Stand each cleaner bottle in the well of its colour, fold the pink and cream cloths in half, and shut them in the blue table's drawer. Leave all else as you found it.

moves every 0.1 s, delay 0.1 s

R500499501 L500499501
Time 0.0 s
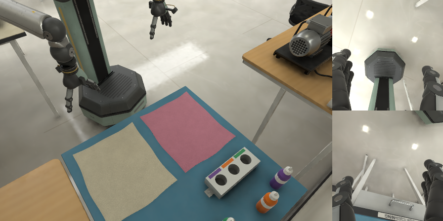C549 R406669414501600500551500586126t500425645i523574647m500574647r477574647e340573438 L487651518501600500450501414126t500576645i523426647m500426647r477426647e502551586

B502500499
B507499496
B514497493
B521495489
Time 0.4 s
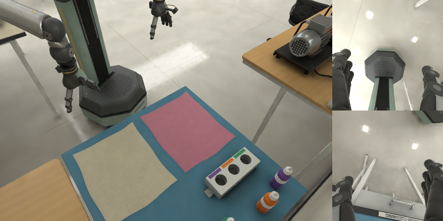C549 R406668413501600500551500586126t500425645i523574647m500574647r477574647e341573437 L488650516501600500449501414126t500576645i523426647m500426647r477426647e503551584

R500500500 B528494485
B533493482
B539491479
L499499502 B544490477
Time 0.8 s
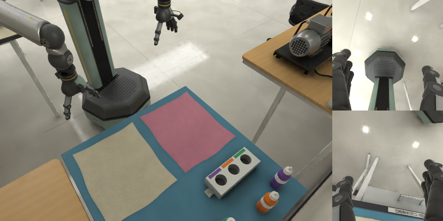C549 R408669403501600500555500583126t500425645i523574647m500574647r477574647e343573431 L494651502501600500445501417126t500576645i523426647m500426647r477426647e511551571

B548489474
B553488472
B556487470
B557487470
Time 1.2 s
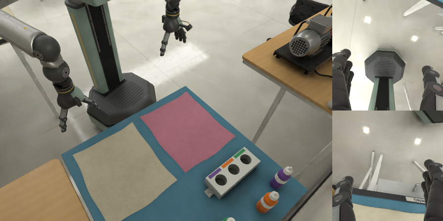C549 R410669386501600500562500579126t500425645i523574647m500574647r477574647e347573420 L503650478501600500438501421126t500576645i523426647m500426647r477426647e525551546

B559487469
B559487468
B559486468
B557486469
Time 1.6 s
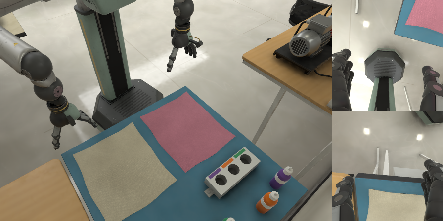C549 R410669366501600500569500572126t500425645i523574647m500574647r477574647e351573406 L512651449501600500431501427126t500576645i523426647m500426647r477426647e540551515

B557487470
B553488472
B549489474
B544490476
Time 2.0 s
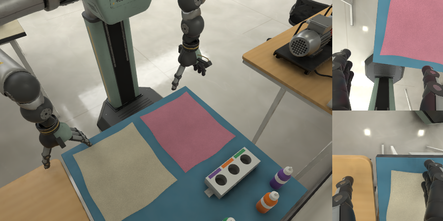C549 R408669347501600500575500566126t500425645i523574647m500574647r477574647e353573392 L517651420501600500425501434126t500576645i523426647m500426647r477426647e551551483

B540491478
B535493481
B529494485
B522495488
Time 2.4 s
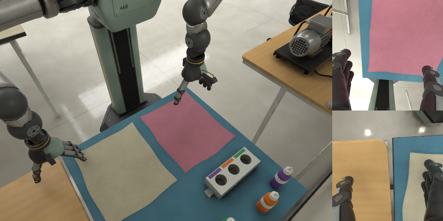C549 R406669334501600500579499561126t500425645i523574647m500574647r477574647e353573382 L519651400501600500421501439126t500576645i523426647m500426647r477426647e558551460

B516496492
B508499496
hold
hold
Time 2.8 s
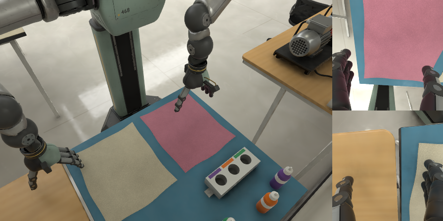C549 R405669330501600500580499559126t500425645i523574647m500574647r477574647e354573378 L520651393501600500420501440126t500576645i523426647m500426647r477426647e560551450

hold
hold
hold
hold
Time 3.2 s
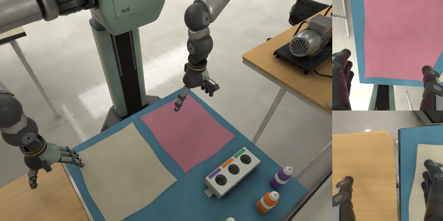C549 R405669330501600500580500559126t500425645i523574647m500574647r477574647e354573378 L520650394501600500420501440126t500576645i523426647m500426647r477426647e560551450

hold
hold
R510497500498494502500t500503500i500497500m500497500r500497500 L504499504499497500500t500497500i500503500m500503500r500503500
R522495499495488505500t500506500i500494500m500494500r500494500 L507499506499495500500t500493500i500507500m500507500r500507500
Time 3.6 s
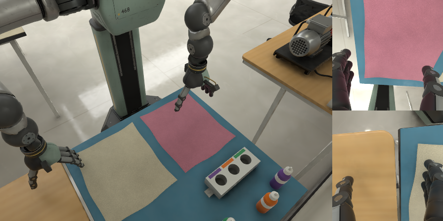C549 R405669330500600500580500560126t500425645i523574647m500574647r477574647e354573378 L520650394501600500420501440126t500576645i523426647m500426647r477426647e560551450

R535492499493482507500t500509500i500491500m500491500r500491500 L511500508499493500500t500491500i500509500m500509500r500509500
R543490498491477509500t500510500i500490500m500490500r500490500 L514500509498490501500t500490500i500510500m500510500r500510500
R549489497490473510500t500510500i500490500m500490500r500490500 L516499511498488501500t500490500i500510500m500510500r500510500
R551488497489471511500t500508499i500490499m500490499r500490499e553480475 L518499512498487500500t500492500i500510500m500510500r500510500
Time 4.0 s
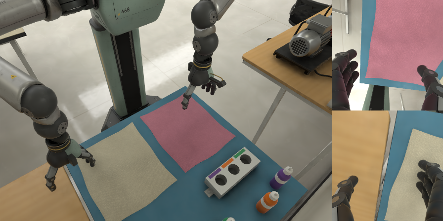C549 R421666328491599487558516580109t500435646i523562647m500562647r477562647e365568370 L525651397500600497428499430110t500565645i523438647m500438647r477438647e565552454

R552488497489470511500t500506499i500489499m500489499r500489499 L520499514497486500500t500494500i500511500m500511500r500511500
R552488496489470511500t500506500i500489500m500489500r500489500 L522499515497484501500t500494500i500511500m500511500r500511500
R552489497489470511500t500507500i500489500m500489500r500489500 L522499516497483501500t500493500i500511500m500511500r500511500
R552489496489470511500t500508500i500489500m500489500r500489500 L523499516497483500500t500492499i500504500m500504500r500504500
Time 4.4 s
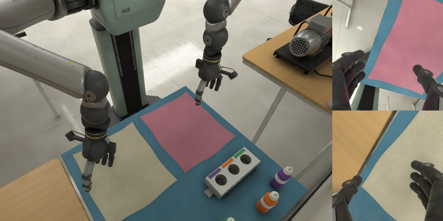C549 R444661326485593465514537592089t500443645i523549646m500549646r477549646e388561361 L534650402501600493446495416089t500557646i523451647m500451647r477451647e573553463

R552490496489470511500t500509500i500489500m500489500r500489500e554489495 L523499516497483500500t500492499i500504500m500504500r500504500
R550490496489471510500t500509499i500489500m500489500r500489500 L522499515497483501500t500491500i500503500m500503500r500503500
R550489495489472510500t500510499i500495500m500495500r500495500 L523499515497483501500t500501500i500502500m500502500r500502500
R550490495489473510500t500510500i500495500m500495500r500495500 L523499515497484500500t500497500i500505500m500505500r500505500
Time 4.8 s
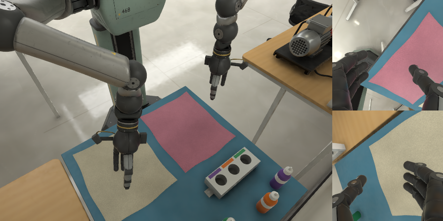C549 R466657324491583445467549581067t500452645i523536647m500536647r477536647e410556358 L544650409502599489469490405075t500549645i523456647m500456647r477456647e580555474

R551490495489471511500t500510500i500496500m500496500r500496500 L523499515497483500500t500499500i500501500m500501500r500501500
R550490495489471511500t500511500i500496500m500496500r500496500 L522499515497483500500t500495500e510502523
R550490495489471511500t500502500i500498500m500498500r500498500e524504503 L522500516497483500500t500495500i500501500m500501500r500501500e509501524
R550490495489471510500t500505500i500496500m500496500r500496500e514512500 L522499515497483500500t500499500i500499500m500499500r500499500
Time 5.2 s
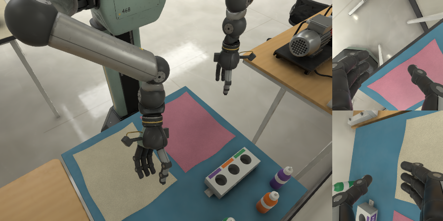C549 R489653321505573431430551550051t500463645i523532647m500532647r477532647e427554360 L555650415505599485494485401071t500547645i523458647m500458647r477458647e586556485

R549490494490471510500t500502500i500499500m500499500r500499500e510513499 L523499515497483501500t500499500
R548490493490472510500e505513498 L522499514497483501500
R550490493489470511500t500506499i500498499m500498499r500498499e504509499 L523499515497483500500
R548491493489470511500t500502500i500501500m500501500r500501500e502505500 L522499515497483500500
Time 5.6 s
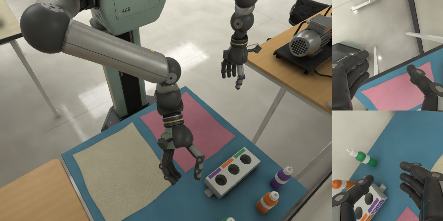C549 R511649318524564427410542507048t500465645i523530647m500530647r477530647e432559360 L565650421508598482520481404071t500545645i523457647m500457647r477457647e589558496

R549489492489469511500i500501500m500501500r500501500e501507499 L521499514497483500500
R548489492489469510500e501507499 L520499513497485500500
R548490492489470510500e506506501 L518499512497486500500
R549489492489470510500e509510501 L516499511498487500500
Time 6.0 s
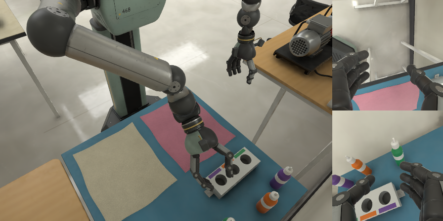C549 R534645315546558433412524460046t500467645i523531646m500531646r477531646e434561360 L575650427512597480542476413071t500545645i523457647m500457647r477457647e591560506

R545490493491472510500e513510502 L513499509499490500500
R538492493492476509500 L511499508499492500500
R530492495494481506500 L509499506499493500500
R521493497496486504500 L506500505499495500500
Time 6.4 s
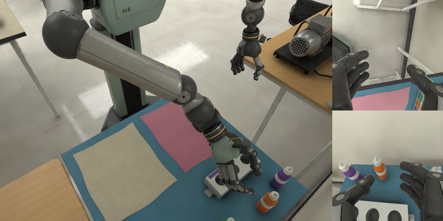C549 R553641313561557445431504427046t500467645i523531646m500531646r477531646e440564362 L581650431515597479555475420071t500545645i523457647m500457647r477457647e592561513

R509495498498492502500 L502499503499497500500
hold
R498499500500500499500
hold
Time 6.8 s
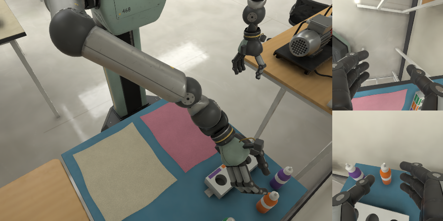C549 R557640312565558450439500421046t500467645i523531646m500531646r477531646e443563363 L582650432515597479558474423071t500545645i523457647m500457647r477457647e592562515

hold
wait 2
R498498500
R497498500 L498498501
hold
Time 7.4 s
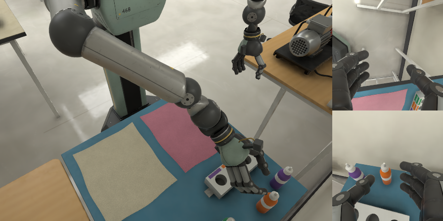C549 R557640312565557450439500421046t500467645i523531646m500531646r477531646e443563363 L582650432515597479558474423071t500545645i523457647m500457647r477457647e592562514

hold
hold
R506505499
R514512497
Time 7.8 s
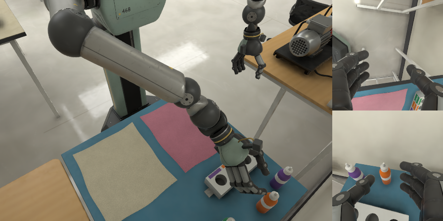C549 R557640312565557450439500421046t500467645i523531646m500531646r477531646e443563363 L582650432516597479558474423071t500545645i523457647m500457647r477457647e592561515

R519518494
R520519491
R516516491
R511510492
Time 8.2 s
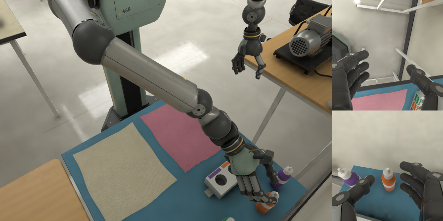C549 R566648309565558450439500421046t500467645i523531646m500531646r477531646e452571366 L582650432515597479558474423071t500545645i523457647m500457647r477457647e592561515

R505505495
hold
hold
hold
Rt500510500m500493500
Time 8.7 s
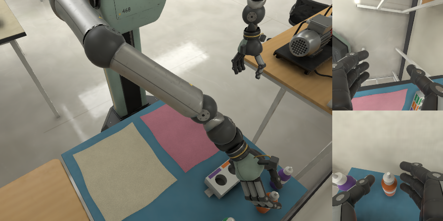C549 R568651307565557450439500421046t500467645i523531646m500531646r477531646e457576369 L582650432515597479558474423071t500545645i523457647m500457647r477457647e592561515

Rt500511501m500495502
Rt500511500m500495501
Rt500511500m500495501
Rm500493500
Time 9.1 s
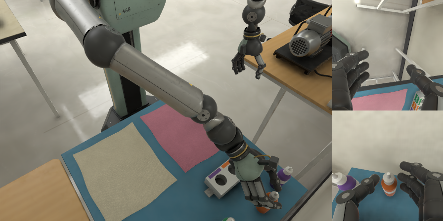C549 R568651307565557450439500421031t500477645i523531646m500526648r477531646e457576369 L582650432515597479558474423071t500545645i523457647m500457647r477457647e592561515

Rm500493500
Rm500493499
Rm500493499
Rm500493499
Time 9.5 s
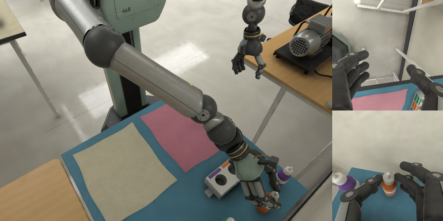C549 R568651307565557450439500421019t500483645i523531646m500519648r477531646e457576369 L582650432515597479558474423071t500545645i523457647m500457647r477457647e592561515

Rt500502499m500493499
Rt500504498
Rt500505498
R499498501t500506497
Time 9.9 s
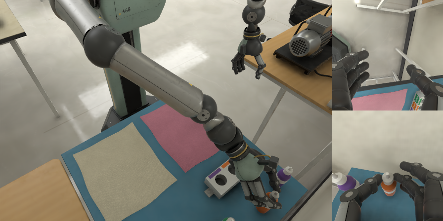C549 R568650307565557450439500421017t500483645i523531646m500517648r477531646e457576369 L582650432515597479558474423071t500545645i523457647m500457647r477457647e592561515

R499495500t500507497
R499491501
R497484502
R495477505
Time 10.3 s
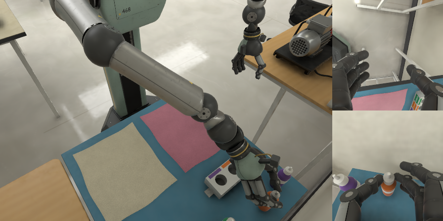C549 R569648307565557450439500421017t500484644i523531646m500518649r477531646e457575369 L582650432515597479558474423071t500545645i523457647m500457647r477457647e592561515

R491473510
R486474516
R481479522
R477486528
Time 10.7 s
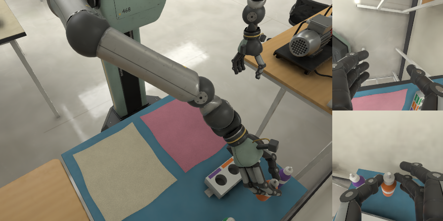C549 R564638312565557449438500421017t500484644i523531646m500518649r477531646e451566366 L582650432515597479558474423071t500545645i523457647m500457647r477457647e592561515

R475494531
R476499531
R479502527
R484502520
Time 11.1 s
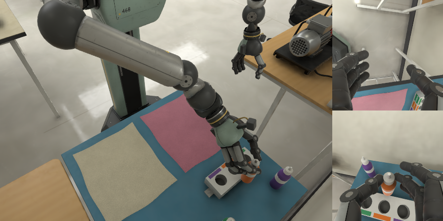C549 R554636325565557450439500421017t500484644i523531646m500518649r477531646e440558363 L582650432515597479558474423071t500545645i523457647m500457647r477457647e592561515

R489502514
R493501508
R497500504
hold
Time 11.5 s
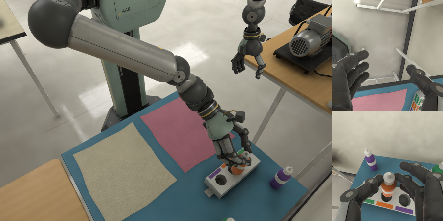C549 R550637330565557450438500421017t500484644i523531646m500518649r477531646e436557362 L582650432515597479558474423071t500545645i523457647m500457647r477457647e592561515

hold
hold
R498500502
R497502504
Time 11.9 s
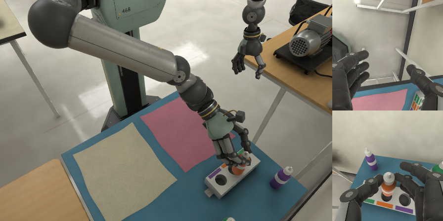C549 R550637330565557450439500421017t500484644i523531646m500518649r477531646e436557362 L582650432515597479558474423071t500545645i523457647m500457647r477457647e592561515

R497505505
R497507505
R498509505
R498511506
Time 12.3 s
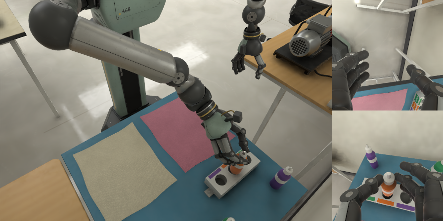C549 R550640332565557450438500421017t500484644i523531646m500518649r477531646e436558362 L582650432515597479558474423071t500545645i523457647m500457647r477457647e592561515

R499512505
R500513504
R501513503
R501511503e504513499
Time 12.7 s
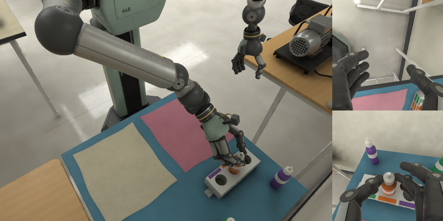C549 R550646334565557450439500421017t500484644i523531646m500518649r477531646e438561361 L582650432515597479558474423071t500545645i523457647m500457647r477457647e592561515

R500507503e501513498
R499505502e500512498
hold
hold
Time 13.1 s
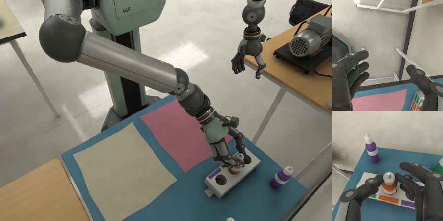C549 R551649335565557449438500421017t500485644i523531646m500519649r477531646e438565361 L582650432515597479558474423071t500545645i523457647m500457647r477457647e592561515

hold
R499500501t500499501m500495499
Rm500498499
R498499501t500500499m500501500
R498498501t500500499i500501500r500501500
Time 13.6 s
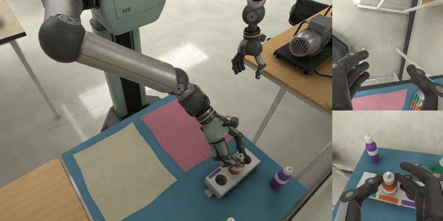C549 R550649335565557450438500421018t500483645i523531646m500519649r477531646e438566361 L582650432515597479558474423071t500545645i523457647m500457647r477457647e592562515

Rt500500499i500502500m500501500r500502500
R499497502t500499500m500501500
R498497502t500497500i500504500m500503500r500504500
R497496501t500491501i500507500m500507499r500507500
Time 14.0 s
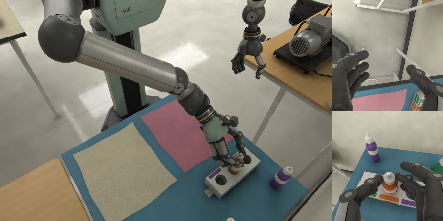C549 R550648335565557450439500421021t500483644i523532646m500521649r477532646e438565361 L582650432515597479558474423071t500545645i523457647m500457647r477457647e592562515

R494490504t500486501i500508500m500510498r500508500
R491482507i500505500m500509498r500505500
R490474510t500491500i500502500m500505499r500502500
R493470510t500495500i500499500r500499500
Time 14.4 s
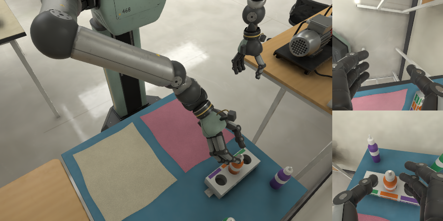C549 R548643337565557450439500421042t500471645i523539646m500530647r477539646e435563360 L582650432515597479558474423071t500545645i523457647m500457647r477457647e592562515

R512475504500497500500i500498500r500498500
R532484497500494501500
R545493492500492501500i500497500r500497500
R547500491500492500500i500497500r500497500
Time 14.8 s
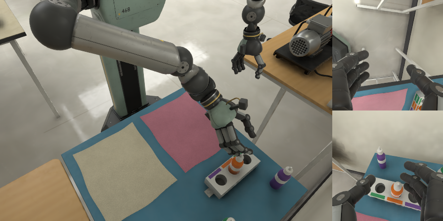C549 R556634338567558454443500418046t500468645i523538646m500531647r477538646e437558362 L582650432516597479558474423071t500545645i523457647m500457647r477457647e592562515

R541507493500495499500i500497500r500497500
R534513495500497499500i500497500r500497500
R523516496i500497500r500497500
R513514497i500497500r500497500
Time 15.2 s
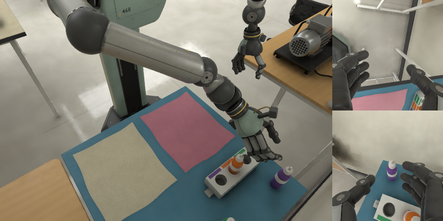C549 R574638335570558459449500414046t500468645i523535646m500531647r477535646e451564366 L582650432515597479558474423071t500545645i523457647m500457647r477457647e592562515

R505508499i500497500r500497500
hold
hold
R501504493
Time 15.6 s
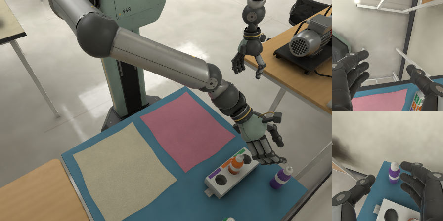C549 R576642335571558459449500414046t500468645i523532646m500531647r477532646e455568368 L582650432515597479558474423071t500545645i523457647m500457647r477457647e592561515

R505510485
R509515482
R512516482
R513513487
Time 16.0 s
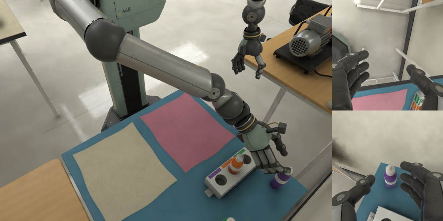C549 R580647328571558459449500414046t500468645i523532646m500531647r477532646e458572370 L582650432515597479558474423071t500545645i523457647m500457647r477457647e592562515

R511509492
R505504496
hold
hold
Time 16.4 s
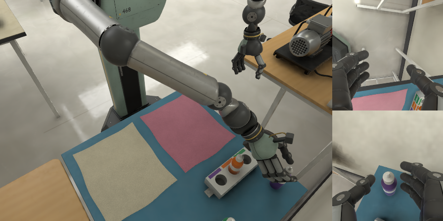C549 R584651325571558459449500414046t500468645i523532646m500531647r477532646e465579374 L582650432515597479558474423071t500545645i523457647m500457647r477457647e592561515

hold
Rt500509500m500492500
Rt500510501m500495501
R499499501t500510500m500495501
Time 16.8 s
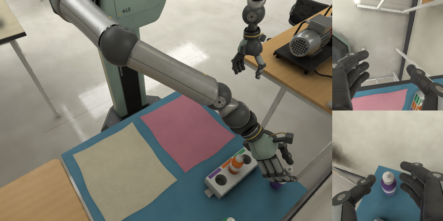C549 R584651325571558459449500414039t500471645i523532646m500528647r477532646e465579374 L582650432515597479558474423071t500545645i523457647m500457647r477457647e592561515

Rt500511500m500494501
Rm500493500
Rm500493500
Rm500492499
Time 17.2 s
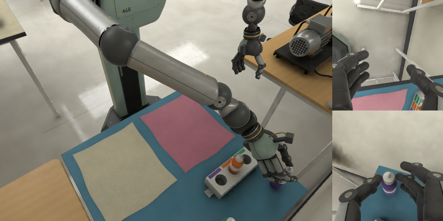C549 R584651325571557459449500414021t500482645i523532646m500521648r477532646e465579374 L582650432515597479558474423071t500545645i523457647m500457647r477457647e592561515

Rm500492499
Rm500491498
Rt500503499m500491498
Rt500504498
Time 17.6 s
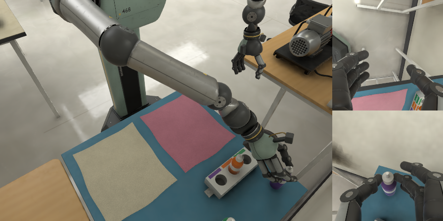C549 R584651325571557459449500414017t500482646i523532646m500517648r477532646e465579374 L582650432515597479558474423071t500545645i523457647m500457647r477457647e592561515

Rt500506498
R499498500t500507497
R499494500t500508497
R498489500
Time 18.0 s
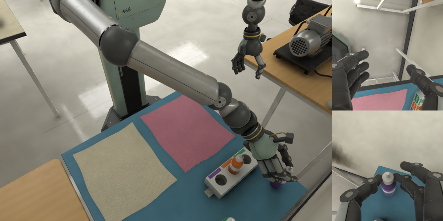C549 R584650325571558459449500414017t500483645i523532646m500517648r477532646e465579374 L582650432515597479558474423071t500545645i523457647m500457647r477457647e592561515

R495481499
R491475498
R485470494
R477472491
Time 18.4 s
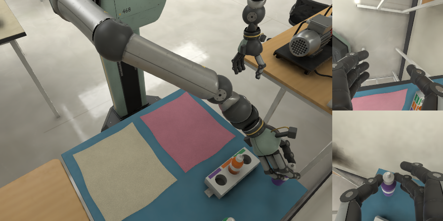C549 R582642324571557459449500414016t500484645i523532646m500518649r477532646e462574372 L582650432515597479558474423071t500545645i523457647m500457647r477457647e592561515

R467478489
R459485491
R453494495500500500500
R449500500
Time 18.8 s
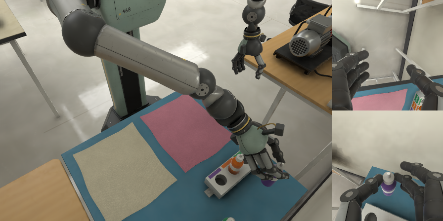C549 R568634320571557458449500414016t500484645i523532646m500518649r477532646e449565365 L582650432515597479558474423071t500545645i523457647m500457647r477457647e592561515

R451504506
R454504509
R462504510
R471503509
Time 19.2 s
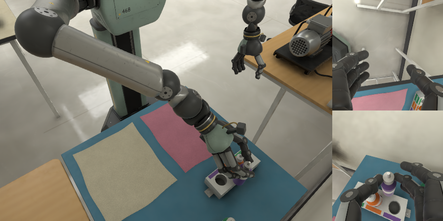C549 R547636322571557458449500414016t500484645i523532646m500518649r477532646e429561359 L582650432515597479558474423071t500545645i523457647m500457647r477457647e592562515

R480503506
R488501503
R494499502
hold
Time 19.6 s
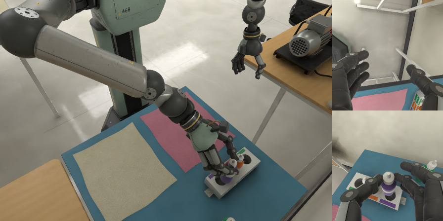C549 R540637324571557458449500414016t500484645i523532646m500518649r477532646e420560358 L582650432515597479558474423071t500545645i523457647m500457647r477457647e592562515

hold
hold
R498501500
R497502500
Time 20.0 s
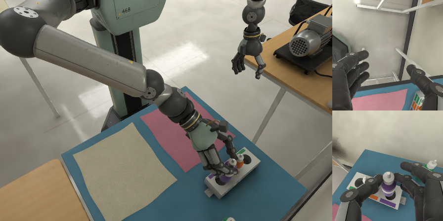C549 R540637324571557458449500414016t500484645i523532646m500518649r477532646e420560358 L582650432515597479558474423071t500545645i523457647m500457647r477457647e592562515

R496504500
R496505500
R496508501
R496510501
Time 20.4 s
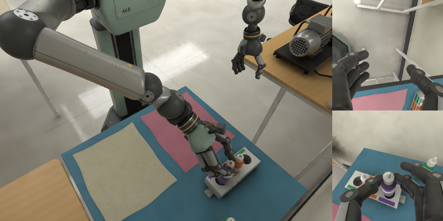C549 R539639324571557458449500414016t500484645i523532646m500518649r477532646e419561358 L582650432516597479558474423071t500545645i523457647m500457647r477457647e592562515

R498512502
R499513503
R499516503
R500513503
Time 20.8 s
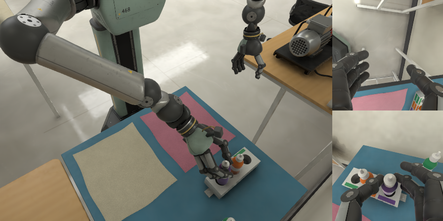C549 R538644325571557458449500414012t500487644i523532646m500516648r477532646e420564357 L582650432516596479558474423071t500545645i523457647m500457647r477457647e592561515

R500509503t500496502
R499504502
R499501502
hold
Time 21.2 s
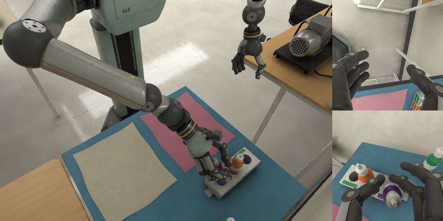C549 R538648325570557458449500414006t500486644i523532646m500509646r477532646e421566357 L582650432515597479558474423071t500545645i523457647m500457647r477457647e592562515

hold
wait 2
R499499500t500493500i500489500m500512500r500490500
R498499500t500490500i500493500m500515500r500493500
Rt500487500i500499500m500517500r500498500
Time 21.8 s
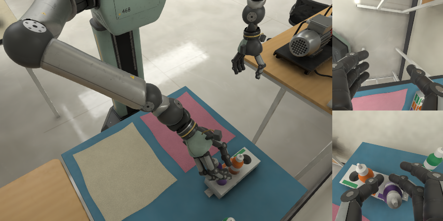C549 R538648325571557458449500414011t500483645i523529647m500511646r477530647e421566357 L582650432516597479558474423071t500545645i523457647m500457647r477457647e592562515

R498498500t500487500i500506500m500514500r500506500
R498498500t500490500i500507500m500510500r500507500
R497498500
hold
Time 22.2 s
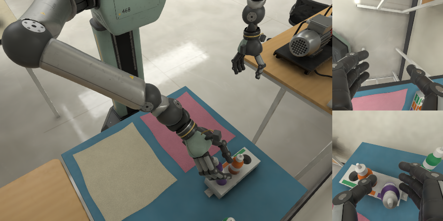C549 R538648325571557458449500414043t500469645i523530647m500530646r477530647e420566357 L582650432516597479558474423071t500545645i523457647m500457647r477457647e592562515

R497498500
R493497501e498497500
R489495503e494495500
R487493506
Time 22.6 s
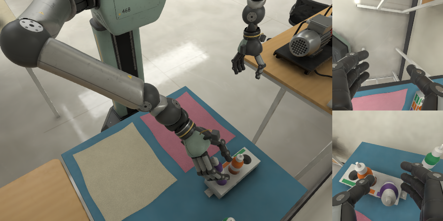C549 R536648325571557458449500414048t500466645i523532647m500532646r477532647e419565357 L582650432515597479558474423071t500545645i523457647m500457647r477457647e592561515

R486494508
R487494507
R489495507
R493497504
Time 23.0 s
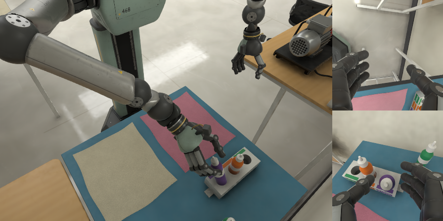C549 R531645328571557458449500414048t500466645i523532647m500532646r477532647e413563357 L582650432515597479558474423071t500545645i523457647m500457647r477457647e592562515

hold
hold
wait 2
Rt500511501m500495502
hold
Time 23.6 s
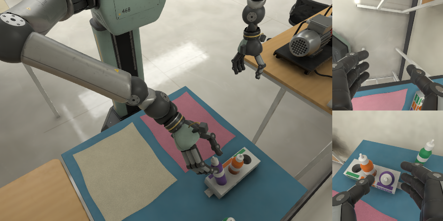C549 R529645329571557458449500414048t500466645i523532647m500532646r477532647e412563357 L582650432516597479558474423071t500545645i523457647m500457647r477457647e592561514

Rt500512500
Rt500511499m500493500
Rm500493500
Rm500493500
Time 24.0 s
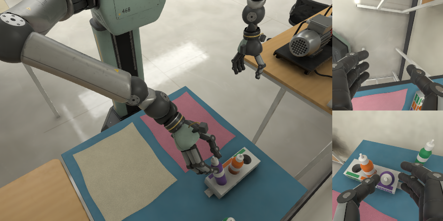C549 R529645329571557458449500414031t500478646i523532647m500527648r477532647e412563357 L582650432516597479558474423071t500545645i523457647m500457647r477457647e592561514

Rm500493500
Rm500492499
Rm500492499
Rt500502500m500491498
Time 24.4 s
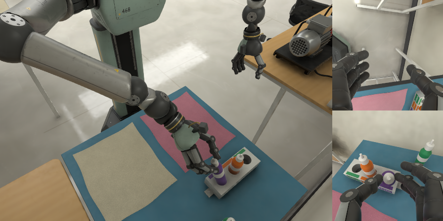C549 R529645329571557458449500414019t500483645i523532647m500519648r477532647e412563357 L582650432516597479558474423071t500545645i523457647m500457647r477457647e592561514

Rt500503499m500490497
Rt500505499
Rt500507498
R501498500501500502500t500508497
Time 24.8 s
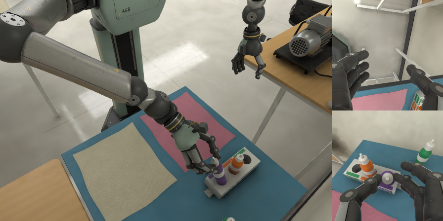C549 R529645329571557458449500414017t500482646i523532647m500516648r477532647e412563357 L582650432516597479558474423071t500545645i523457647m500457647r477457647e592561514

R504498499502500504500t500510496
R507497497503500505500
R508496497504500507500
R508496497505500508500
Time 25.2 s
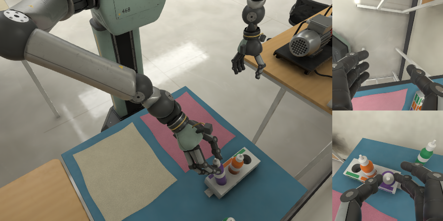C549 R531644328568562460449500414016t500484645i523532647m500517648r477532647e415561357 L582650432516597479558474423071t500545645i523457647m500457647r477457647e592561514

R508496497505500508500
R509496497505500507500
R509496497505501507500
R508497497504501507500
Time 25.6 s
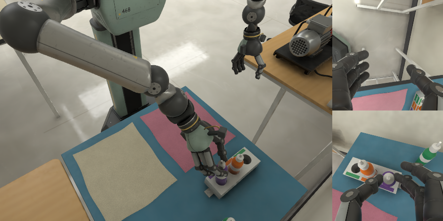C549 R535643326560572465450500414016t500484645i523532647m500518648r477532647e423557359 L582650432516597479558474423071t500545645i523457647m500457647r477457647e592561514

R507498498503500506500
R504500499503500504500
R502502499502500503500
R500505500
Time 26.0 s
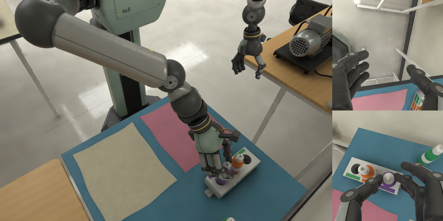C549 R538643325553579469449500414016t500484645i523532647m500518648r477532647e431556361 L582650432515597479558474423071t500545645i523457647m500457647r477457647e592561514

R499508500
R499509501
R499508501
hold
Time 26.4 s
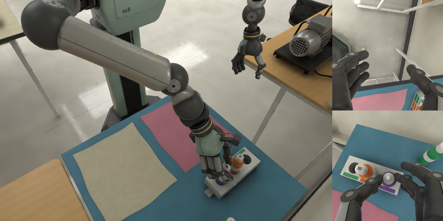C549 R539647325552580469449500414016t500484645i523532647m500518648r477532647e433557361 L582650432516597479558474423071t500545645i523457647m500457647r477457647e592561515

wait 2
R499500500
Rt500499500m500492498
Rt500499500m500497499
R498499501m500501500
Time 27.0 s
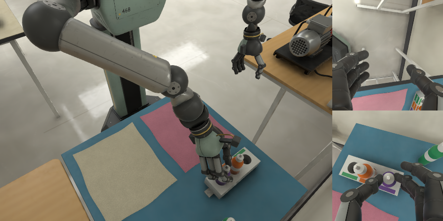C549 R539648325552580469449500414016t500484645i523532647m500518648r477532647e433558361 L582650432515597479558474423071t500545645i523457647m500457647r477457647e592561515

Ri500501500r500501500
R499498501i500502500m500501500r500502500
Rt500499500m500501500
R498497501t500497500i500504500m500503500r500504500
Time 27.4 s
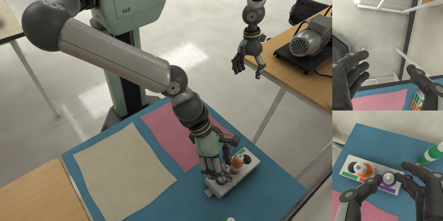C549 R538648325552580469449500414020t500482645i523533647m500520648r477533647e433558361 L582650432515597479558474423071t500545645i523457647m500457647r477457647e592562515

Rt500491500i500507500m500508499r500507500
R498496501t500486500i500508500m500511499r500508500
R495488502i500505500r500505500
R492479504i500502500m500505499r500502500
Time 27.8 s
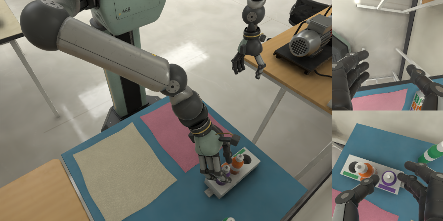C549 R538647326552580469449500414037t500473645i523540647m500528648r477540647e432557361 L582650432515597479558474423071t500545645i523457647m500457647r477457647e592561515

R488470503i500499500r500499500
R487468502500501500500i500498500r500498500
R490478496498506498500i500497500r500497500
R494491491496512496500i500497500r500497500
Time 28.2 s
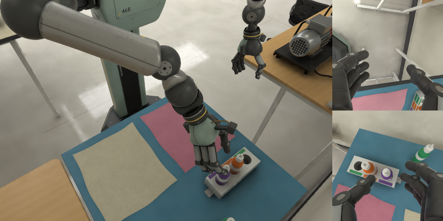C549 R533634326552579468447500415045t500468645i523540647m500531647r477540647e426551361 L582650432516597479558474423071t500545645i523457647m500457647r477457647e592561515

R496501484494515495500i500497500r500497500
R498506480493516495500i500497500r500497500
R498508479493517495500i500497500r500497500e516508501
R498508478494517494500i500497500r500497500
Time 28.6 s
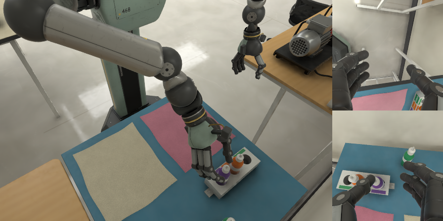C549 R532636318548572450430497429046t500468645i523536647m500531647r477537647e427552361 L582650432515597479558474423071t500545645i523457647m500457647r477457647e592562514

R498507478493517494500i500497500r500497500
R497508479493517495500i500496500r500496500
R498507480494516495500
R499506482495514495500
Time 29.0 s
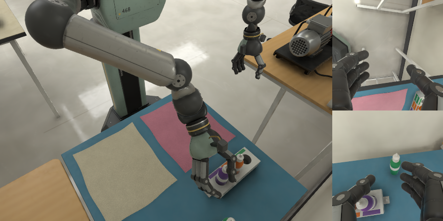C549 R532639308538563433414498449046t500468645i523533647m500531647r477533647e435557362 L582650432516597479558474423071t500545645i523457647m500457647r477457647e592561514

R499505486495511497500
R498503491496507498500i500499500r500499500
R498501496
hold
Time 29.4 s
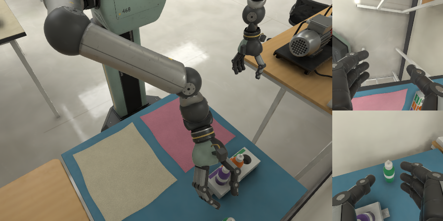C549 R531641302531558424408500462046t500468645i523531647m500531647r477532647e441562363 L582650432515597479558474423071t500545645i523457647m500457647r477457647e592561515

hold
hold
R502505493
R505511485500501500500
R507516480
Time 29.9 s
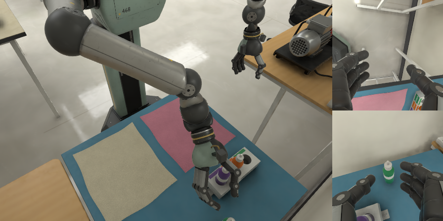C549 R532642301531557424408500462046t500468645i523531647m500531647r477531647e442563363 L582650432516597479558474423071t500545645i523457647m500457647r477457647e592561515

R508517479500500499500
R507514481
R504511485e508521502
R502505493e502517500
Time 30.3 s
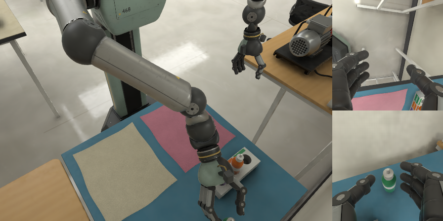C549 R536650292531558424407500463046t500468645i523531647m500531647r477531647e448570364 L582650432515597479558474423071t500545645i523457647m500457647r477457647e592561515

Re502507500
hold
hold
hold
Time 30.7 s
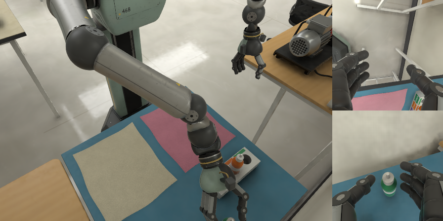C549 R536651290531558424407501463046t500468645i523531647m500531647r477531647e448574364 L582650432516597479558474423071t500545645i523457647m500457647r477457647e592561515

hold
Rt500511501m500495502
hold
Rt500511500m500495501
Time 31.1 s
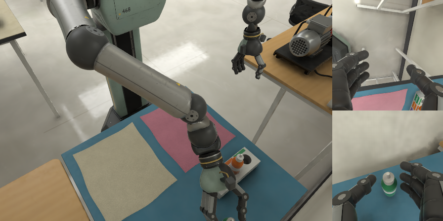C549 R537651290531557424407501463040t500472646i523531647m500529648r477531647e448574364 L582650432515597479558474423071t500545645i523457647m500457647r477457647e592561515

Rt500510499m500492500
Rm500492499
Rm500492499
Rm500492499
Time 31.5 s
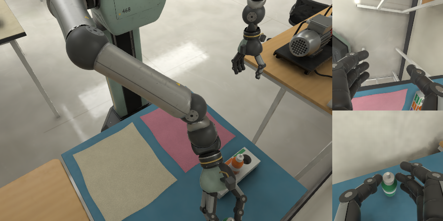C549 R537651290531557424407501463021t500482645i523531647m500521648r477531647e448574364 L582650432515597479558474423071t500545645i523457647m500457647r477457647e592561515

Rm500492499
Rt500502500m500492499
Rt500503500m500492498
Rt500505499
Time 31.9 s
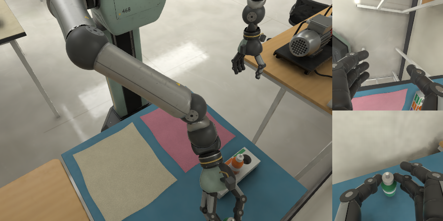C549 R536651290531557424407501463017t500482645i523531647m500517648r477531647e448574364 L582650432515597479558474423071t500545645i523457647m500457647r477457647e592561515

Rt500507498
Rt500508497
R498495501t500509497
R499489501
R501480503
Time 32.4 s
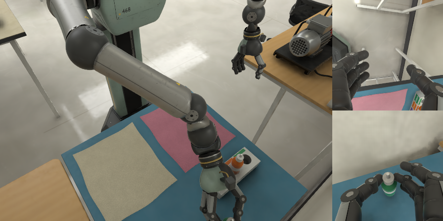C549 R536651290531558424407501463016t500484645i523531647m500518648r477531647e448573364 L582650432515597479558474423071t500545645i523457647m500457647r477457647e592561515

R504475508
R509470514
R515471521
R522476530
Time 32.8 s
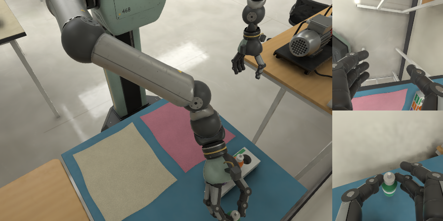C549 R539641293531557424407501463016t500485645i523531647m500519649r477531647e448568365 L582650432516597479558474423071t500545645i523457647m500457647r477457647e592561515

R527484536
R530490540
R532495543
R530500546500500501500
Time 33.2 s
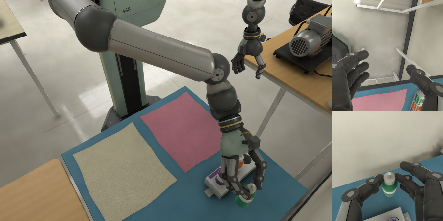C549 R550633308531557424407501462016t500485645i523531647m500519649r477531647e457564370 L582650432515597479558474423071t500545645i523457647m500457647r477457647e592561515

R525502546
R520503546
R513504543
R507504537
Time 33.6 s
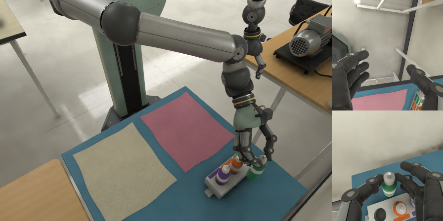C549 R562634328531558424407500462016t500485645i523531647m500519649r477531647e469566378 L582650432515597479558474423071t500545645i523457647m500457647r477457647e592561514

R502505529
R499504520
R497502512
R497500505
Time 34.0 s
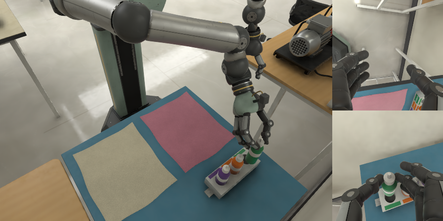C549 R564637341531558424407500462016t500485645i523531647m500519649r477531647e473568382 L582650432515597479558474423071t500545645i523457647m500457647r477457647e592561514

hold
hold
R498500501
R497501502
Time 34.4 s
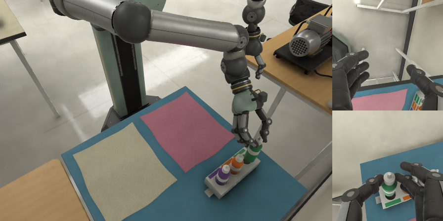C549 R564637342530558424407500462016t500485645i523531647m500519649r477531647e473568383 L582650432515597479558474423071t500545645i523457647m500457647r477457647e592561514

R496502502
R496504502
R496506502
R497507502499500500500
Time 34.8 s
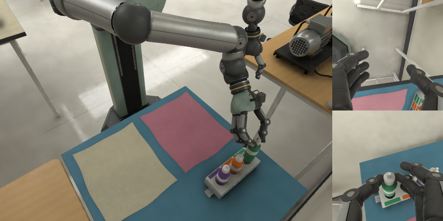C549 R563639343530558424407500462016t500485645i523531647m500519649r477531647e473568382 L582650432515597479558474423071t500545645i523457647m500457647r477457647e592561514

R498508502
R499509502
R499510501
R500511501
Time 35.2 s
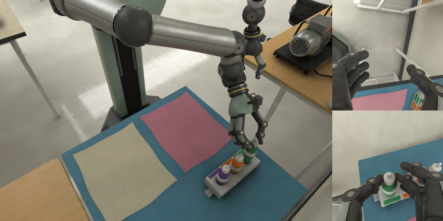C549 R563643343530557424407499463016t500485645i523531647m500519649r477531647e474571383 L582650432515597479558474423071t500545645i523457647m500457647r477457647e592561514

R500511501
R500509501
R500507501
R500504501
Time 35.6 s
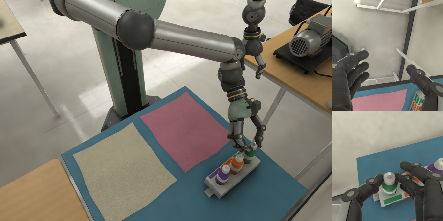C549 R563648344530557424407499463016t500485645i523531647m500519649r477531647e475574383 L582650432515597479558474423071t500545645i523457647m500457647r477457647e592561514

hold
R499500501
hold
hold
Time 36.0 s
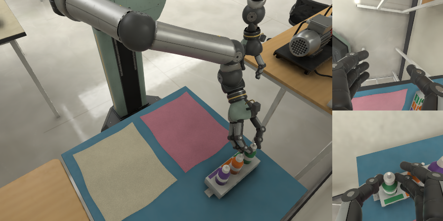C549 R563649344530557424407499463016t500485645i523531647m500519649r477531647e475575384 L582650432515597479558474423071t500545645i523457647m500457647r477457647e592561514

Rt500499500m500493498
R498498501m500498499
R498497501m500501500
Ri500501500r500501500
R498497501t500500499i500502500m500501500r500502500
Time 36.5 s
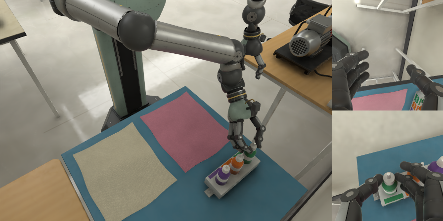C549 R563649344530557424407499462019t500484645i523531647m500520649r477531647e475575384 L582650432515597479558474423071t500545645i523457647m500457647r477457647e592561514

Rt500499500m500501500
R498497501t500497500i500504500m500503500r500504500
R498496502t500492500i500507500m500507499r500507500
R497490506t500485500i500509500m500511498r500509500
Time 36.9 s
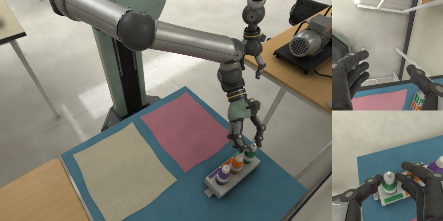C549 R563648344530557424407499463023t500482645i523534647m500522649r477534647e475574384 L582650432515597479558474423071t500545645i523457647m500457647r477457647e592561514

R494483511
R491477516i500503500m500505499r500503500
R489476519501501498500t500495500i500499500r500499500
R487485519504505493500e499487500
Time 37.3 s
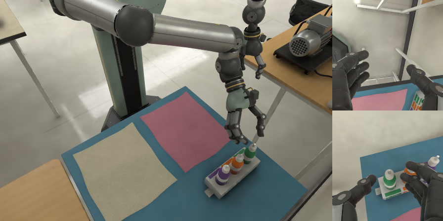C549 R561640350531557424407500462045t500469645i523541647m500531647r477541647e474570383 L582650432515597479558474423071t500545645i523457647m500457647r477457647e592561514

R486496517508509488500i500497500r500497500e499488500
R485506516511512484500i500497500r500497500e497489499
R483512516512514482500i500497500r500497500e496492498
R481515517513515481500i500497500r500497500e495493497
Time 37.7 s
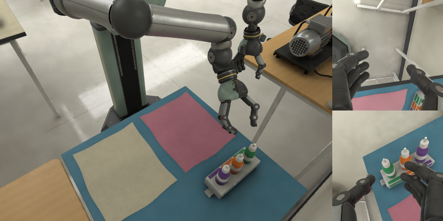C549 R555640357532561427405522477046t500468645i523538647m500531647r477538647e472564382 L582650432515597479558474423071t500545645i523457647m500457647r477457647e592561514

R481516517513515480500i500497500r500497500e495493497
R481517516513515480500i500497500r500497500e495493497
R481517516513515481500i500497500r500497500e495495497
R481517517513515481500i500497500r500497500e493504493
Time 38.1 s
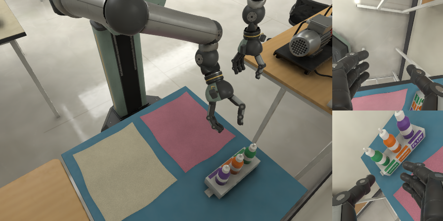C549 R547648364535565432414551505046t500468645i523535647m500531647r477535647e470561381 L582650432515597479558474423071t500545645i523457647m500457647r477457647e592561514

R481517517513514481500i500497500r500497500e492504492
R481516517513514480500i500497500r500497500e494503494
R481516517513514480500e493509492
R483516515512513483500
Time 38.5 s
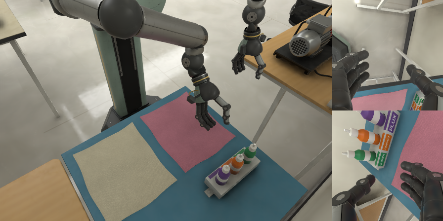C549 R539656372540567437436569533046t500468645i523532647m500531647r477532647e467562378 L582650432515597479558474423071t500545645i523457647m500457647r477457647e592561514

R485513513510512485500
R488510511508509488500
R491507508506506491500
R495503504
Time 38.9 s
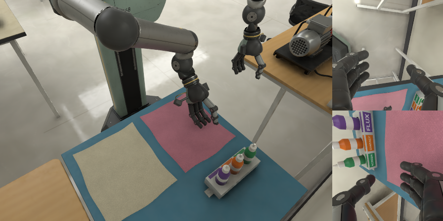C549 R534661377544567440458574552046t500468645i523531647m500531647r477531647e464568375 L582650432515597479558474423071t500545645i523457647m500457647r477457647e592561514

R498500501501501499500
hold
hold
R499497500 L498497500
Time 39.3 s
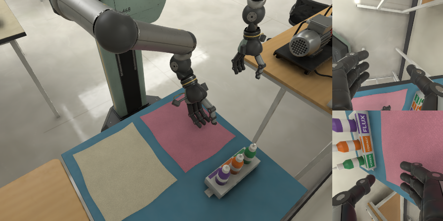C549 R534662378545567441460574554046t500468645i523531647m500531647r477531647e464569374 L582650432515597479558474423071t500545645i523457647m500457647r477457647e592561514

R498491500e501491501 L498490500e500491498
R498482501e501483501 L499482500e500483498
R499475501e500479500 L499476500e500479498
R499476501e500480500 L498476501e500480499
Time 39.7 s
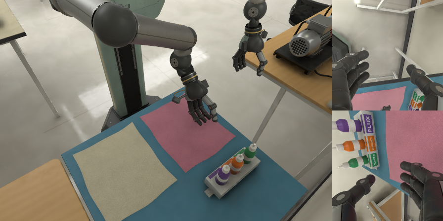C549 R534656378545567441461574554046t500468645i523531647m500531647r477531647e464565374 L582645432515597479558474423071t500545645i523457647m500457647r477457647e592558514

R499479500e500481500 L499478500e500481498
R499480500e500482500 L499479500e500481498
R499481500e500483500 L499481500e500482498
R498487501e501487500 L498487500e501485497
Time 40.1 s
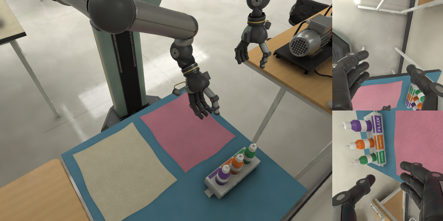C549 R534647377545567441460574554046t500468645i523531647m500531647r477531647e464556374 L582635432515597479558474423071t500545645i523457647m500457647r477457647e591549515

Re501494500 Le501492497
hold
L499500501
R499498500
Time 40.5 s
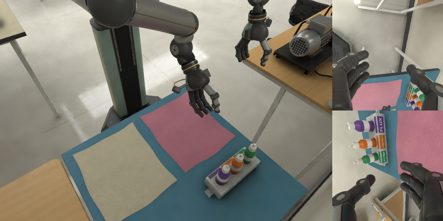C549 R533645378544567441460574554046t500468645i523531647m500531647r477531647e464552374 L582634432515597479558474423071t500545645i523457647m500457647r477457647e592545514

hold
B499499500
B493496500
B485491500
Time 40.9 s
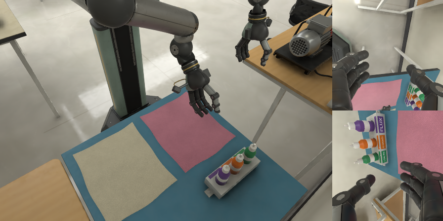C549 R533645378544567441460574554046t500468645i523531647m500531647r477531647e464552374 L581633432515597479558474423071t500545645i523457647m500457647r477457647e591545514

B476486501
B467480501
B460476501
B454472501
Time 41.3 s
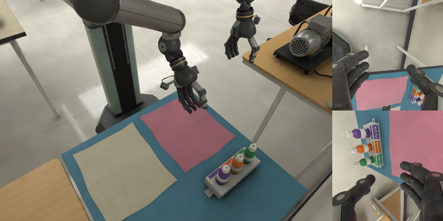C549 R521645383545567441460574554046t500468645i523531647m500531647r477531647e453552378 L569633437515597479558474423071t500545645i523457647m500457647r477457647e581544519

B449469502
B446467502
B443466502
B442465501
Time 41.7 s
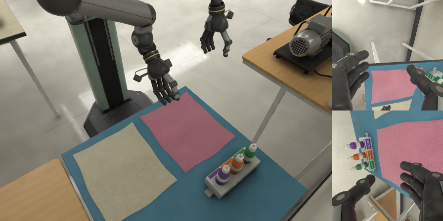C549 R497645393545567441460574554046t500468645i523531647m500531647r477531647e431552388 L545633448516597479558474423071t500545645i523457647m500457647r477457647e557545529

B443466501
B445467502
B447469502
B453472501
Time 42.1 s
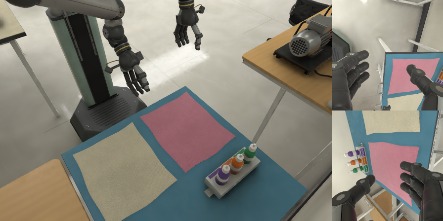C549 R470645405545567441460574554046t500468645i523531647m500531647r477531647e404552399 L518633460516597479559474424071t500545645i523457647m500457647r477457647e530545541

B458475501
B466479501
B474484501
B482489500
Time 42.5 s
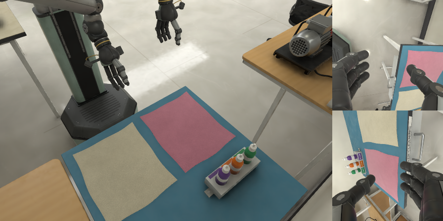C549 R452645412546567442460574554046t500468645i523531647m500531647r477531647e385552407 L499633467516596479559474424071t500545645i523457647m500457647r477457647e510545549

B491495500
hold
hold
hold
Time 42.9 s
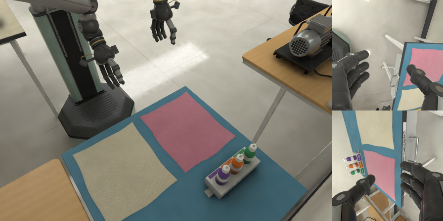C549 R449645414545567442460574554046t500468645i523531647m500531647r477531647e379552409 L496633469516597479559474424071t500545645i523457647m500457647r477457647e505545551

hold
hold
hold
hold
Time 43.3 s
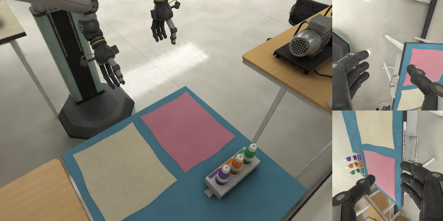C549 R449645414546567442460574554046t500468645i523531647m500531647r477531647e379552409 L496633469516596479559474424071t500545645i523457647m500457647r477457647e505545551

hold
R498509500t500502500i500498500m500498500r500498500
R497520501t500504499i500497499m500497499r500497499
R497532501t500501500i500498500m500498500r500498500
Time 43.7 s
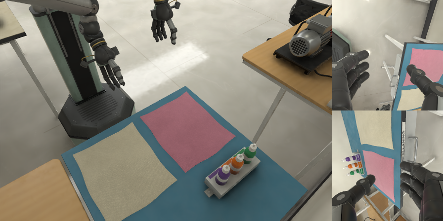C549 R449648414545567442460574554045t500468645i523531647m500531647r477531647e379553409 L496633469516597479559474424071t500545645i523457647m500457647r477457647e505545551

R498540500t500501500i500499500m500499500r500499500
R497547500499500500500e507529506
R496549500e506530507
R496546501500500500500e499534504
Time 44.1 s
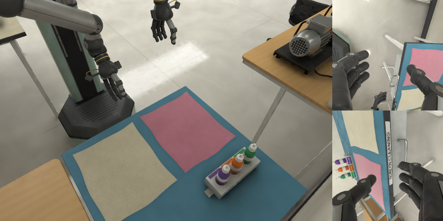C549 R448666414545567441460574553042t500470645i523529647m500529647r477529647e382564411 L496633469516597479559474424071t500545645i523457647m500457647r477457647e505545551

R496541501e495533502
R497530500500500500500e494525500
R497520500e494518500
R498510500e496510500
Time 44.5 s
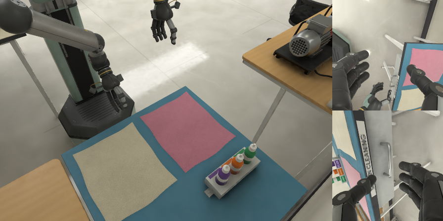C549 R447682414544567441460574553042t500470645i523529647m500529647r477529647e380578412 L496633469516597479559474424071t500545645i523457647m500457647r477457647e505545551

hold
hold
hold
R502506496499500499500t500502500i500498500m500498500r500498500
R506513490498500498500t500505500i500495500m500495500r500495500e502508505
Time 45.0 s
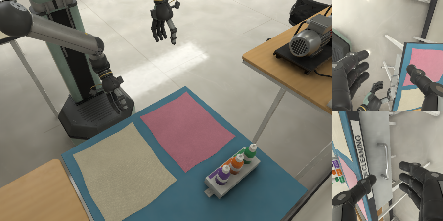C549 R447684414545567441460574553042t500470645i523529647m500529647r477529647e379581412 L496633469516597479559474424071t500545645i523457647m500457647r477457647e505545552

R508516488497500498500i500495500m500495500r500495500e499513504
R509516486497500497500t500505500i500495500m500495500r500495500e498516505
R509515487497500497500t500505500i500495500m500495500r500495500e499514505
R508512488497500497500t500505500i500495500m500495500r500495500e499513505
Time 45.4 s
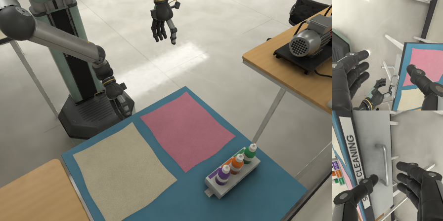C549 R451691409546563438462577551033t500474645i523524647m500524647r477524647e379586414 L496633469516597479559474424071t500545645i523457647m500457647r477457647e505545551

R507509489497500498500t500505500i500495500m500495500r500495500e498512504
R506508490498499498500t500505500i500495500m500495500r500495500e498511503
R503504493t500505500i500495500m500495500r500495500
R500501498t500505500i500495500m500495500r500495500
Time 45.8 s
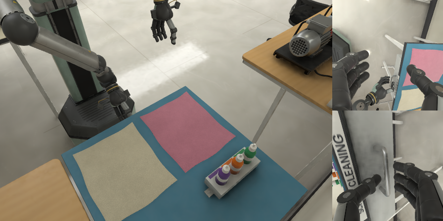C549 R455696404548559435465581547021t500480645i523518647m500519647r477518647e378591416 L496633469516597479559474424071t500545645i523457647m500457647r477457647e505545551

R499499501500500500500t500505500i500495500m500495500r500495500
Rt500505500i500495500m500495500r500495500
Rt500505500i500495500m500495500r500495500
Rt500499500i500495500m500495500r500495500
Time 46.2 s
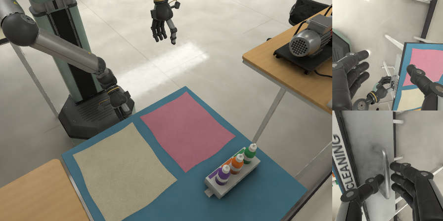C549 R455696403549559435465581547010t500485645i523513647m500513647r477513647e378591416 L496633469516597479559474424071t500545645i523457647m500457647r477457647e505545552

Rt500499500i500495500m500494500r500495500
Ri500499500m500494500r500494500 L498500500
R497499502t500506498i500498499m500498499r500498499 L496507497
R495499505501500501500t500516493i500493496m500495496r500494496 L493517493
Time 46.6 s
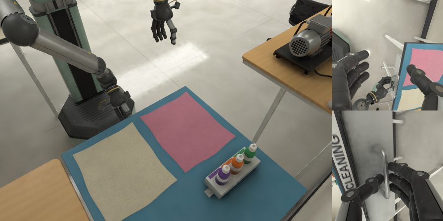C549 R455696403549559436465581547006t500484645i523509647m500508648r477508647e378591416 L496634469516597479559474424071t500545645i523457647m500457647r477457647e505545551

R494499507t500524488i500488494m500490494r500490494 L490527489
R493499508502500501500t500525487i500488494m500488494r500489494 L487534486
R493499509503500502500r500489495 L486535486500501500500
R492498510504500503500i500488495 L487533488
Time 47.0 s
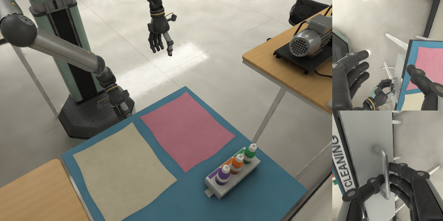C549 R453696406547561437463579549002t500488644i523508646m500507646r477507646e377592415 L492647463516597480559474423071t500545645i523457647m500457647r477457647e505549543

R487498516506500504500t500522488 L490526490e498510479
R482499523509500506500 L492518493e498507484
R478499529511500508500 L495508496
R476499532513500510500
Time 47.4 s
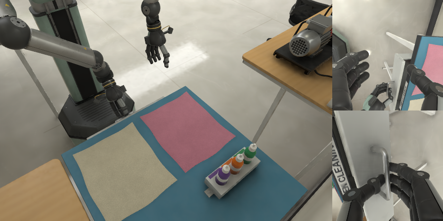C549 R448697413542571444457570557000t500492642i523506646m500506646r477505645e373592412 L488658459515597480558475423071t500545645i523457647m500457647r477457647e505554535

R474497535514500510500t500515492i500490496m500490496r500490496
R473497537513500510500i500491496m500489495r500492496
R471497539512500509500e494508501
R470497540510500507500i500491496m500487494
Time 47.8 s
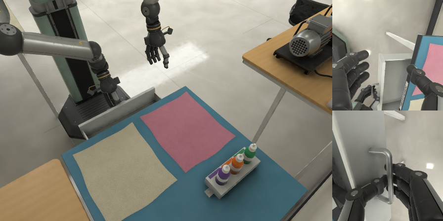C549 R436697428531586460448550569000t500496641i523504645m500507646r477503645e367596410 L488658459515597479558474423071t500545645i523457647m500457647r477457647e505555534

R470497541507500505500
R469497543505500504500t500516491
R469498543505500504500t500517490r500491496e505512511
R470498543505500504500m500490495e515502511
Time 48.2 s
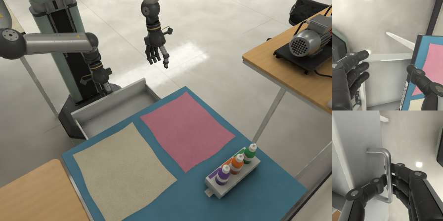C549 R423697445526590466446543572000t500495642i523504646m500504645r477504645e365601412 L488658459515597479558474423071t500545645i523457647m500457647r477457647e505555534

R472498541506500505500e523493511
R476498535e526488511
R481498528505500505500t500519488m500492496r500492496e523487509
R486498521e517488506
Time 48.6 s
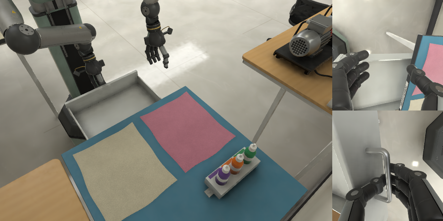C549 R412697460525592469445540574000t500494643i523503646m500504645r477503646e374601418 L488657459515597479558474423071t500545645i523457647m500457647r477457647e505555534

R492498513e508491500
Re500493495
hold
Rt500520487i500492496
Rt500516490i500494497m500494497r500494497 Lt500502500i500497500m500497500r500497500
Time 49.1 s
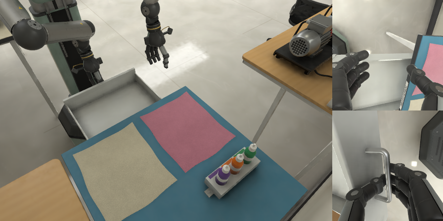C549 R409697464524592469445539574000t500494643i523503646m500504646r477503646e380599422 L488658459515597479558474423071t500545645i523457647m500457647r477457647e505555534

Rt500506497i500498499m500498499r500498499e499491493 Lt500505500i500494500m500494500r500494500
R499498504505500504500t500499500i500500499m500501500r500501500e502488494 L500499500t500509500i500491500m500491500r500491500
R499497504i500501500e503487495 Lt500511500i500489500m500489500r500489500
R499497503t500501499m500501500r500501500e504488497 L500499499
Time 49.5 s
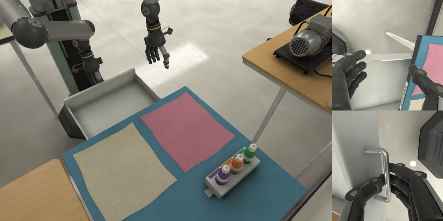C549 R409697464523593471445537574000t500490645i523505646m500505646r477505646e381597421 L488658459515597479558474423083t500551645i523450647m500450647r477450647e505555534

Rt500502499i500501500r500501500
R499498502t500500498i500503499m500503499r500503499 L499499499
R499497503t500496498i500509499m500508499r500509499 L500499499
Rt500491499i500514500m500514500r500513500
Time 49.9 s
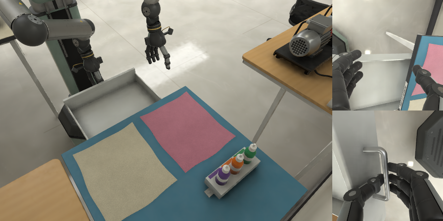C549 R409697465521594473444535575003t500487645i523507646m500507646r477507646e382595421 L489658458515597479558474423095t500557645i523444647m500444647r477444647e505555534

R498498502t500487499i500514501m500514501r500514501 L499499500
R497498502t500483499i500512501m500512501r500513501 L500500499
R494493506t500480498i500511500m500511500r500512500e509493506 L502500496500500499500
R491486511t500478498i500511500m500511500r500511500e519484511 L504500493
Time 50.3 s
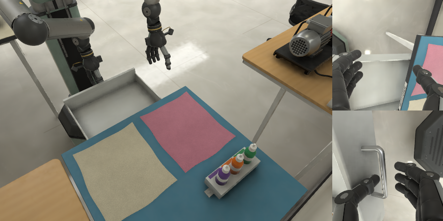C549 R408696467521594473444534575032t500473644i523523647m500523646r477523647e382595421 L489658458515597479558474423096t500557645i523444647m500444647r477444647e505555534

R491476513501500501500t500486500i500512500m500512500r500511500e524472511 L506501491
R495467511503501503500t500492501i500512500m500512500r500512500e523459507 L507501490499500499500
R502458504505501504500t500494502i500512500m500512500r500512500e518440498 L509501487
R509452497507500505500t500493501i500512500m500512500r500512500e504434487 L511502484499500499500
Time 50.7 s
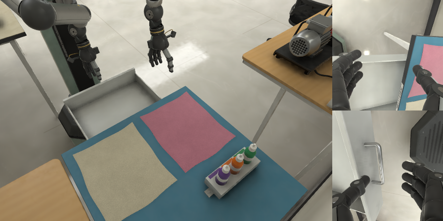C549 R405684471518595476443530576062t500457644i523537647m500536646r477536647e392583426 L493659454517596479558473423096t500557645i523444647m500444647r477444647e504555531

R518456486506500505500t500491501i500511500m500512500r500512500e488447476 L512503481499500499500
R527465475504500503500t500494500i500508500m500508500r500508500e479463472 L513503480498500499500
R533480466t500497500e479476477 L514503480
R536491462500500500500 L515503480499500499500
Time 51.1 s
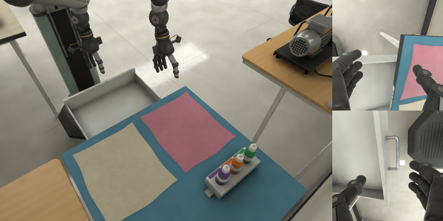C549 R414667464513598482441522578082t500449645i523549647m500549646r477549647e389560418 L499660445517596477558471424096t500557645i523444647m500444647r477444647e503557526

R537495461499500499500 L514503481499500498500
R537496461e487501488 L514503480498500498500
R537496460499500498500 L514505480498500499500
R535497460498500498500 L514507481498500499500
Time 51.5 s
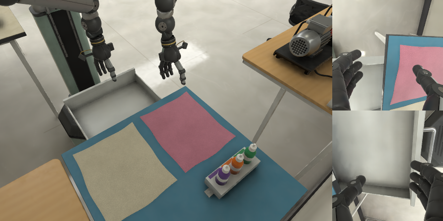C549 R431666447514597482442523578083t500449645i523549647m500549646r477549647e383557412 L506662436519595476557469424096t500557645i523444647m500444647r477444647e501558520

R536497460 L513510482
R536496460498500499500 L511513485499500499500
R536496461 L507515489
R536496460499500498500 L504516494
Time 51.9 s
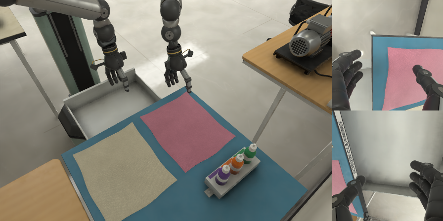C549 R448664429515597479442526577083t500449645i523549647m500549646r477549647e382557411 L511668429519595474557468424096t500557645i523444647m500444647r477444647e499562514

R536496461499500498500 L502514496
R536497461498500499500e516506514 L502512497
R534503463498500499500e520510520 L501509498e496506495
R532509464498500498500 L500508499
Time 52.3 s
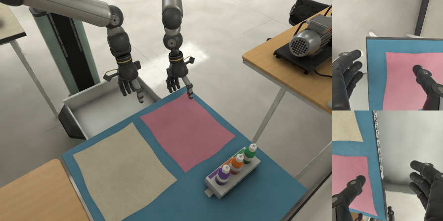C549 R464664412516596478442527577083t500449645i523550647m500549646r477549647e387558415 L513674427520595474557468425096t500557645i523444647m500444647r477444647e497567511

R522519474 L499506500
R511527486 L498505500
R504526494 L498505500
R501518498e504524510 L499505500
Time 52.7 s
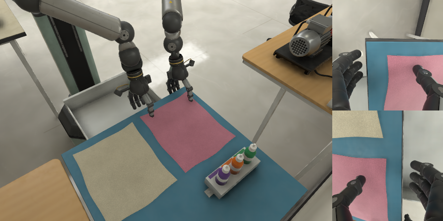C549 R473673402517596477442529576083t500449645i523550647m500549646r477549647e394567424 L513678427520595474557468425096t500557645i523444647m500444647r477444647e496569509

R499514500 L499505501
R497512500 L499505501
R498506501
hold
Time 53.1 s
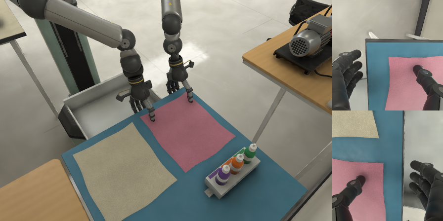C549 R474679402518595476443530576084t500448644i523550647m500549646r477549647e395574426 L513679427520594473557467425097t500558645i523444647m500444647r477444647e496570509

R499503500 Lt500499500
Rt500501501
hold
R497503502 L498503502t500499500
R493503507 L494503507
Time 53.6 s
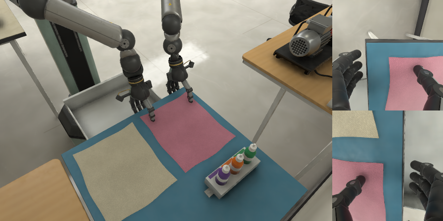C549 R474679402519595475443531576083t500449645i523550647m500549646r477549647e395575427 L513679427520594473557466425097t500558645i523444647m500444647r477444647e496570509

R489504513e493505492 L489503514
R484503520 L483502522t500496501
R480503525t500506501 L479502527t500493502
R479502526t500510501 L478502529t500491502
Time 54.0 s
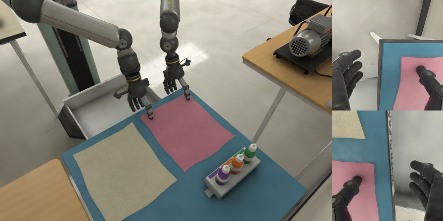C549 R470679407519595475443531576090t500442644i523550647m500549646r477549647e391574422 L508680432520594473557466425102t500564644i523444647m500444647r477444647e498570513

R480502525t500511501 L480502527t500489502
R483503521t500513501 L483503523t500488502
R487502515t500513501 L487502517t500488502
R492497510t500515501 L491497511t500487502
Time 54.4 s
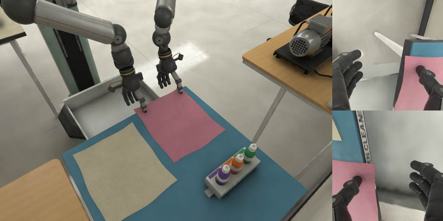C549 R463679415519595475443531576090t500442644i523550647m500549646r477549647e387573417 L501680442521594473557466425101t500563644i523444647m500444647r477444647e501569521

R495491505t500515501 L495492506t500486502
R497492502t500513500 L498492503t500488501
Rt500506500
Rt500496500 Lt500503500
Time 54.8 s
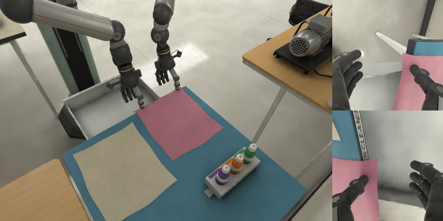C549 R462677417518595476443530576076t500456645i523550647m500549646r477549647e386572416 L500678444520594474557467425089t500551646i523444647m500444647r477444647e502568523

Rt500493500 Lt500507500
Rt500493500 Lt500507499
Lt500505499
hold
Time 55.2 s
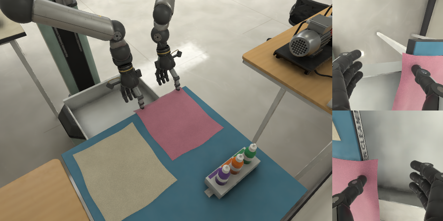C549 R462677417518596477443529576081t500450645i523550647m500549646r477549647e386572416 L500678444520595474557467425094t500556646i523444647m500444647r477444647e502567523

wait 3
R499500500499500499500t500501500m500499500 L499500500499500499500t500499500
R502502496494500495500t500505500i500496500m500496500r500496500 L502503495494500495500t500495500i500503500m500503500r500503500e500504501
R505505491488500491500i500495500m500495500r500495500 L506506491488500491500t500495500i500504500m500504500r500504500e501508506
R509507486485500489500i500495500m500495500 L510507486485500489500e501511507
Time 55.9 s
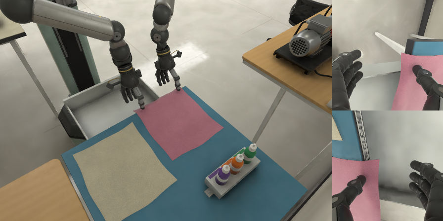C549 R463677416521594473444534575081t500450645i523549647m500548646r477549647e386572416 L501678443523593471556463426094t500556645i523445647m500445647r477445647e502568524

R512506483484500489500i500495500m500495500r500495500 L513506483484500488500i500504500m500504500r500504500
R513506481484500488500i500495500m500495500r500495500 L514506481484500488500t500498500i500504500m500504500r500504500
R513505482485500488500t500502500i500495500m500495500r500495500 L514506481485500489500i500504500m500504500r500504500
R509503487488500491500t500503500i500495500m500495500r500495500 L510502486489500492500t500497500i500504500m500504500r500504500e497519502
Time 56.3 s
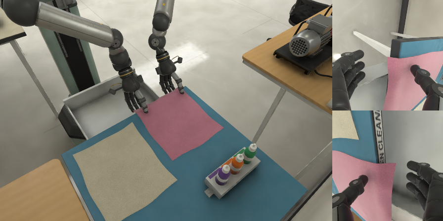C549 R468680409535581453451558565071t500454645i523543647m500542646r477543647e387576418 L506681435537579452548439436086t500553645i523450647m500450647r477450647e502573526

R503501494492500494500i500495500m500495500r500495500 L506499492494500495500t500497500i500504500m500504500r500504500e498515504
R499499500t500504500i500495500m500495500r500495500e496507498 L502497498497500498500t500497500i500504500m500504500r500504500
R498497502t500504500i500495500m500495500r500495500e494507496 Lt500496500i500505500m500505500r500505500
R497497502t500504500i500495500m500495500r500495500 L497497502
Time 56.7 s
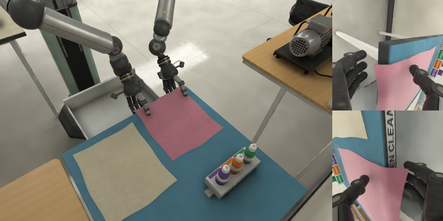C549 R471681405542571444458570557063t500456645i523537647m500537646r477537647e387579419 L510682431543571444542429443079t500550645i523454647m500454647r477454647e501578527

R497498502t500505500i500495500m500495500r500495500 L497496502t500496500i500505500m500505500r500505500
R498497502t500505500i500495500m500495500r500495500 L498497502i500505500m500505500r500505500
R498496502t500505500i500495500m500495500r500495500 L498497502t500497500i500505500m500505500r500505500
R497496503t500505500i500495500m500495500r500495500 L497496502t500497500i500505500m500505500r500505500
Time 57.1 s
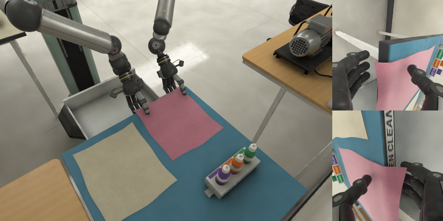C549 R470680406542571444458570557052t500461645i523531647m500531647r477531647e386580418 L509681432543571444542429443070t500547645i523459647m500459647r477459647e502578528

R497497503t500505500i500495500m500495500r500495500 L497496502t500495500i500505500m500505500r500505500
R497497502t500505500i500495500m500495500r500494500 L497496502t500495500i500505500m500505500r500505500
R497496502t500506500i500495500m500495500r500495500 L498496502t500495500i500505500m500505500r500505500
R497496502t500506500i500495500m500495500r500495500 L498496502t500495500i500505500m500505500r500505500
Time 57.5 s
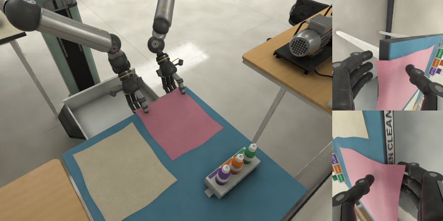C549 R470679407542571444458570557041t500466645i523526647m500525646r477525647e386579418 L508680433543571444542429443060t500542645i523465647m500465647r477465647e502577529

R497497502t500506500i500495500m500495500r500495500 L498496502t500495500i500506500m500506500r500506500
R497497502t500506499i500495500m500495500r500495500 L497497502t500495500i500506500m500506500r500506500
R498496502t500506499i500495500m500495500r500495500 L497497502t500495500i500506500m500506500r500506500
R498496502t500506500i500495500m500495500r500494500 L497497502t500495500i500506500m500506500r500506500
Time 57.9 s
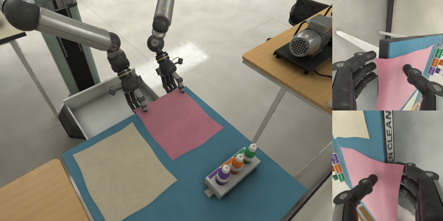C549 R469678408542571444457570557029t500473645i523520647m500519647r477519647e386579417 L508679433543571444542429443048t500537645i523471647m500471647r477471647e502577530

R498497502t500505500i500495500m500495500r500494500 L498496502t500495500i500506500m500506500r500506500
R497497502t500505500i500495500m500495500r500494500 L497496502t500495500i500506500m500506500r500506500
R497496502t500505500i500495500m500495500r500494500 L497496503t500495500i500506500m500506500r500506500
R497496502t500505500i500495500m500495500r500494500 L497497503t500495500i500506500m500506500r500506500
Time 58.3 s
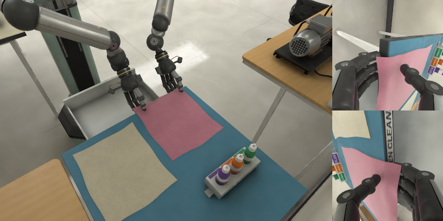C549 R469677408542571444458570557018t500479645i523514647m500514647r477513647e385578417 L507678434543571444542429443036t500532645i523478647m500478647r477478647e503576531

R497497502t500505500i500494500m500495500r500494500 L498497502t500494500i500506500m500506500r500506500
R498498502t500505500i500494500m500495500r500494500 L498497502t500494500i500506500m500506500r500506500
R499498501t500505500i500494500m500495500r500494500 L498496502t500494500i500506500m500506500r500506500
Rt500505500i500494500m500495500r500494500 L497496503t500494500i500506500m500506500r500506500
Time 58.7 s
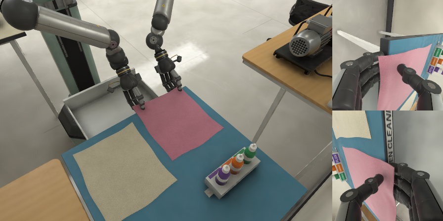C549 R468676409542571444458570557006t500484645i523508647m500508647r477506647e385578416 L507677435543571444542429443023t500526645i523485647m500485647r477485647e503576532

Rt500505500i500494500m500495500 Lt500494500i500506500m500506500r500506500
Rt500505500m500495500r500498499 L498497502t500494500i500506500m500506500r500506500
Rt500506499 L498497501t500494500i500506500m500506500r500506500
R499499500t500507499 Lt500494499i500506499m500506499r500506499
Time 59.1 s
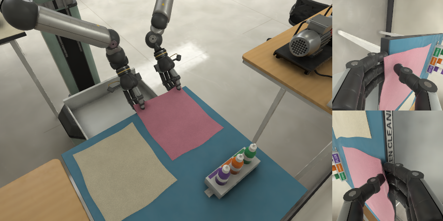C549 R468676409542571444457570557000t500487646i523502647m500505648r477502648e385578416 L506676436543571444542429443010t500520645i523492647m500492647r477492647e503575533

Rt500506497i500497498m500495497r500497498 Lt500494499i500506499m500506499r500506499
Rt500508497i500496498m500493497r500496499 Lt500495500
Rt500508496r500496499 Lt500495500i500501500
Lt500495500
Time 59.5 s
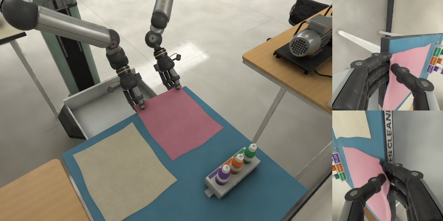C549 R468676409542571444458570557000t500488646i523501647m500505648r477501646e385578416 L506676436543571444542429443000t500515645i523498647m500497647r477499647e503575533

Lt500494499
R499497500 L499498500t500497499m500503499
R499495500501500500500 L499495500501500501500t500493497i500504498m500506497r500502499
R499490499504500502500m500492497 L500490499504500503500t500492497i500505498m500507497r500503499
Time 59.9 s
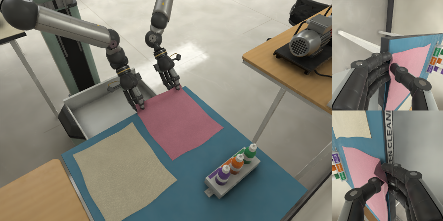C549 R468676409542571444457570557000t500489646i523498646m500506648r477500647e385577416 L506676436543571444542429443000t500513646i523498647m500496648r477500646e503575533

R499485498507500506500t500509496i500499499r500498499 L500484498508500505500t500492497r500503499
R500482498510500508500i500498499m500491497r500497499 L500481498510500507500t500492496m500508497r500503499
R500481498511500508500t500510495m500491496r500497498 L501481498511500508500t500491496i500502499
R500485499509500506500t500511495i500498499r500497498 L500486499510500507500t500491496m500510496r500503499
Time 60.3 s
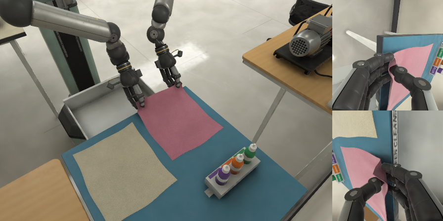C549 R468670409537579451452561563000t500489646i523497645m500506648r477498646e384573414 L506670435537579451547438437000t500511645i523502645m500495648r477502646e504571532

Rt500512495m500490496r500497498 L499492500t500490496i500502500
Rt500513494i500498499r500497498 Lt500490495i500502499
L500499501m500511495
hold
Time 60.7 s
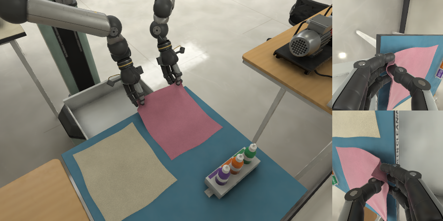C549 R468667408532585458449553568000t500489645i523496644m500506648r477498645e384570413 L506667435532585458551447432000t500510645i523504645m500494649r477503645e504568530

Lr500502499
Lt500491496
hold
hold
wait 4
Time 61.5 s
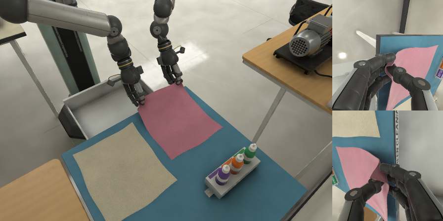C549 R469667409532585457449553568000t500489645i523495644m500506648r477498645e384570414 L506667435532585458551447432000t500508644i523505644m500494649r477503645e504568529

R497488500502500501500 L497488501501500501500
R495476500504500503500 L496476500503500502500
R494464499505501504500 L494462499505500503500
R492457499506501504500 L492454499507500505500e498473490
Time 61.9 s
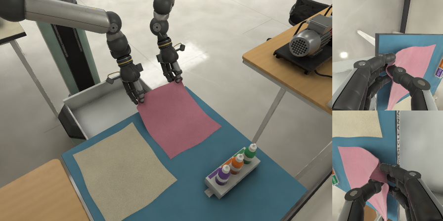C549 R468662409531586460448550569000t500489645i523495644m500506648r477498645e383567412 L506662435531586459552449431000t500508643i523505644m500494649r477503645e504565530

R492450499507500505500 L492448499508500506500e497470488
R492447500508500506500e497463499 L491445499508500505500e495469487
R491447500508500506500e497457502 L490444499508500505500e493468486
R489448499508500506500e496452505 L489445499508500506500e491468484
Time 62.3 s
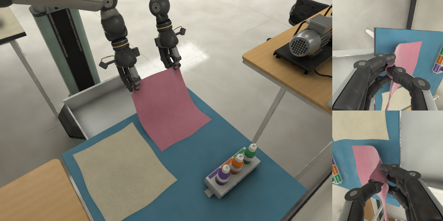C549 R465642408524592469445539574000t500489645i523495644m500506648r477498645e381554410 L503641435524592468555460426000t500507643i523505644m500494649r477503645e503553527

R483452497508500505500e491451505 L482450496508500506500e487463480
R477456494507501505500e485451505 L476455494508500505500e481455476
R470465492505501504500e479458502 L469463492506500504500e477455476
R465471490504500503500r500497499e473470495 L465470490504499503500e475460478
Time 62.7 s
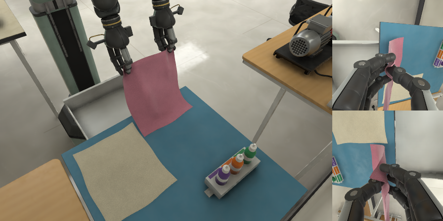C549 R458622407516596479442527577000t500490645i523495644m500506648r477498645e376533411 L496620434516596479558473423000t500507643i523505644m500494649r477504645e498536520

R462477489503500502500e468482489 L462477489503500502500e477473477
R460481488503500502500e466488487 L460481488503500502500e479482476
R460485489503500502500 L460485488503500502500e477482477
R460490490503500503500e467499486 L461489490503500502500e477485477
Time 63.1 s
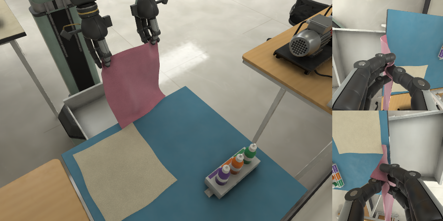C549 R442612403513598483442521578000t500490645i523495644m500506648r477497645e361522407 L480610429513598483559479422000t500507643i523505644m500494649r477504645e488523511

R468506496503500502500e478510487 L469505496503500502500e487499481
R480524502502500502500 L480523502e497512486
R489534506502500502500 L489534506501500502500e503517490
R493536509502500502500 L494537509501500502500e506520492
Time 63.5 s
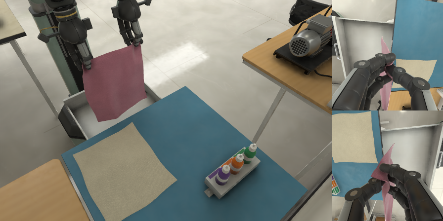C549 R429614400510599487441517579000t500490645i523495644m500506648r477497645e350524402 L466612426511599487559483421000t500507643i523505644m500494649r477504645e482521504

R492535512 L492536513501500501500
R488535516501500501500 L488535517501500501500
R484534521502500501500 L484533521502500501500
R482531524502500501500 L482531524502500501500
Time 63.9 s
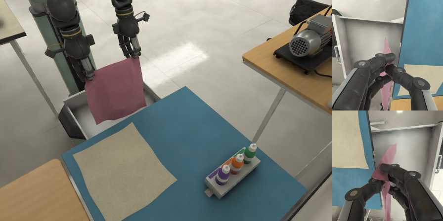C549 R425630405508599490441513579000t500490645i523495644m500506648r477497645e351533399 L463628431508599489560486421000t500507643i523505644m500494649r477504645e485529502

R481531526502500501500 L481530526502500502500e508523499
R481530526502500501500 L481530527502500502500e508522500
R481530526502500502500 L481530527
R480530526 L481529527502500501500
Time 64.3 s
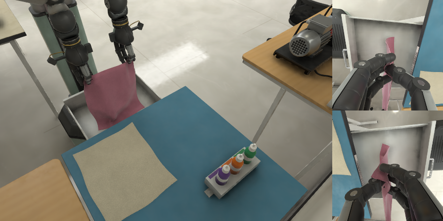C549 R417644415506600492440510580000t500490645i523495644m500506648r477497645e351540396 L455642442506600492560490421000t500507643i523505644m500494649r477504645e488537501

R480529526502500501500 L481529526502500502500
R480529527502500501500e505518499 L480530526502500502500
R481529526502500502500 L481529526502500501500
R483527525 L482527525502500501500
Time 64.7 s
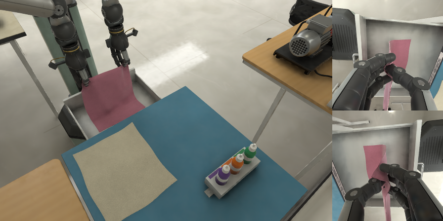C549 R409657427504600495440506580000t500490645i523495644m500506648r477497645e352549395 L446655453504600495560493420000t500507643i523505644m500494649r477504645e490546500

R485522520501500501500 L485522520
R489515514501500501500 L490514514501500501500
R494508507 L494507508
R498502503
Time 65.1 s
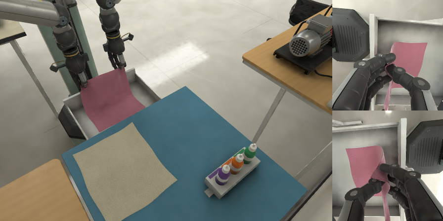C549 R402667435502600497440504580000t500490645i523495644m500506648r477497645e355556395 L440665461503600497560496420000t500507643i523505644m500494649r477504645e489553498

hold
hold
L500499501
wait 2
R500499500 L501500501
hold
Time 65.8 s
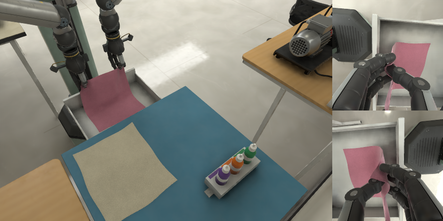C549 R402668436502600497440503580000t500490645i523495644m500506648r477497645e355557395 L439666462503600497560496420000t500507643i523505644m500494649r477504645e489554498

R500500501
hold
hold
hold
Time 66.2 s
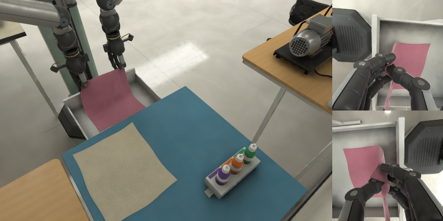C549 R402668436502600497440503580000t500490645i523495644m500506648r477497645e355557395 L440666462503600497560496420000t500507643i523505644m500494649r477504645e490554498

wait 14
R503505494502500501500 L504505494501500502500e498502498
R507512487504500502500 L509512487503500503500
R511519480506500504500 L513520479506500504500
R514524476507500505500 L516526474507500505500
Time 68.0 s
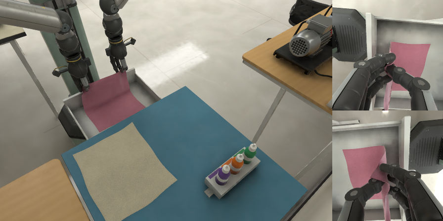C549 R405672432499600501440499580000t500490645i523495644m500506648r477497645e355558395 L442670458500600501560501420000t500507643i523505644m500494649r477504645e489555498

R515525475508500506500 L517528472507500506500
R514524476507500505500 L517526474507500506500
R513522479506500504500 L515523478506500504500
R511521481505500503500 L513522480504500503500
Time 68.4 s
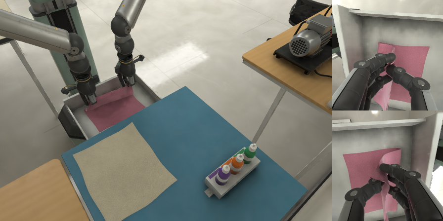C549 R411683421491599512441485579000t500490645i523495644m500506649r477497645e359565397 L450681446491599513559516421000t500507643i523505644m500494649r477504645e484564492

R510520482504500503500m500489495 L513521481504500503500
R510519483503500503500 L513521481504500503500
R510519482503500503500 L513522481503500502500
R510519483504500503500 L512521482503500502500e466531482
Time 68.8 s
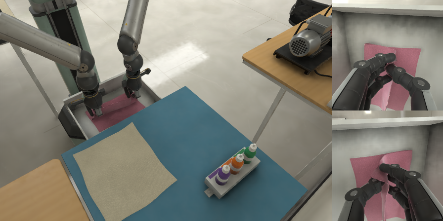C549 R416692413486597519442476578000t500490645i523495644m500506648r477497645e367573402 L455691438486597519558524422000t500507643i523505644m500494649r477504645e475572484

R508516486503500502500 L510517485503499502500e463533484
R506513489502500502500e517521518 L508514489502499502500e462530486
R503506494 L505507494e475519490
hold
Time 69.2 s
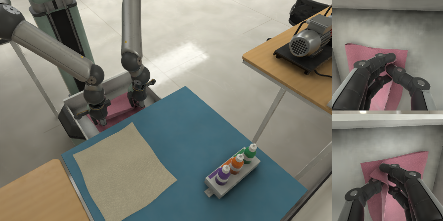C549 R420699408482596524442470576000t500490645i523495644m500507648r477497645e376581409 L459699432482595524558530424000t500507643i523505644m500494649r477504645e461585477

Rt500511495 L500498502500500499500
hold
hold
Lt500494497
R499499500t500504497i500508502m500497497r500506501 L500498501t500500499i500492502m500504497r500493501
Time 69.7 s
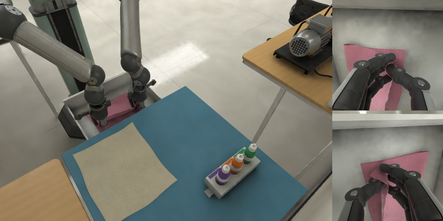C549 R420699408482596523442471576000t500490645i523495644m500507648r477497645e376582410 L459699431483596524558529424000t500507643i523505644m500494649r477504645e459586476

R499498500t500491500i500520503m500511499r500515502 L501497501t500513501i500484502m500489498r500485501
R500497500t500481500i500531502m500520498r500527501 L501497501t500521502i500472503m500486498r500474502
R502494498498500498500t500480500m500519499r500521500 L501495499498500498500t500521502i500478502m500480499r500479501
R504491495495500496500t500486500i500516500m500513500r500517500 L502491496495500497500t500514501i500482501r500482501
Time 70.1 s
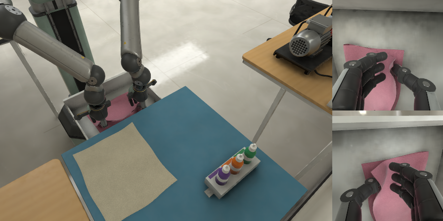C549 R420698407483596523442471576021t500480645i523517647m500519647r477515647e376582410 L460698431483596523558529424018t500520644i523485647m500484647r477486647e458586476

R505488494494500495500m500506500r500509500 L505488494494500496500
R505488494494500495500i500503500 L505487494493500495500r500494500
R505487494493500495500t500499500 L504487494493500495500t500501500
R504485495493500495500r500501500 L504484495493500495500
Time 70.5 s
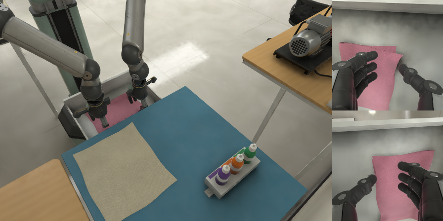C549 R422694403490598514441482579040t500470645i523527647m500528647r477527647e372577405 L462693428490598514559517421040t500530645i523473647m500472647r477473647e467580479

R503476496492500494500 L501477498492500494500
R501468499491500493500 L499468501491500493500
R500463501491500493500 L497463503490500493500
R498464502491500494500 L497464505491500494500
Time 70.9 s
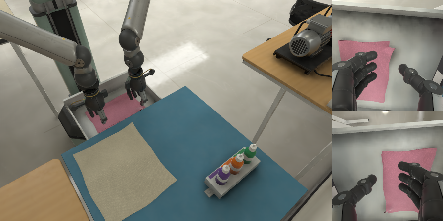C549 R424683402499600502440498580040t500470645i523528647m500528647r477527647e364569400 L463683426500600502560502420040t500530645i523472647m500472647r477472647e477572485

R499470502493500495500 L498470504493500495500
R499479502495500496500 L498479503495500496500
R500490501 L499490502
R500497500499500499500
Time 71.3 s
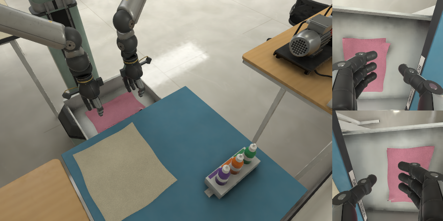C549 R424671402506599492440510579040t500470645i523528647m500528647r477528647e357560396 L462671427507599492560489420040t500530645i523472647m500472647r477472647e484563491

hold
R499499501 L499500501
hold
hold
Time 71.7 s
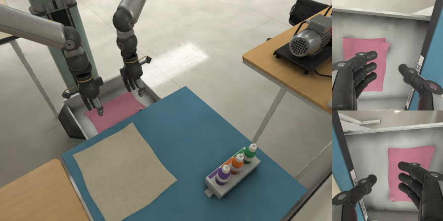C549 R424671402507599492440511579040t500470645i523528647m500528647r477528647e357560396 L462671427507599492560490420040t500530645i523472647m500472647r477472647e484563492

hold
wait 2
R498498495499500500500t500497500i500504500m500504500r500504500 L498498494498500499500t500503500i500497500m500497500r500497500
R495496488498500499500t500493500i500507500m500507500r500508500 L496497487497500498500t500506500i500493500m500494500r500493500
R493495480497500497500t500490500i500510500m500510500r500510500 L494496480496500498500t500509500i500490500m500491500r500490500
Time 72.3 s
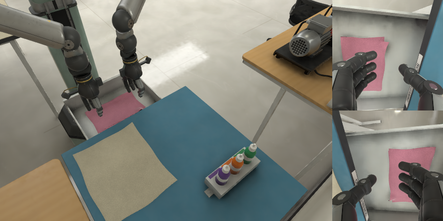C549 R423671400507599491440512579043t500469645i523530647m500530647r477529647e357560396 L462671425508599490560488421043t500531645i523471647m500470647r477471647e484563491

R492495475496500496500t500488500i500511500m500511500r500511500 L492495475496500497500t500511500i500489500m500489500r500489500
R490494469495500496500t500488500i500512500m500512500r500512500e484493495 L491494469495500496500t500512500i500488500m500488500r500489500
R489493466494500496500t500487500i500512500m500512500r500512500 L490494465494500495500t500513500i500488500m500488500r500488500
R489492465494500496500i500509500m500509500r500509500 L490493464493500495500t500513500i500488500m500488500r500488500
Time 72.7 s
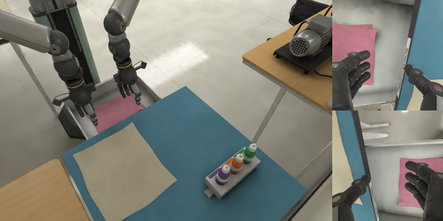C549 R420669388512598485441520578068t500457645i523543647m500543647r477543647e350557394 L459669413512598484559480422067t500542645i523458647m500458647r477458647e478563485

R489492463493500496500 L490493464493500495500t500513500i500489500m500489500r500488500
R489493463493500495500 L491493464493500495500i500491499m500491499
R490495465494500495500 L491496464493500495500i500495499m500495499
R492502466495500496500 L493503466493500495500
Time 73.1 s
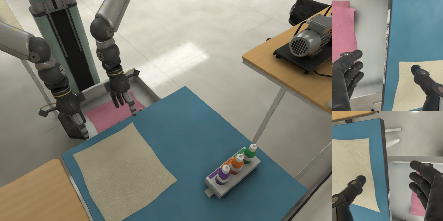C549 R416666371519595475443531576082t500450645i523549647m500549647r477549647e341556392 L455667397519595475557468424092t500555645i523445647m500445647r477446647e467564477

R495511469495500497500e492517498 L496511470494500496500t500502500
R499519480e498524500 L500519480
R502522490e506520501 L503522490
R503520496 L504519496
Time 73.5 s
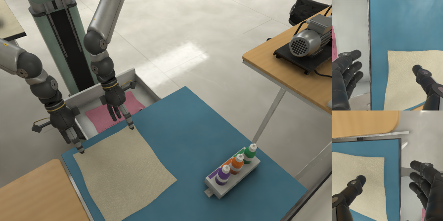C549 R414672359522593471444537574083t500449645i523549647m500549647r477549647e336561391 L453673385523592470556462426096t500557645i523444646m500444646r477445647e456570471

R503514499 L503514499
R502510500 L501510500
R500509501 L500510502
R500509501 L500509502
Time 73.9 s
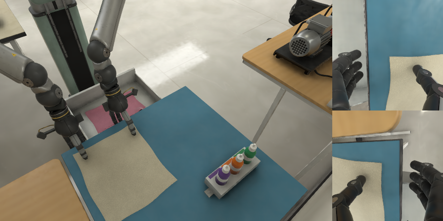C549 R415679358522593471444537574083t500449645i523549647m500549647r477549647e339566392 L455679384523592469556461426096t500557645i523444646m500444646r477445647e452576470

R500508501 L500508502
R500508501500500500500 L500508501
L501507501t500499500
Lt500498500
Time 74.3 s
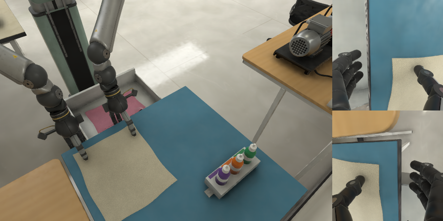C549 R415680358524592469445539574084t500447644i523549647m500549647r477549647e339568392 L454680384525591467555459427098t500560645i523444646m500444646r477445647e451578470

hold
R499505502 L500505502t500497501
R496505507 L495505508
R491505512t500502501 L490505516
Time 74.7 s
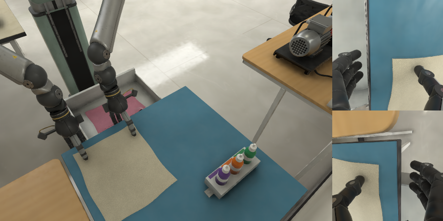C549 R415680359524592468445540573086t500446644i523549647m500549647r477549647e339568392 L454681384525591467555459428099t500560644i523444646m500444646r477445647e451578470

R486504520t500505502 L484504524t500493502
R482503526t500509502 L479503530t500488502
R480502528t500514502 L478502531t500485503
R480503527t500516502 L479502530t500483503
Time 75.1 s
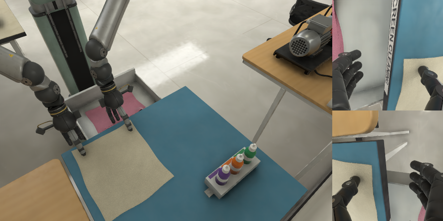C549 R410681366524592469445539574093t500439644i523549647m500549647r477549647e334568391 L448682392525591467555459427105t500567643i523444646m500444646r477445647e458576473

R484503521t500517501 L483503525t500482503
R488503516t500518501e496499500 L487502519502500501500t500482503
R492498511t500519501e499495500 L492497513t500481502e504502503
R495493507t500518501 L496492507t500480502
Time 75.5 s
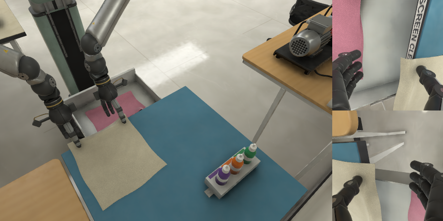C549 R405680372524592469445539574088t500444645i523549647m500549647r477549647e328567391 L442681400525591467555459427101t500563644i523444646m500444646r477445647e461575475

R496494504t500517500 L498494504
R499496502t500510500
Rt500495500 L500498501t500495500
Rt500490500 Lt500503500
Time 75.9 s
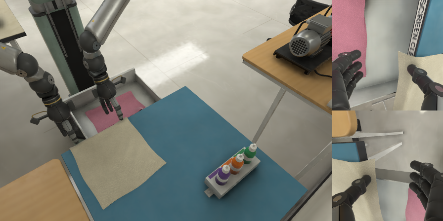C549 R404678373523593470444538574072t500460645i523549647m500549647r477549647e327565390 L441679401524592469555461427085t500546646i523444646m500444646r477445647e463575475

Lt500507499
Rt500494499 Lt500510499
L501499502t500509499
R501499501
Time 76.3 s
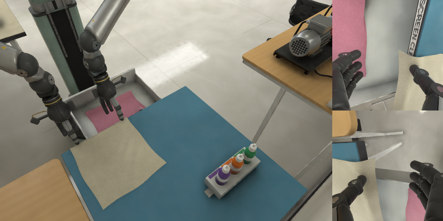C549 R404678373523593470444538574082t500450645i523549647m500549647r477549647e328565390 L441679401524592469555461426091t500553645i523444646m500444646r477445647e463575475

hold
hold
hold
R504503497494500495500t500505500i500497500m500497500r500497500 L504502496494500495500t500495500i500504500m500504500r500502499
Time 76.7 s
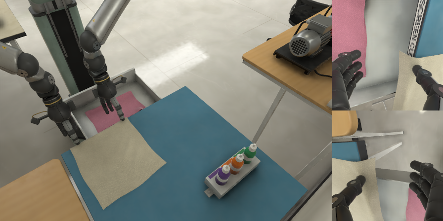C549 R404678373523593470444538574083t500449645i523549647m500549647r477549647e328565390 L441679401524592469555461426095t500557645i523444646m500444646r477445647e463575475

R508506491487500491500t500506500i500495500m500495500r500495500e486520501 L508506491487500490500t500494500i500506500m500506500r500504499
R510507487485500489500 L510508487485500489500i500506500m500506500r500504500
R512506484485500489500i500495500m500495500r500495500 L512507485485500489500i500506500m500506500r500505500
R514505481485500489500i500495500m500495500r500495500e497520503 L515506482486500490500t500499500i500506500m500506500r500506500
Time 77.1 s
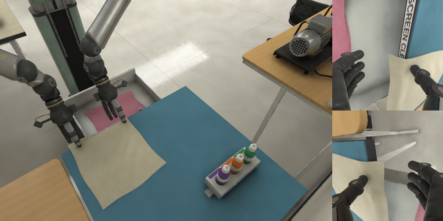C549 R408681368534583455451556566074t500454645i523545647m500545647r477545647e324571391 L445681396536581454549442435085t500552645i523450646m500450646r477449646e462577475

R515503481487500491500i500495500m500495500r500495500e498522504 L516504481489500492500t500499500i500506500m500506500r500505500
R510500486492500494500t500502500i500495500m500495500r500495500 L513501485493500496500t500498500i500506500m500506500r500505500
R505498493t500505500i500495500m500495500r500495500 L508498490t500496500i500505500m500505500r500505500e499505501
R502497499i500495500m500495500r500495500 L504496496t500496500i500505500m500505500r500505500e503505503
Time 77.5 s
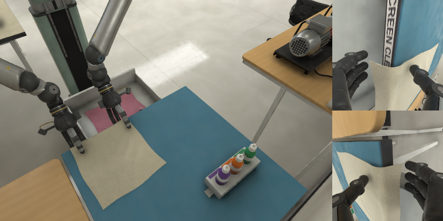C549 R414682361542571444458570557067t500455645i523539647m500539647r477539647e323578392 L451683388543571444543429444077t500551645i523457646m500457646r477455646e458581474

R500497502t500505500i500495500m500495500r500495500 L500497501t500495500i500505500m500505500r500505500e503505503
R499496503t500505500i500495500m500495500r500495500 L499497503t500495500i500505500m500505500r500505500e502503502
R498496503t500505500i500495500m500495500r500495500 L499497504i500505500m500505500r500505500
R498496503t500505500i500495500m500495500r500495500 L498497504t500495500i500505500m500505500r500505500
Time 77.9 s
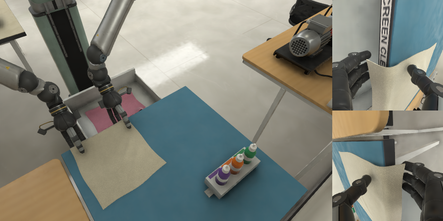C549 R413681361543571444458571557056t500461645i523534647m500534647r477534647e323577392 L452682388543571444543429444066t500546645i523462646m500462646r477461646e460582475

R499497503t500505500i500495500m500495500r500495500 L498497503t500495500i500505500m500505500r500505500
R499497503t500505500i500495500m500495500r500495500 L499496503t500495500i500505500m500505500r500505500
R499496503t500505500i500495500m500494500r500495500 L499496503t500495500i500505500m500505500r500505500
R499496503t500505500i500495500m500495500r500495500 L499497503t500495500i500505500m500505500r500505500
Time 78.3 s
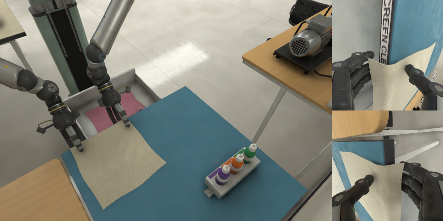C549 R413680362543571444458571557045t500466645i523528647m500528647r477528647e322577392 L451681389543571444543429444056t500541645i523468646m500468646r477466646e461581476

R499497503t500505500i500495500m500495500r500495500 L498497503t500495500i500505500m500505500r500505500
R498497503t500505500i500495500m500495500r500495500 L498496503t500495500i500505500m500505500r500505500
R498496503t500505500i500495500m500494500r500495500 L499496503t500495500i500505500m500505500r500505500
R499496503t500505500i500495500m500495500r500495500 L499497503t500495500i500505500m500504500r500505500
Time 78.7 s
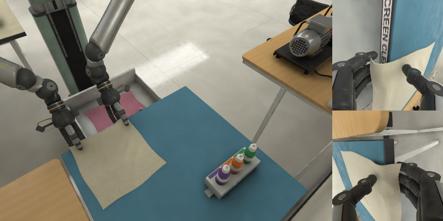C549 R412679363543571444458571557033t500471645i523522647m500522647r477522647e321576392 L450680389543571443543429444045t500536645i523474646m500474646r477472647e461581476

R499497503t500505500i500495500m500494500r500495500 L499497503t500495500i500505500m500504500r500505500
R499497503t500505500i500495500m500494500r500495500 L499496504t500495500i500504500m500504500r500505500
R498496503t500505500i500495500m500494500r500495500 L499496504t500495500i500504500m500504500r500505500
R499496504t500505500i500495500m500494500r500495500 L499497503t500495500i500504500m500504500r500505500
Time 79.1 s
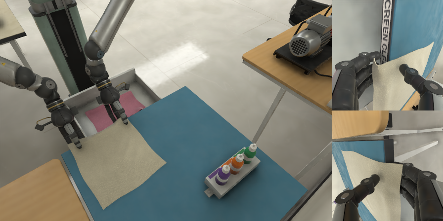C549 R412678364543571444458571557021t500477645i523516647m500515647r477516647e320576392 L450679390543571444543429444035t500530645i523479646m500478646r477478647e462580476

R499497504t500505500i500495500m500494500r500494500 L498497503t500495500i500504500m500504500r500505500
R499497503t500505500i500495500m500494500r500494500 L498496503t500495500i500504500m500504500r500505500
R498496503t500505500i500494500m500494500r500494500 L499496503t500495500i500504500m500504500r500505500
Rt500505500i500494500m500494500r500494500 L499497503t500495500i500504500m500504500r500505500
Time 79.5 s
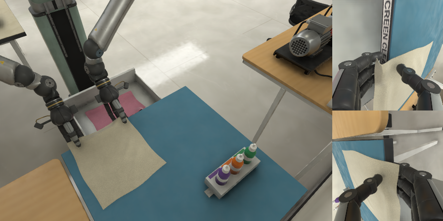C549 R411677365543571444458571557009t500482645i523511647m500508647r477510647e319575392 L449677391543571443543429444025t500525645i523484646m500483646r477483647e462580476

Rt500505500i500494500m500494500r500494500 L499497503t500495500i500505500m500504500r500505500
R500498501t500505500i500494499m500494499r500494499 L498497503t500495500i500505500m500504500r500505500
Rt500505500i500494499r500494499 L498497503t500495500i500505500m500504500r500505500
Rt500506500 L499497503t500495500i500505500m500504500r500505500
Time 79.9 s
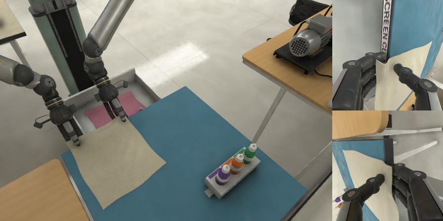C549 R411676365543571444458571557000t500486645i523504647m500504648r477503647e318575392 L448676392543571443543429444015t500520645i523489646m500488646r477489647e463579476

Rt500504499i500499500r500499500 L499497503t500495500i500505500m500505500r500505500
Rt500507497i500497499m500493498r500497499 Lt500495500i500505500m500505500r500505500
Rt500508497m500492497r500496499 Lt500495500i500505500m500505500r500505500
Rt500507497 Lt500495500i500505500m500505500r500505500
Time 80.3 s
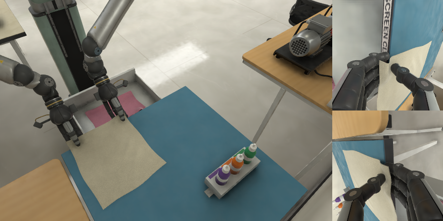C549 R411676365543571444458571557000t500488646i523502646m500505648r477502647e318575392 L448676392543571444543429444004t500514645i523494647m500493647r477495647e463579477

Lt500495500i500505500m500505500r500505500
Rt500507497 Lt500494500m500506500r500501500
Lt500493499i500501500
R501497500 L501498500501500500500t500494498i500503499m500505498r500504499
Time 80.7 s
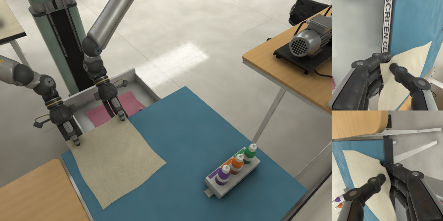C549 R410676365543571444458570557000t500488646i523501646m500505648r477501647e318575392 L448676393543571444543429444000t500512646i523498647m500494649r477498647e463579477

R501494500501500501500 L501495500t500491496i500505498m500507496r500505498
R501489500503500503500 L501490500503500502500
R502485499507500505500r500496498 L503484499507500506500m500508497
R502483499510500508500t500508497 L503482498510500508500t500491496r500503499
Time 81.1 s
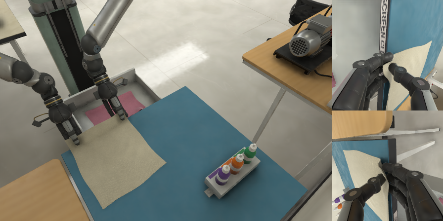C549 R411673365541574446456567559000t500488646i523499646m500505648r477500647e318573392 L448673392541574447544433441000t500510646i523502646m500493648r477501646e464578477

R502480499512500509500i500498499r500498498 L502480498511500508500i500502499m500509497
R501484500509501507500t500509496m500491496 L500485500509500507500t500490496r500503499
R500492500504501503500t500510496i500498499r500498499 L501492501t500490495i500502499m500510496
Rt500511495m500490495r500498499 L500498502t500489495
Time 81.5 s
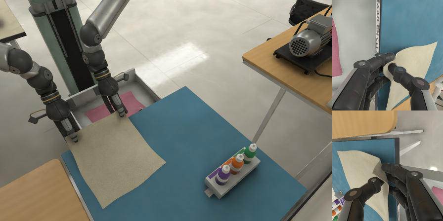C549 R411667364532584457450554568000t500488645i523498645m500505649r477498645e321568391 L449667392532585458551447433000t500510646i523503645m500493649r477503646e465572476

Ri500498499r500497499 Lt500488494i500502499m500511495r500503498
Rt500512495
Rm500489496
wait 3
R502489505502500502500 L503489505502500501500
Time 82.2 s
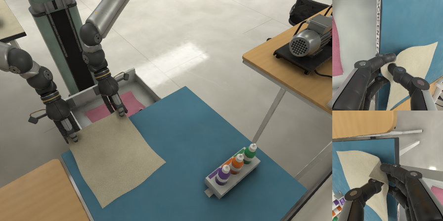C549 R411667364532585458450553568000t500489645i523496644m500506649r477498645e321568391 L449667392532585458551447432000t500509645i523505644m500493648r477503645e465572476

R506478508503500503500 L507478508503500502500
R511466512504500503500 L511467512504500503500
R513459515506500504500e517477498 L513461515506500504500
R515452516507500505500e524472499 L515453516507500505500
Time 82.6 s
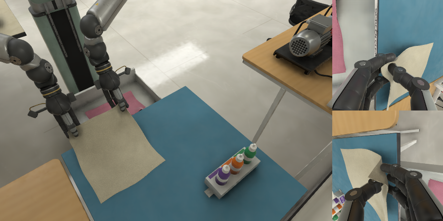C549 R414659367530587461448549570000t500489645i523496644m500506649r477498645e324564390 L451659394530587461552451430000t500509645i523505644m500493648r477503645e469567478

R516449517507501506500e524472502 L515451517507500506500
R516450517507501506500e525473503 L515452517507500506500e511463512
R516450517507500506500e526470505 L515451517507500505500e505452511
R516450520508500506500e528461509 L515451519508500505500e502448513
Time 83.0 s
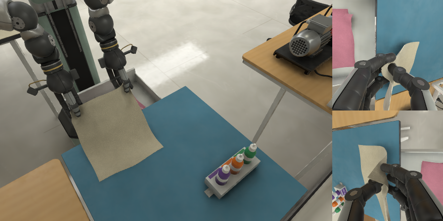C549 R420639374523593470445538574000t500489645i523496644m500506649r477498645e333551391 L457639401522593470556462426000t500509645i523505644m500493649r477503645e477553484

R515452523508500505500e529453514 L514454522508500506500e500449515
R514458525506500504500e526451518 L513459526507500505500e500455518
R512464527504500504500e523457520 L511464528505500503500e502462521
R511468531504500504500m500488495e520467519 L510469532504500503500e507472524
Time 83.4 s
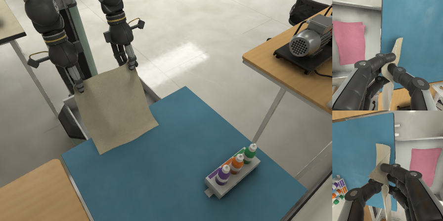C549 R426619383516597480442526577000t500490645i523496644m500506649r477498645e343532397 L463620410515597480558474423000t500509645i523505644m500492649r477504645e478531492

R509475533504500503500e518472518 L509475533504500503500e510482524
R505495530504500503500e515487511 L505495530504500503500
R501515524504500502500e512504502 L500516524504500503500
R497530516503500502500 L497530516504500502500
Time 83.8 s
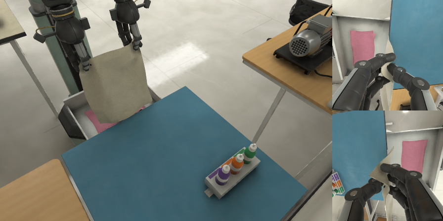C549 R430610396511598485441519578000t500490645i523496644m500506649r477498645e350520404 L466611424511598485559481421000t500509645i523505644m500492649r477504644e482523502

R493535510502500501500 L494535511
R489537512502500501500 L490536513502500501500
R487534517502500501500 L487534517502499502500
R485531522502500501500 L485531521
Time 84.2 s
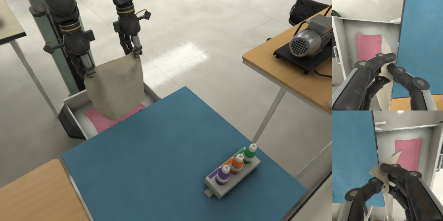C549 R427625402508599489441514579000t500490645i523496644m500506649r477497645e352527401 L464626430509599489559486421000t500509645i523505644m500492649r477504644e486530502

R482531525502500501500 L482531525501500501500
R481530526502500501500 L480530526502500502500e504515498
R480530526502500501500 L480530526502500502500
R480530526502500502500 L481530526502500501500e505522498
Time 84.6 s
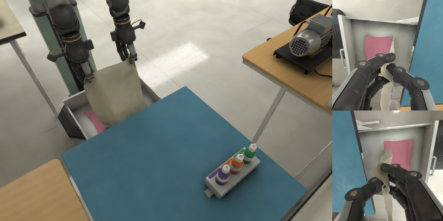C549 R420639412507599492440511580000t500490645i523496644m500506649r477497645e352535398 L457640440507599492560489421000t500509645i523505644m500492649r477504644e489537502

R481530526 L481530527502500501500e505525498
R481530527502500501500 L481529527502500502500
R481529527502500501500 L481529526502500502500
R481529525502500502500 L481528526502500501500
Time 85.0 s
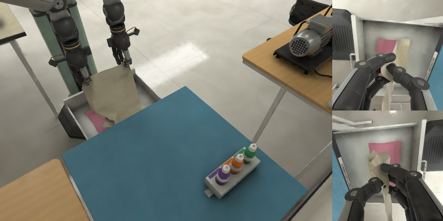C549 R412652423505600494440507580000t500490645i523496644m500506649r477497645e353543396 L449653451505600494560493420000t500509645i523505644m500492649r477504644e491546501

R482527524 L482527524502500501500
R485521519501500501500 L485521519
R489515514 L489515515501500501500
R495507507501500500500 L495507508
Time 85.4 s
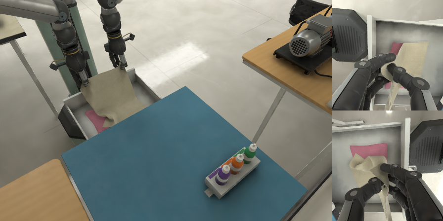C549 R404664433502600496440504580000t500490645i523496644m500506649r477497645e355552396 L441665460503600497560496420000t500509645i523505644m500492649r477504644e490555499

R498502503 L498502503
R499500501 L499500501
hold
hold
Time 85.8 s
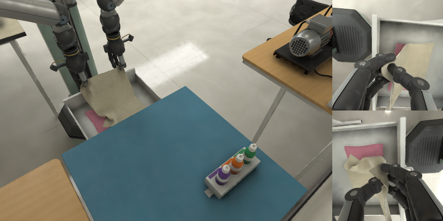C549 R403666435502600497440503580000t500490645i523496644m500506649r477497645e355554396 L440667462502600498560497420000t500509645i523505644m500492649r477504644e490557499

hold
hold
R499499500 L499499500
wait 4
R504505494502500501500 L504505495501500501500
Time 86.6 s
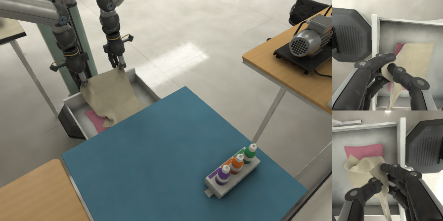C549 R403666435502600497440503580000t500490645i523496644m500506649r477497645e355554396 L440667462502600498560497420000t500509645i523505644m500492649r477504644e490557499

R510512487504500503500 L510512488503500503500
R516520480506500505500 L516519480506500505500
R519524475507500505500 L520523474507500505500
R520525473507500505500 L522524473507500505500e488514485
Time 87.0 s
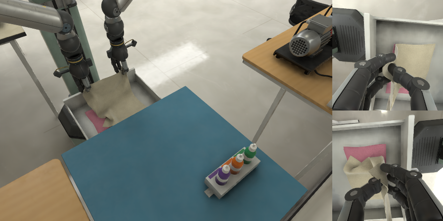C549 R407671430498600503440496580000t500490645i523496644m500506649r477497645e356557396 L444672457498600503560503420000t500508645i523505644m500492649r477504644e490560498

R519525474507500505500 L521524475507500505500e485515483
R517523478506500504500 L518522478506500505500e484517484
R515520481504500503500 L515519481504500504500e483516482
R514520482504500503500 L515519482503500503500
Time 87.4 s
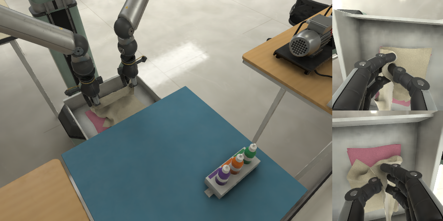C549 R416682419490599514441483579000t500490645i523496644m500506649r477497645e364565399 L452682446490599514559517421000t500508645i523505644m500492649r477504644e484567492

R514519482504500503500 L515519483503500502500
R515520481504500503500 L515520483504500502500
R513520482503500503500e528529526 L515520483504500503500
R511516485502500502500e525531528 L513516485503500502500e466529482
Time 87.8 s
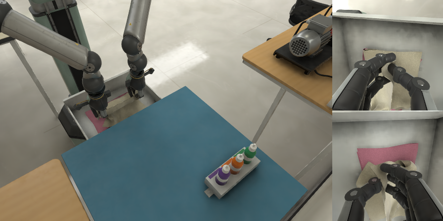C549 R422691411485597520442475577000t500490645i523496644m500506649r477497645e374574407 L459691438485597520558525423000t500508645i523505644m500492649r477504644e475575484

R508512489502500502500e523528529 L510512489502500501500
R504505495e515518520 L505506495
Re507508509
R499499500
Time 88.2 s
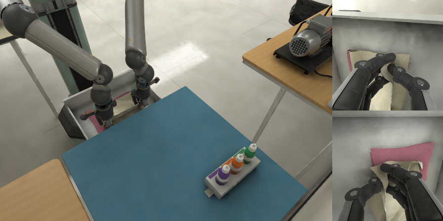C549 R426697406482595524442470576000t500490645i523496644m500506649r477497645e383584416 L463697433482596524557529424000t500508645i523505644m500492649r477504644e463584478

hold
hold
hold
hold
R498498502 L499498502
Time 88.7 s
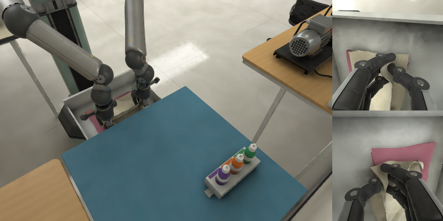C549 R427697406482596523442471576000t500490645i523496644m500506649r477497645e383584417 L463697433483596523558529424000t500508645i523505644m500492649r477504644e463584478

L499498503
hold
R498499501
hold
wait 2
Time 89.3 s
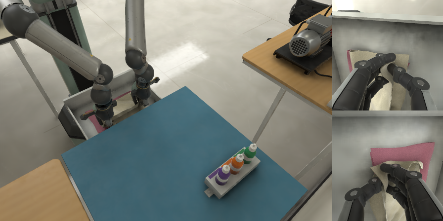C549 R426697406482596523442471576000t500490645i523496644m500506649r477497645e383584416 L463697433483596523558529424000t500508645i523505644m500492649r477504644e464583478

R498498500t500508496i500502501m500491496r500501500 Lt500492496i500497500m500509496r500498500
Rt500497499i500514503m500504498r500513502 L500498501t500504499i500485502m500497498r500486502
R499498500t500485500i500527503m500517499r500525502 Lt500517500i500478502m500487498r500474502
R500497500t500481500i500522501m500522498r500521500 L500497500t500521501i500476502m500481499r500472502
R502494498498500498500i500516500m500518499r500516500 L502494498498500498500t500518501i500483501m500483500
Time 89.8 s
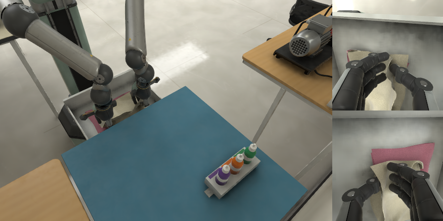C549 R426697405482596523443471576014t500483645i523513647m500514648r477513647e383584416 L463696433483596523558529424012t500516644i523490646m500486647r477487646e463583478

R503490495495500496500i500512500r500512500 L504490495495500496500i500486501r500489500
R504487493493500495500i500508500 L505487494493500496500
R505486493493500495500 L505486493493500495500t500502500i500495500
R505484494493500494500 L504484494493500494500
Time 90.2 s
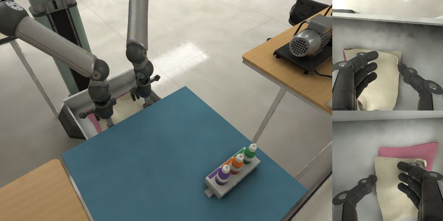C549 R429693402488598516441480578039t500471645i523527647m500528647r477527647e379580411 L466692430488598516559520422039t500529645i523474647m500473647r477472647e469579480

R503480496492500493500 L503480495492500494500
R498470501490500493500 L500471500490500493500
R494462508488500491500 L496463506488500492500
R487462518489500491500 L493460512488500492500
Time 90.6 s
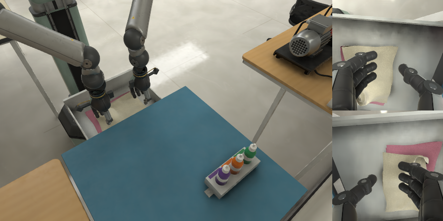C549 R430682401498600502440497580040t500471645i523528646m500528647r477528647e370571403 L467682429499600503560503420040t500530645i523472647m500472647r477472647e479571486

R479469526491500493500 L492464517491500493500
R472483533495500497500e480486491 L492472520495500496500
R467494538498500499500 L493477522
R465500541 L493480524
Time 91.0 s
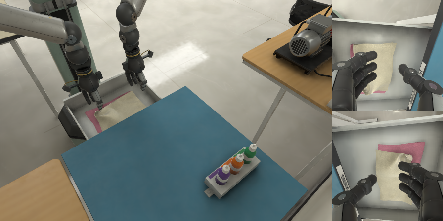C549 R420671413507599491441512580040t500471645i523528646m500528647r477528647e356562396 L464668436507599491560488421040t500530645i523472647m500472647r477472647e489560497

R465500541500500500500 L493481526500500500500
R465500541 L492482528e510487517
R465501540500500500500 L492482527499500499500e508486515
R465501540 L492483527
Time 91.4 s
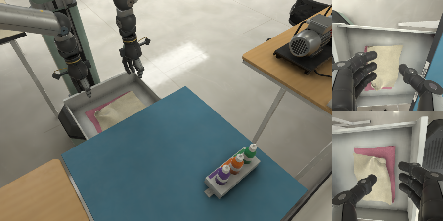C549 R404672430508599490441513580040t500471645i523528646m500528647r477528647e351563394 L461660447508599490560487421040t500530645i523472647m500472647r477472647e494554505

R465501540499500500500 L493484526
R464502541e514510505 L494485523500500500500
R467505539499500499500e518513507 L495488517
R474520530498499498500 L497493509
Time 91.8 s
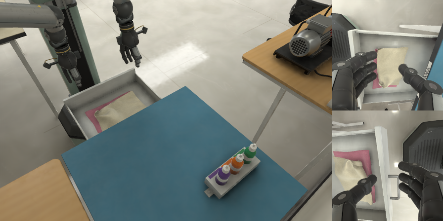C549 R389673447508599489441514580040t500471645i523528646m500528647r477528647e354567395 L458653457509599489559486421040t500530645i523472647m500472647r477472647e497549512

R483536519496499498500 L499498503
R491543509495500497500
R497541502496500497500
R499532499497500497500e487529506
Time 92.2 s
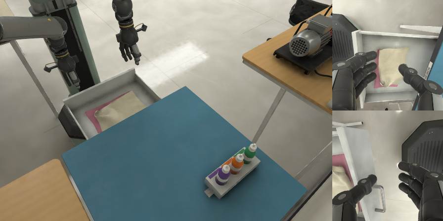C549 R383688454512598484441521578040t500471645i523528646m500528647r477528647e360582401 L458653458508599489560486421040t500530645i523472647m500472647r477472647e498549513

R500521499497500498500e485524502
R499511500e488515501
hold
R500500501
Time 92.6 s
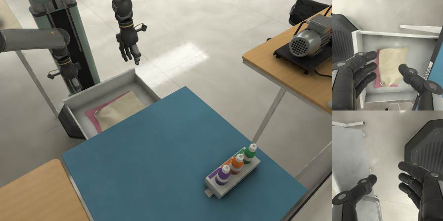C549 R383696453514597481442524578040t500471645i523528646m500528647r477528647e356592402 L458653458508599489559486421040t500530645i523472647m500472647r477472647e498548513

hold
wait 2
R500499500 L499499500
hold
L499499500
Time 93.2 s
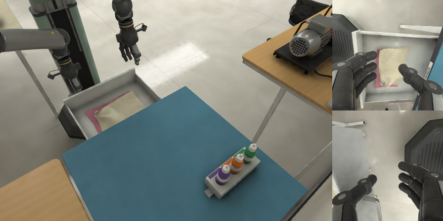C549 R383696454514597481442524578040t500471645i523528646m500528647r477528647e355592402 L458653458508599489559486421040t500530645i523472647m500472647r477472647e497548513

R500499501 L499499500
hold
hold
R504500494
R509501487
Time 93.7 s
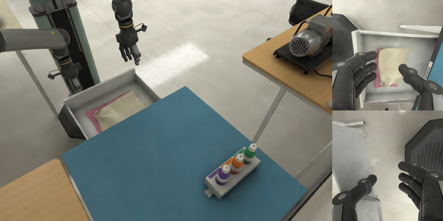C549 R384696453514597481442524578040t500471645i523528646m500528647r477528647e356592402 L458653458508599489559486421040t500530645i523472647m500472647r477472647e497548513

R512501484
R513501482
R514501481499500499500
R515502479498500498500
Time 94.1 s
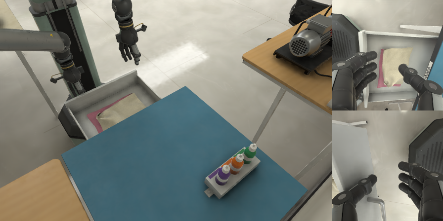C549 R389697446515597480442525578040t500471645i523528646m500528647r477528647e353589400 L458653458508599489559486421040t500530645i523472647m500472647r477472647e497548513

R519504475496500497500t500499500e489501496
R522505469494500496500e487504497
R524506465493500495500e491500497
R526506464493500494500e498496498
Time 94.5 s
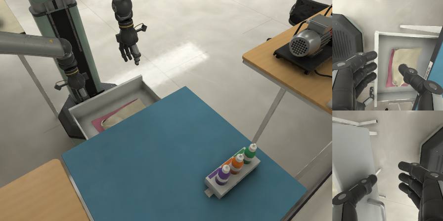C549 R398699435520594473443534575040t500471645i523528646m500528647r477528647e349589399 L458653458508599489559486421040t500530645i523472647m500472647r477472647e497549513

R526506464493500494500e499496498
R526505464493500494500t500499500e494503500
R526505464491500493500e497504501
R526506464490500493500t500499500e503503502
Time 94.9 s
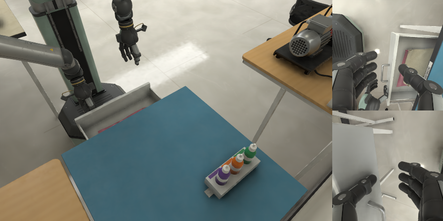C549 R409701419528588462447547571040t500471645i523528646m500528647r477528647e348589398 L458653458508599489559486421040t500530645i523472647m500472647r477472647e497548513

R526505465491500493500e501505502
R526505464490500492500t500497501e500508503
R525505465490500492500t500496501e503510505
R524504467490500492500t500495501e505511506
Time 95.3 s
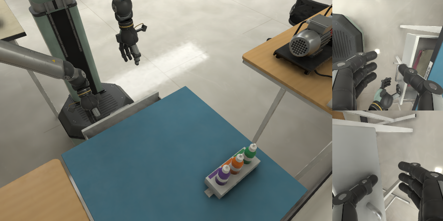C549 R421704403537578450453563563038t500473644i523528646m500528647r477528647e348592400 L458653458508599489559486421040t500530645i523472647m500472647r477472647e497549513

R521504471491499493500e509510507
R517503477493499494500e508508506
R513501483496500496500t500495502e504507505
R509500488t500495502e501506503
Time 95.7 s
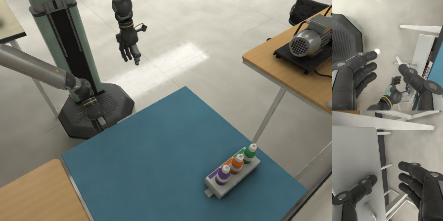C549 R430705391544568441459574554039t500471644i523528646m500528647r477528647e351596402 L458653458508599489559486421040t500530645i523472647m500472647r477472647e497548513

R508499489e502504502
R507499490t500495501
R507499490
R507499491
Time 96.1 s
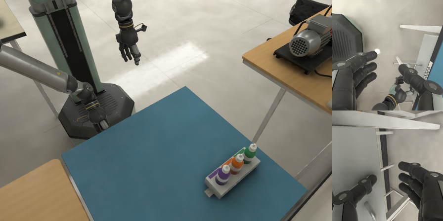C549 R433705387545567441460574554040t500471645i523528646m500528647r477528647e351597403 L458653458508599489559486421040t500530645i523472647m500472647r477472647e497549513

R504499494
Rt500493501
hold
Rt500491502
R500500499t500489502i500501500m500501500r500501500
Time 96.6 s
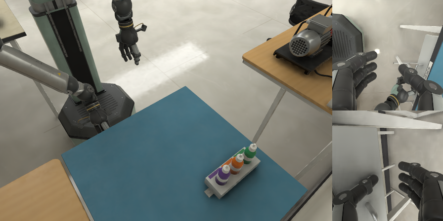C549 R435705385545567441460574554037t500473644i523528646m500528647r477528647e352597403 L458653458508599489559486421040t500530645i523472647m500472647r477472647e497549513

R496498505501500501500t500484502i500505500m500504500r500504500
R491495512502500502500t500479501i500508500m500508500r500508500
R486493518502500502500t500477499i500510500m500510500r500510500
R483492522503500502500t500487499i500509500m500509500r500509500
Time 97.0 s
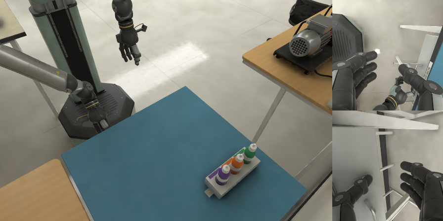C549 R432704388544568442459573555057t500459646i523533646m500533647r477533647e351596402 L458653458508599489559486421040t500530645i523472647m500472647r477472647e497549513

R482489523504500502500t500500499
R483486522504500503500t500506500
R481481522506500505500i500501500
R480475522508500506500
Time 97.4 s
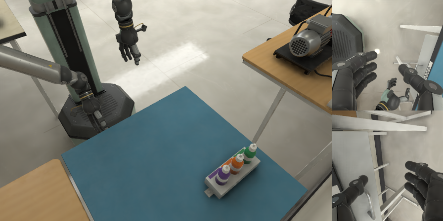C549 R425699398541574446456568559068t500455645i523540646m500540647r477540647e344594399 L458653458508599489559486421040t500530645i523472647m500472647r477472647e497549513

R481472519509500506500
R483473517508500506500
R486479513506500505500t500501500
R490485509504501504500
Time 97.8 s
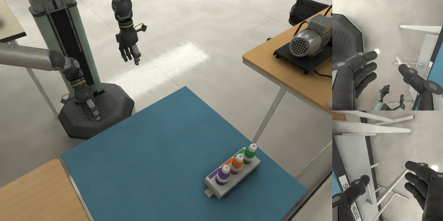C549 R417688406535583455451556566066t500457645i523540646m500540647r477540647e332593397 L458653458508599489559486421040t500530645i523472647m500472647r477472647e497549513

R494493505
R498498503501500501500
R500499501
hold
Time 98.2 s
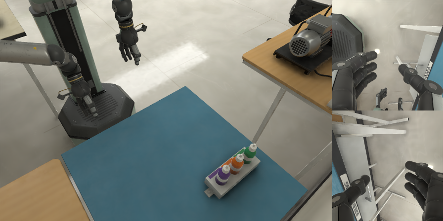C549 R415685407532585458449553568066t500457645i523540646m500540647r477540647e331594397 L458653458508599489559486421040t500530645i523472647m500472647r477472647e497549513

hold
hold
hold
hold
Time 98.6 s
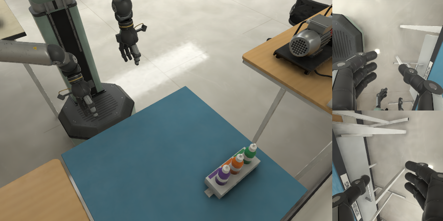C549 R415685407532585458449553568066t500457645i523540646m500540647r477540647e331594397 L458653458508599489559486421040t500530645i523472647m500472647r477472647e497549513

hold
hold
hold
hold
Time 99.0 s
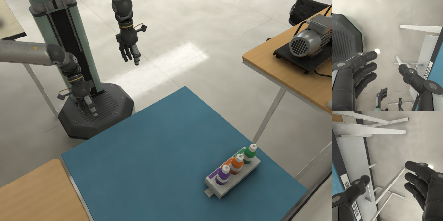C549 R415685407532585458449553568066t500457645i523540646m500540647r477540647e331594397 L458653458508599489559486421040t500530645i523472647m500472647r477472647e497549513

done
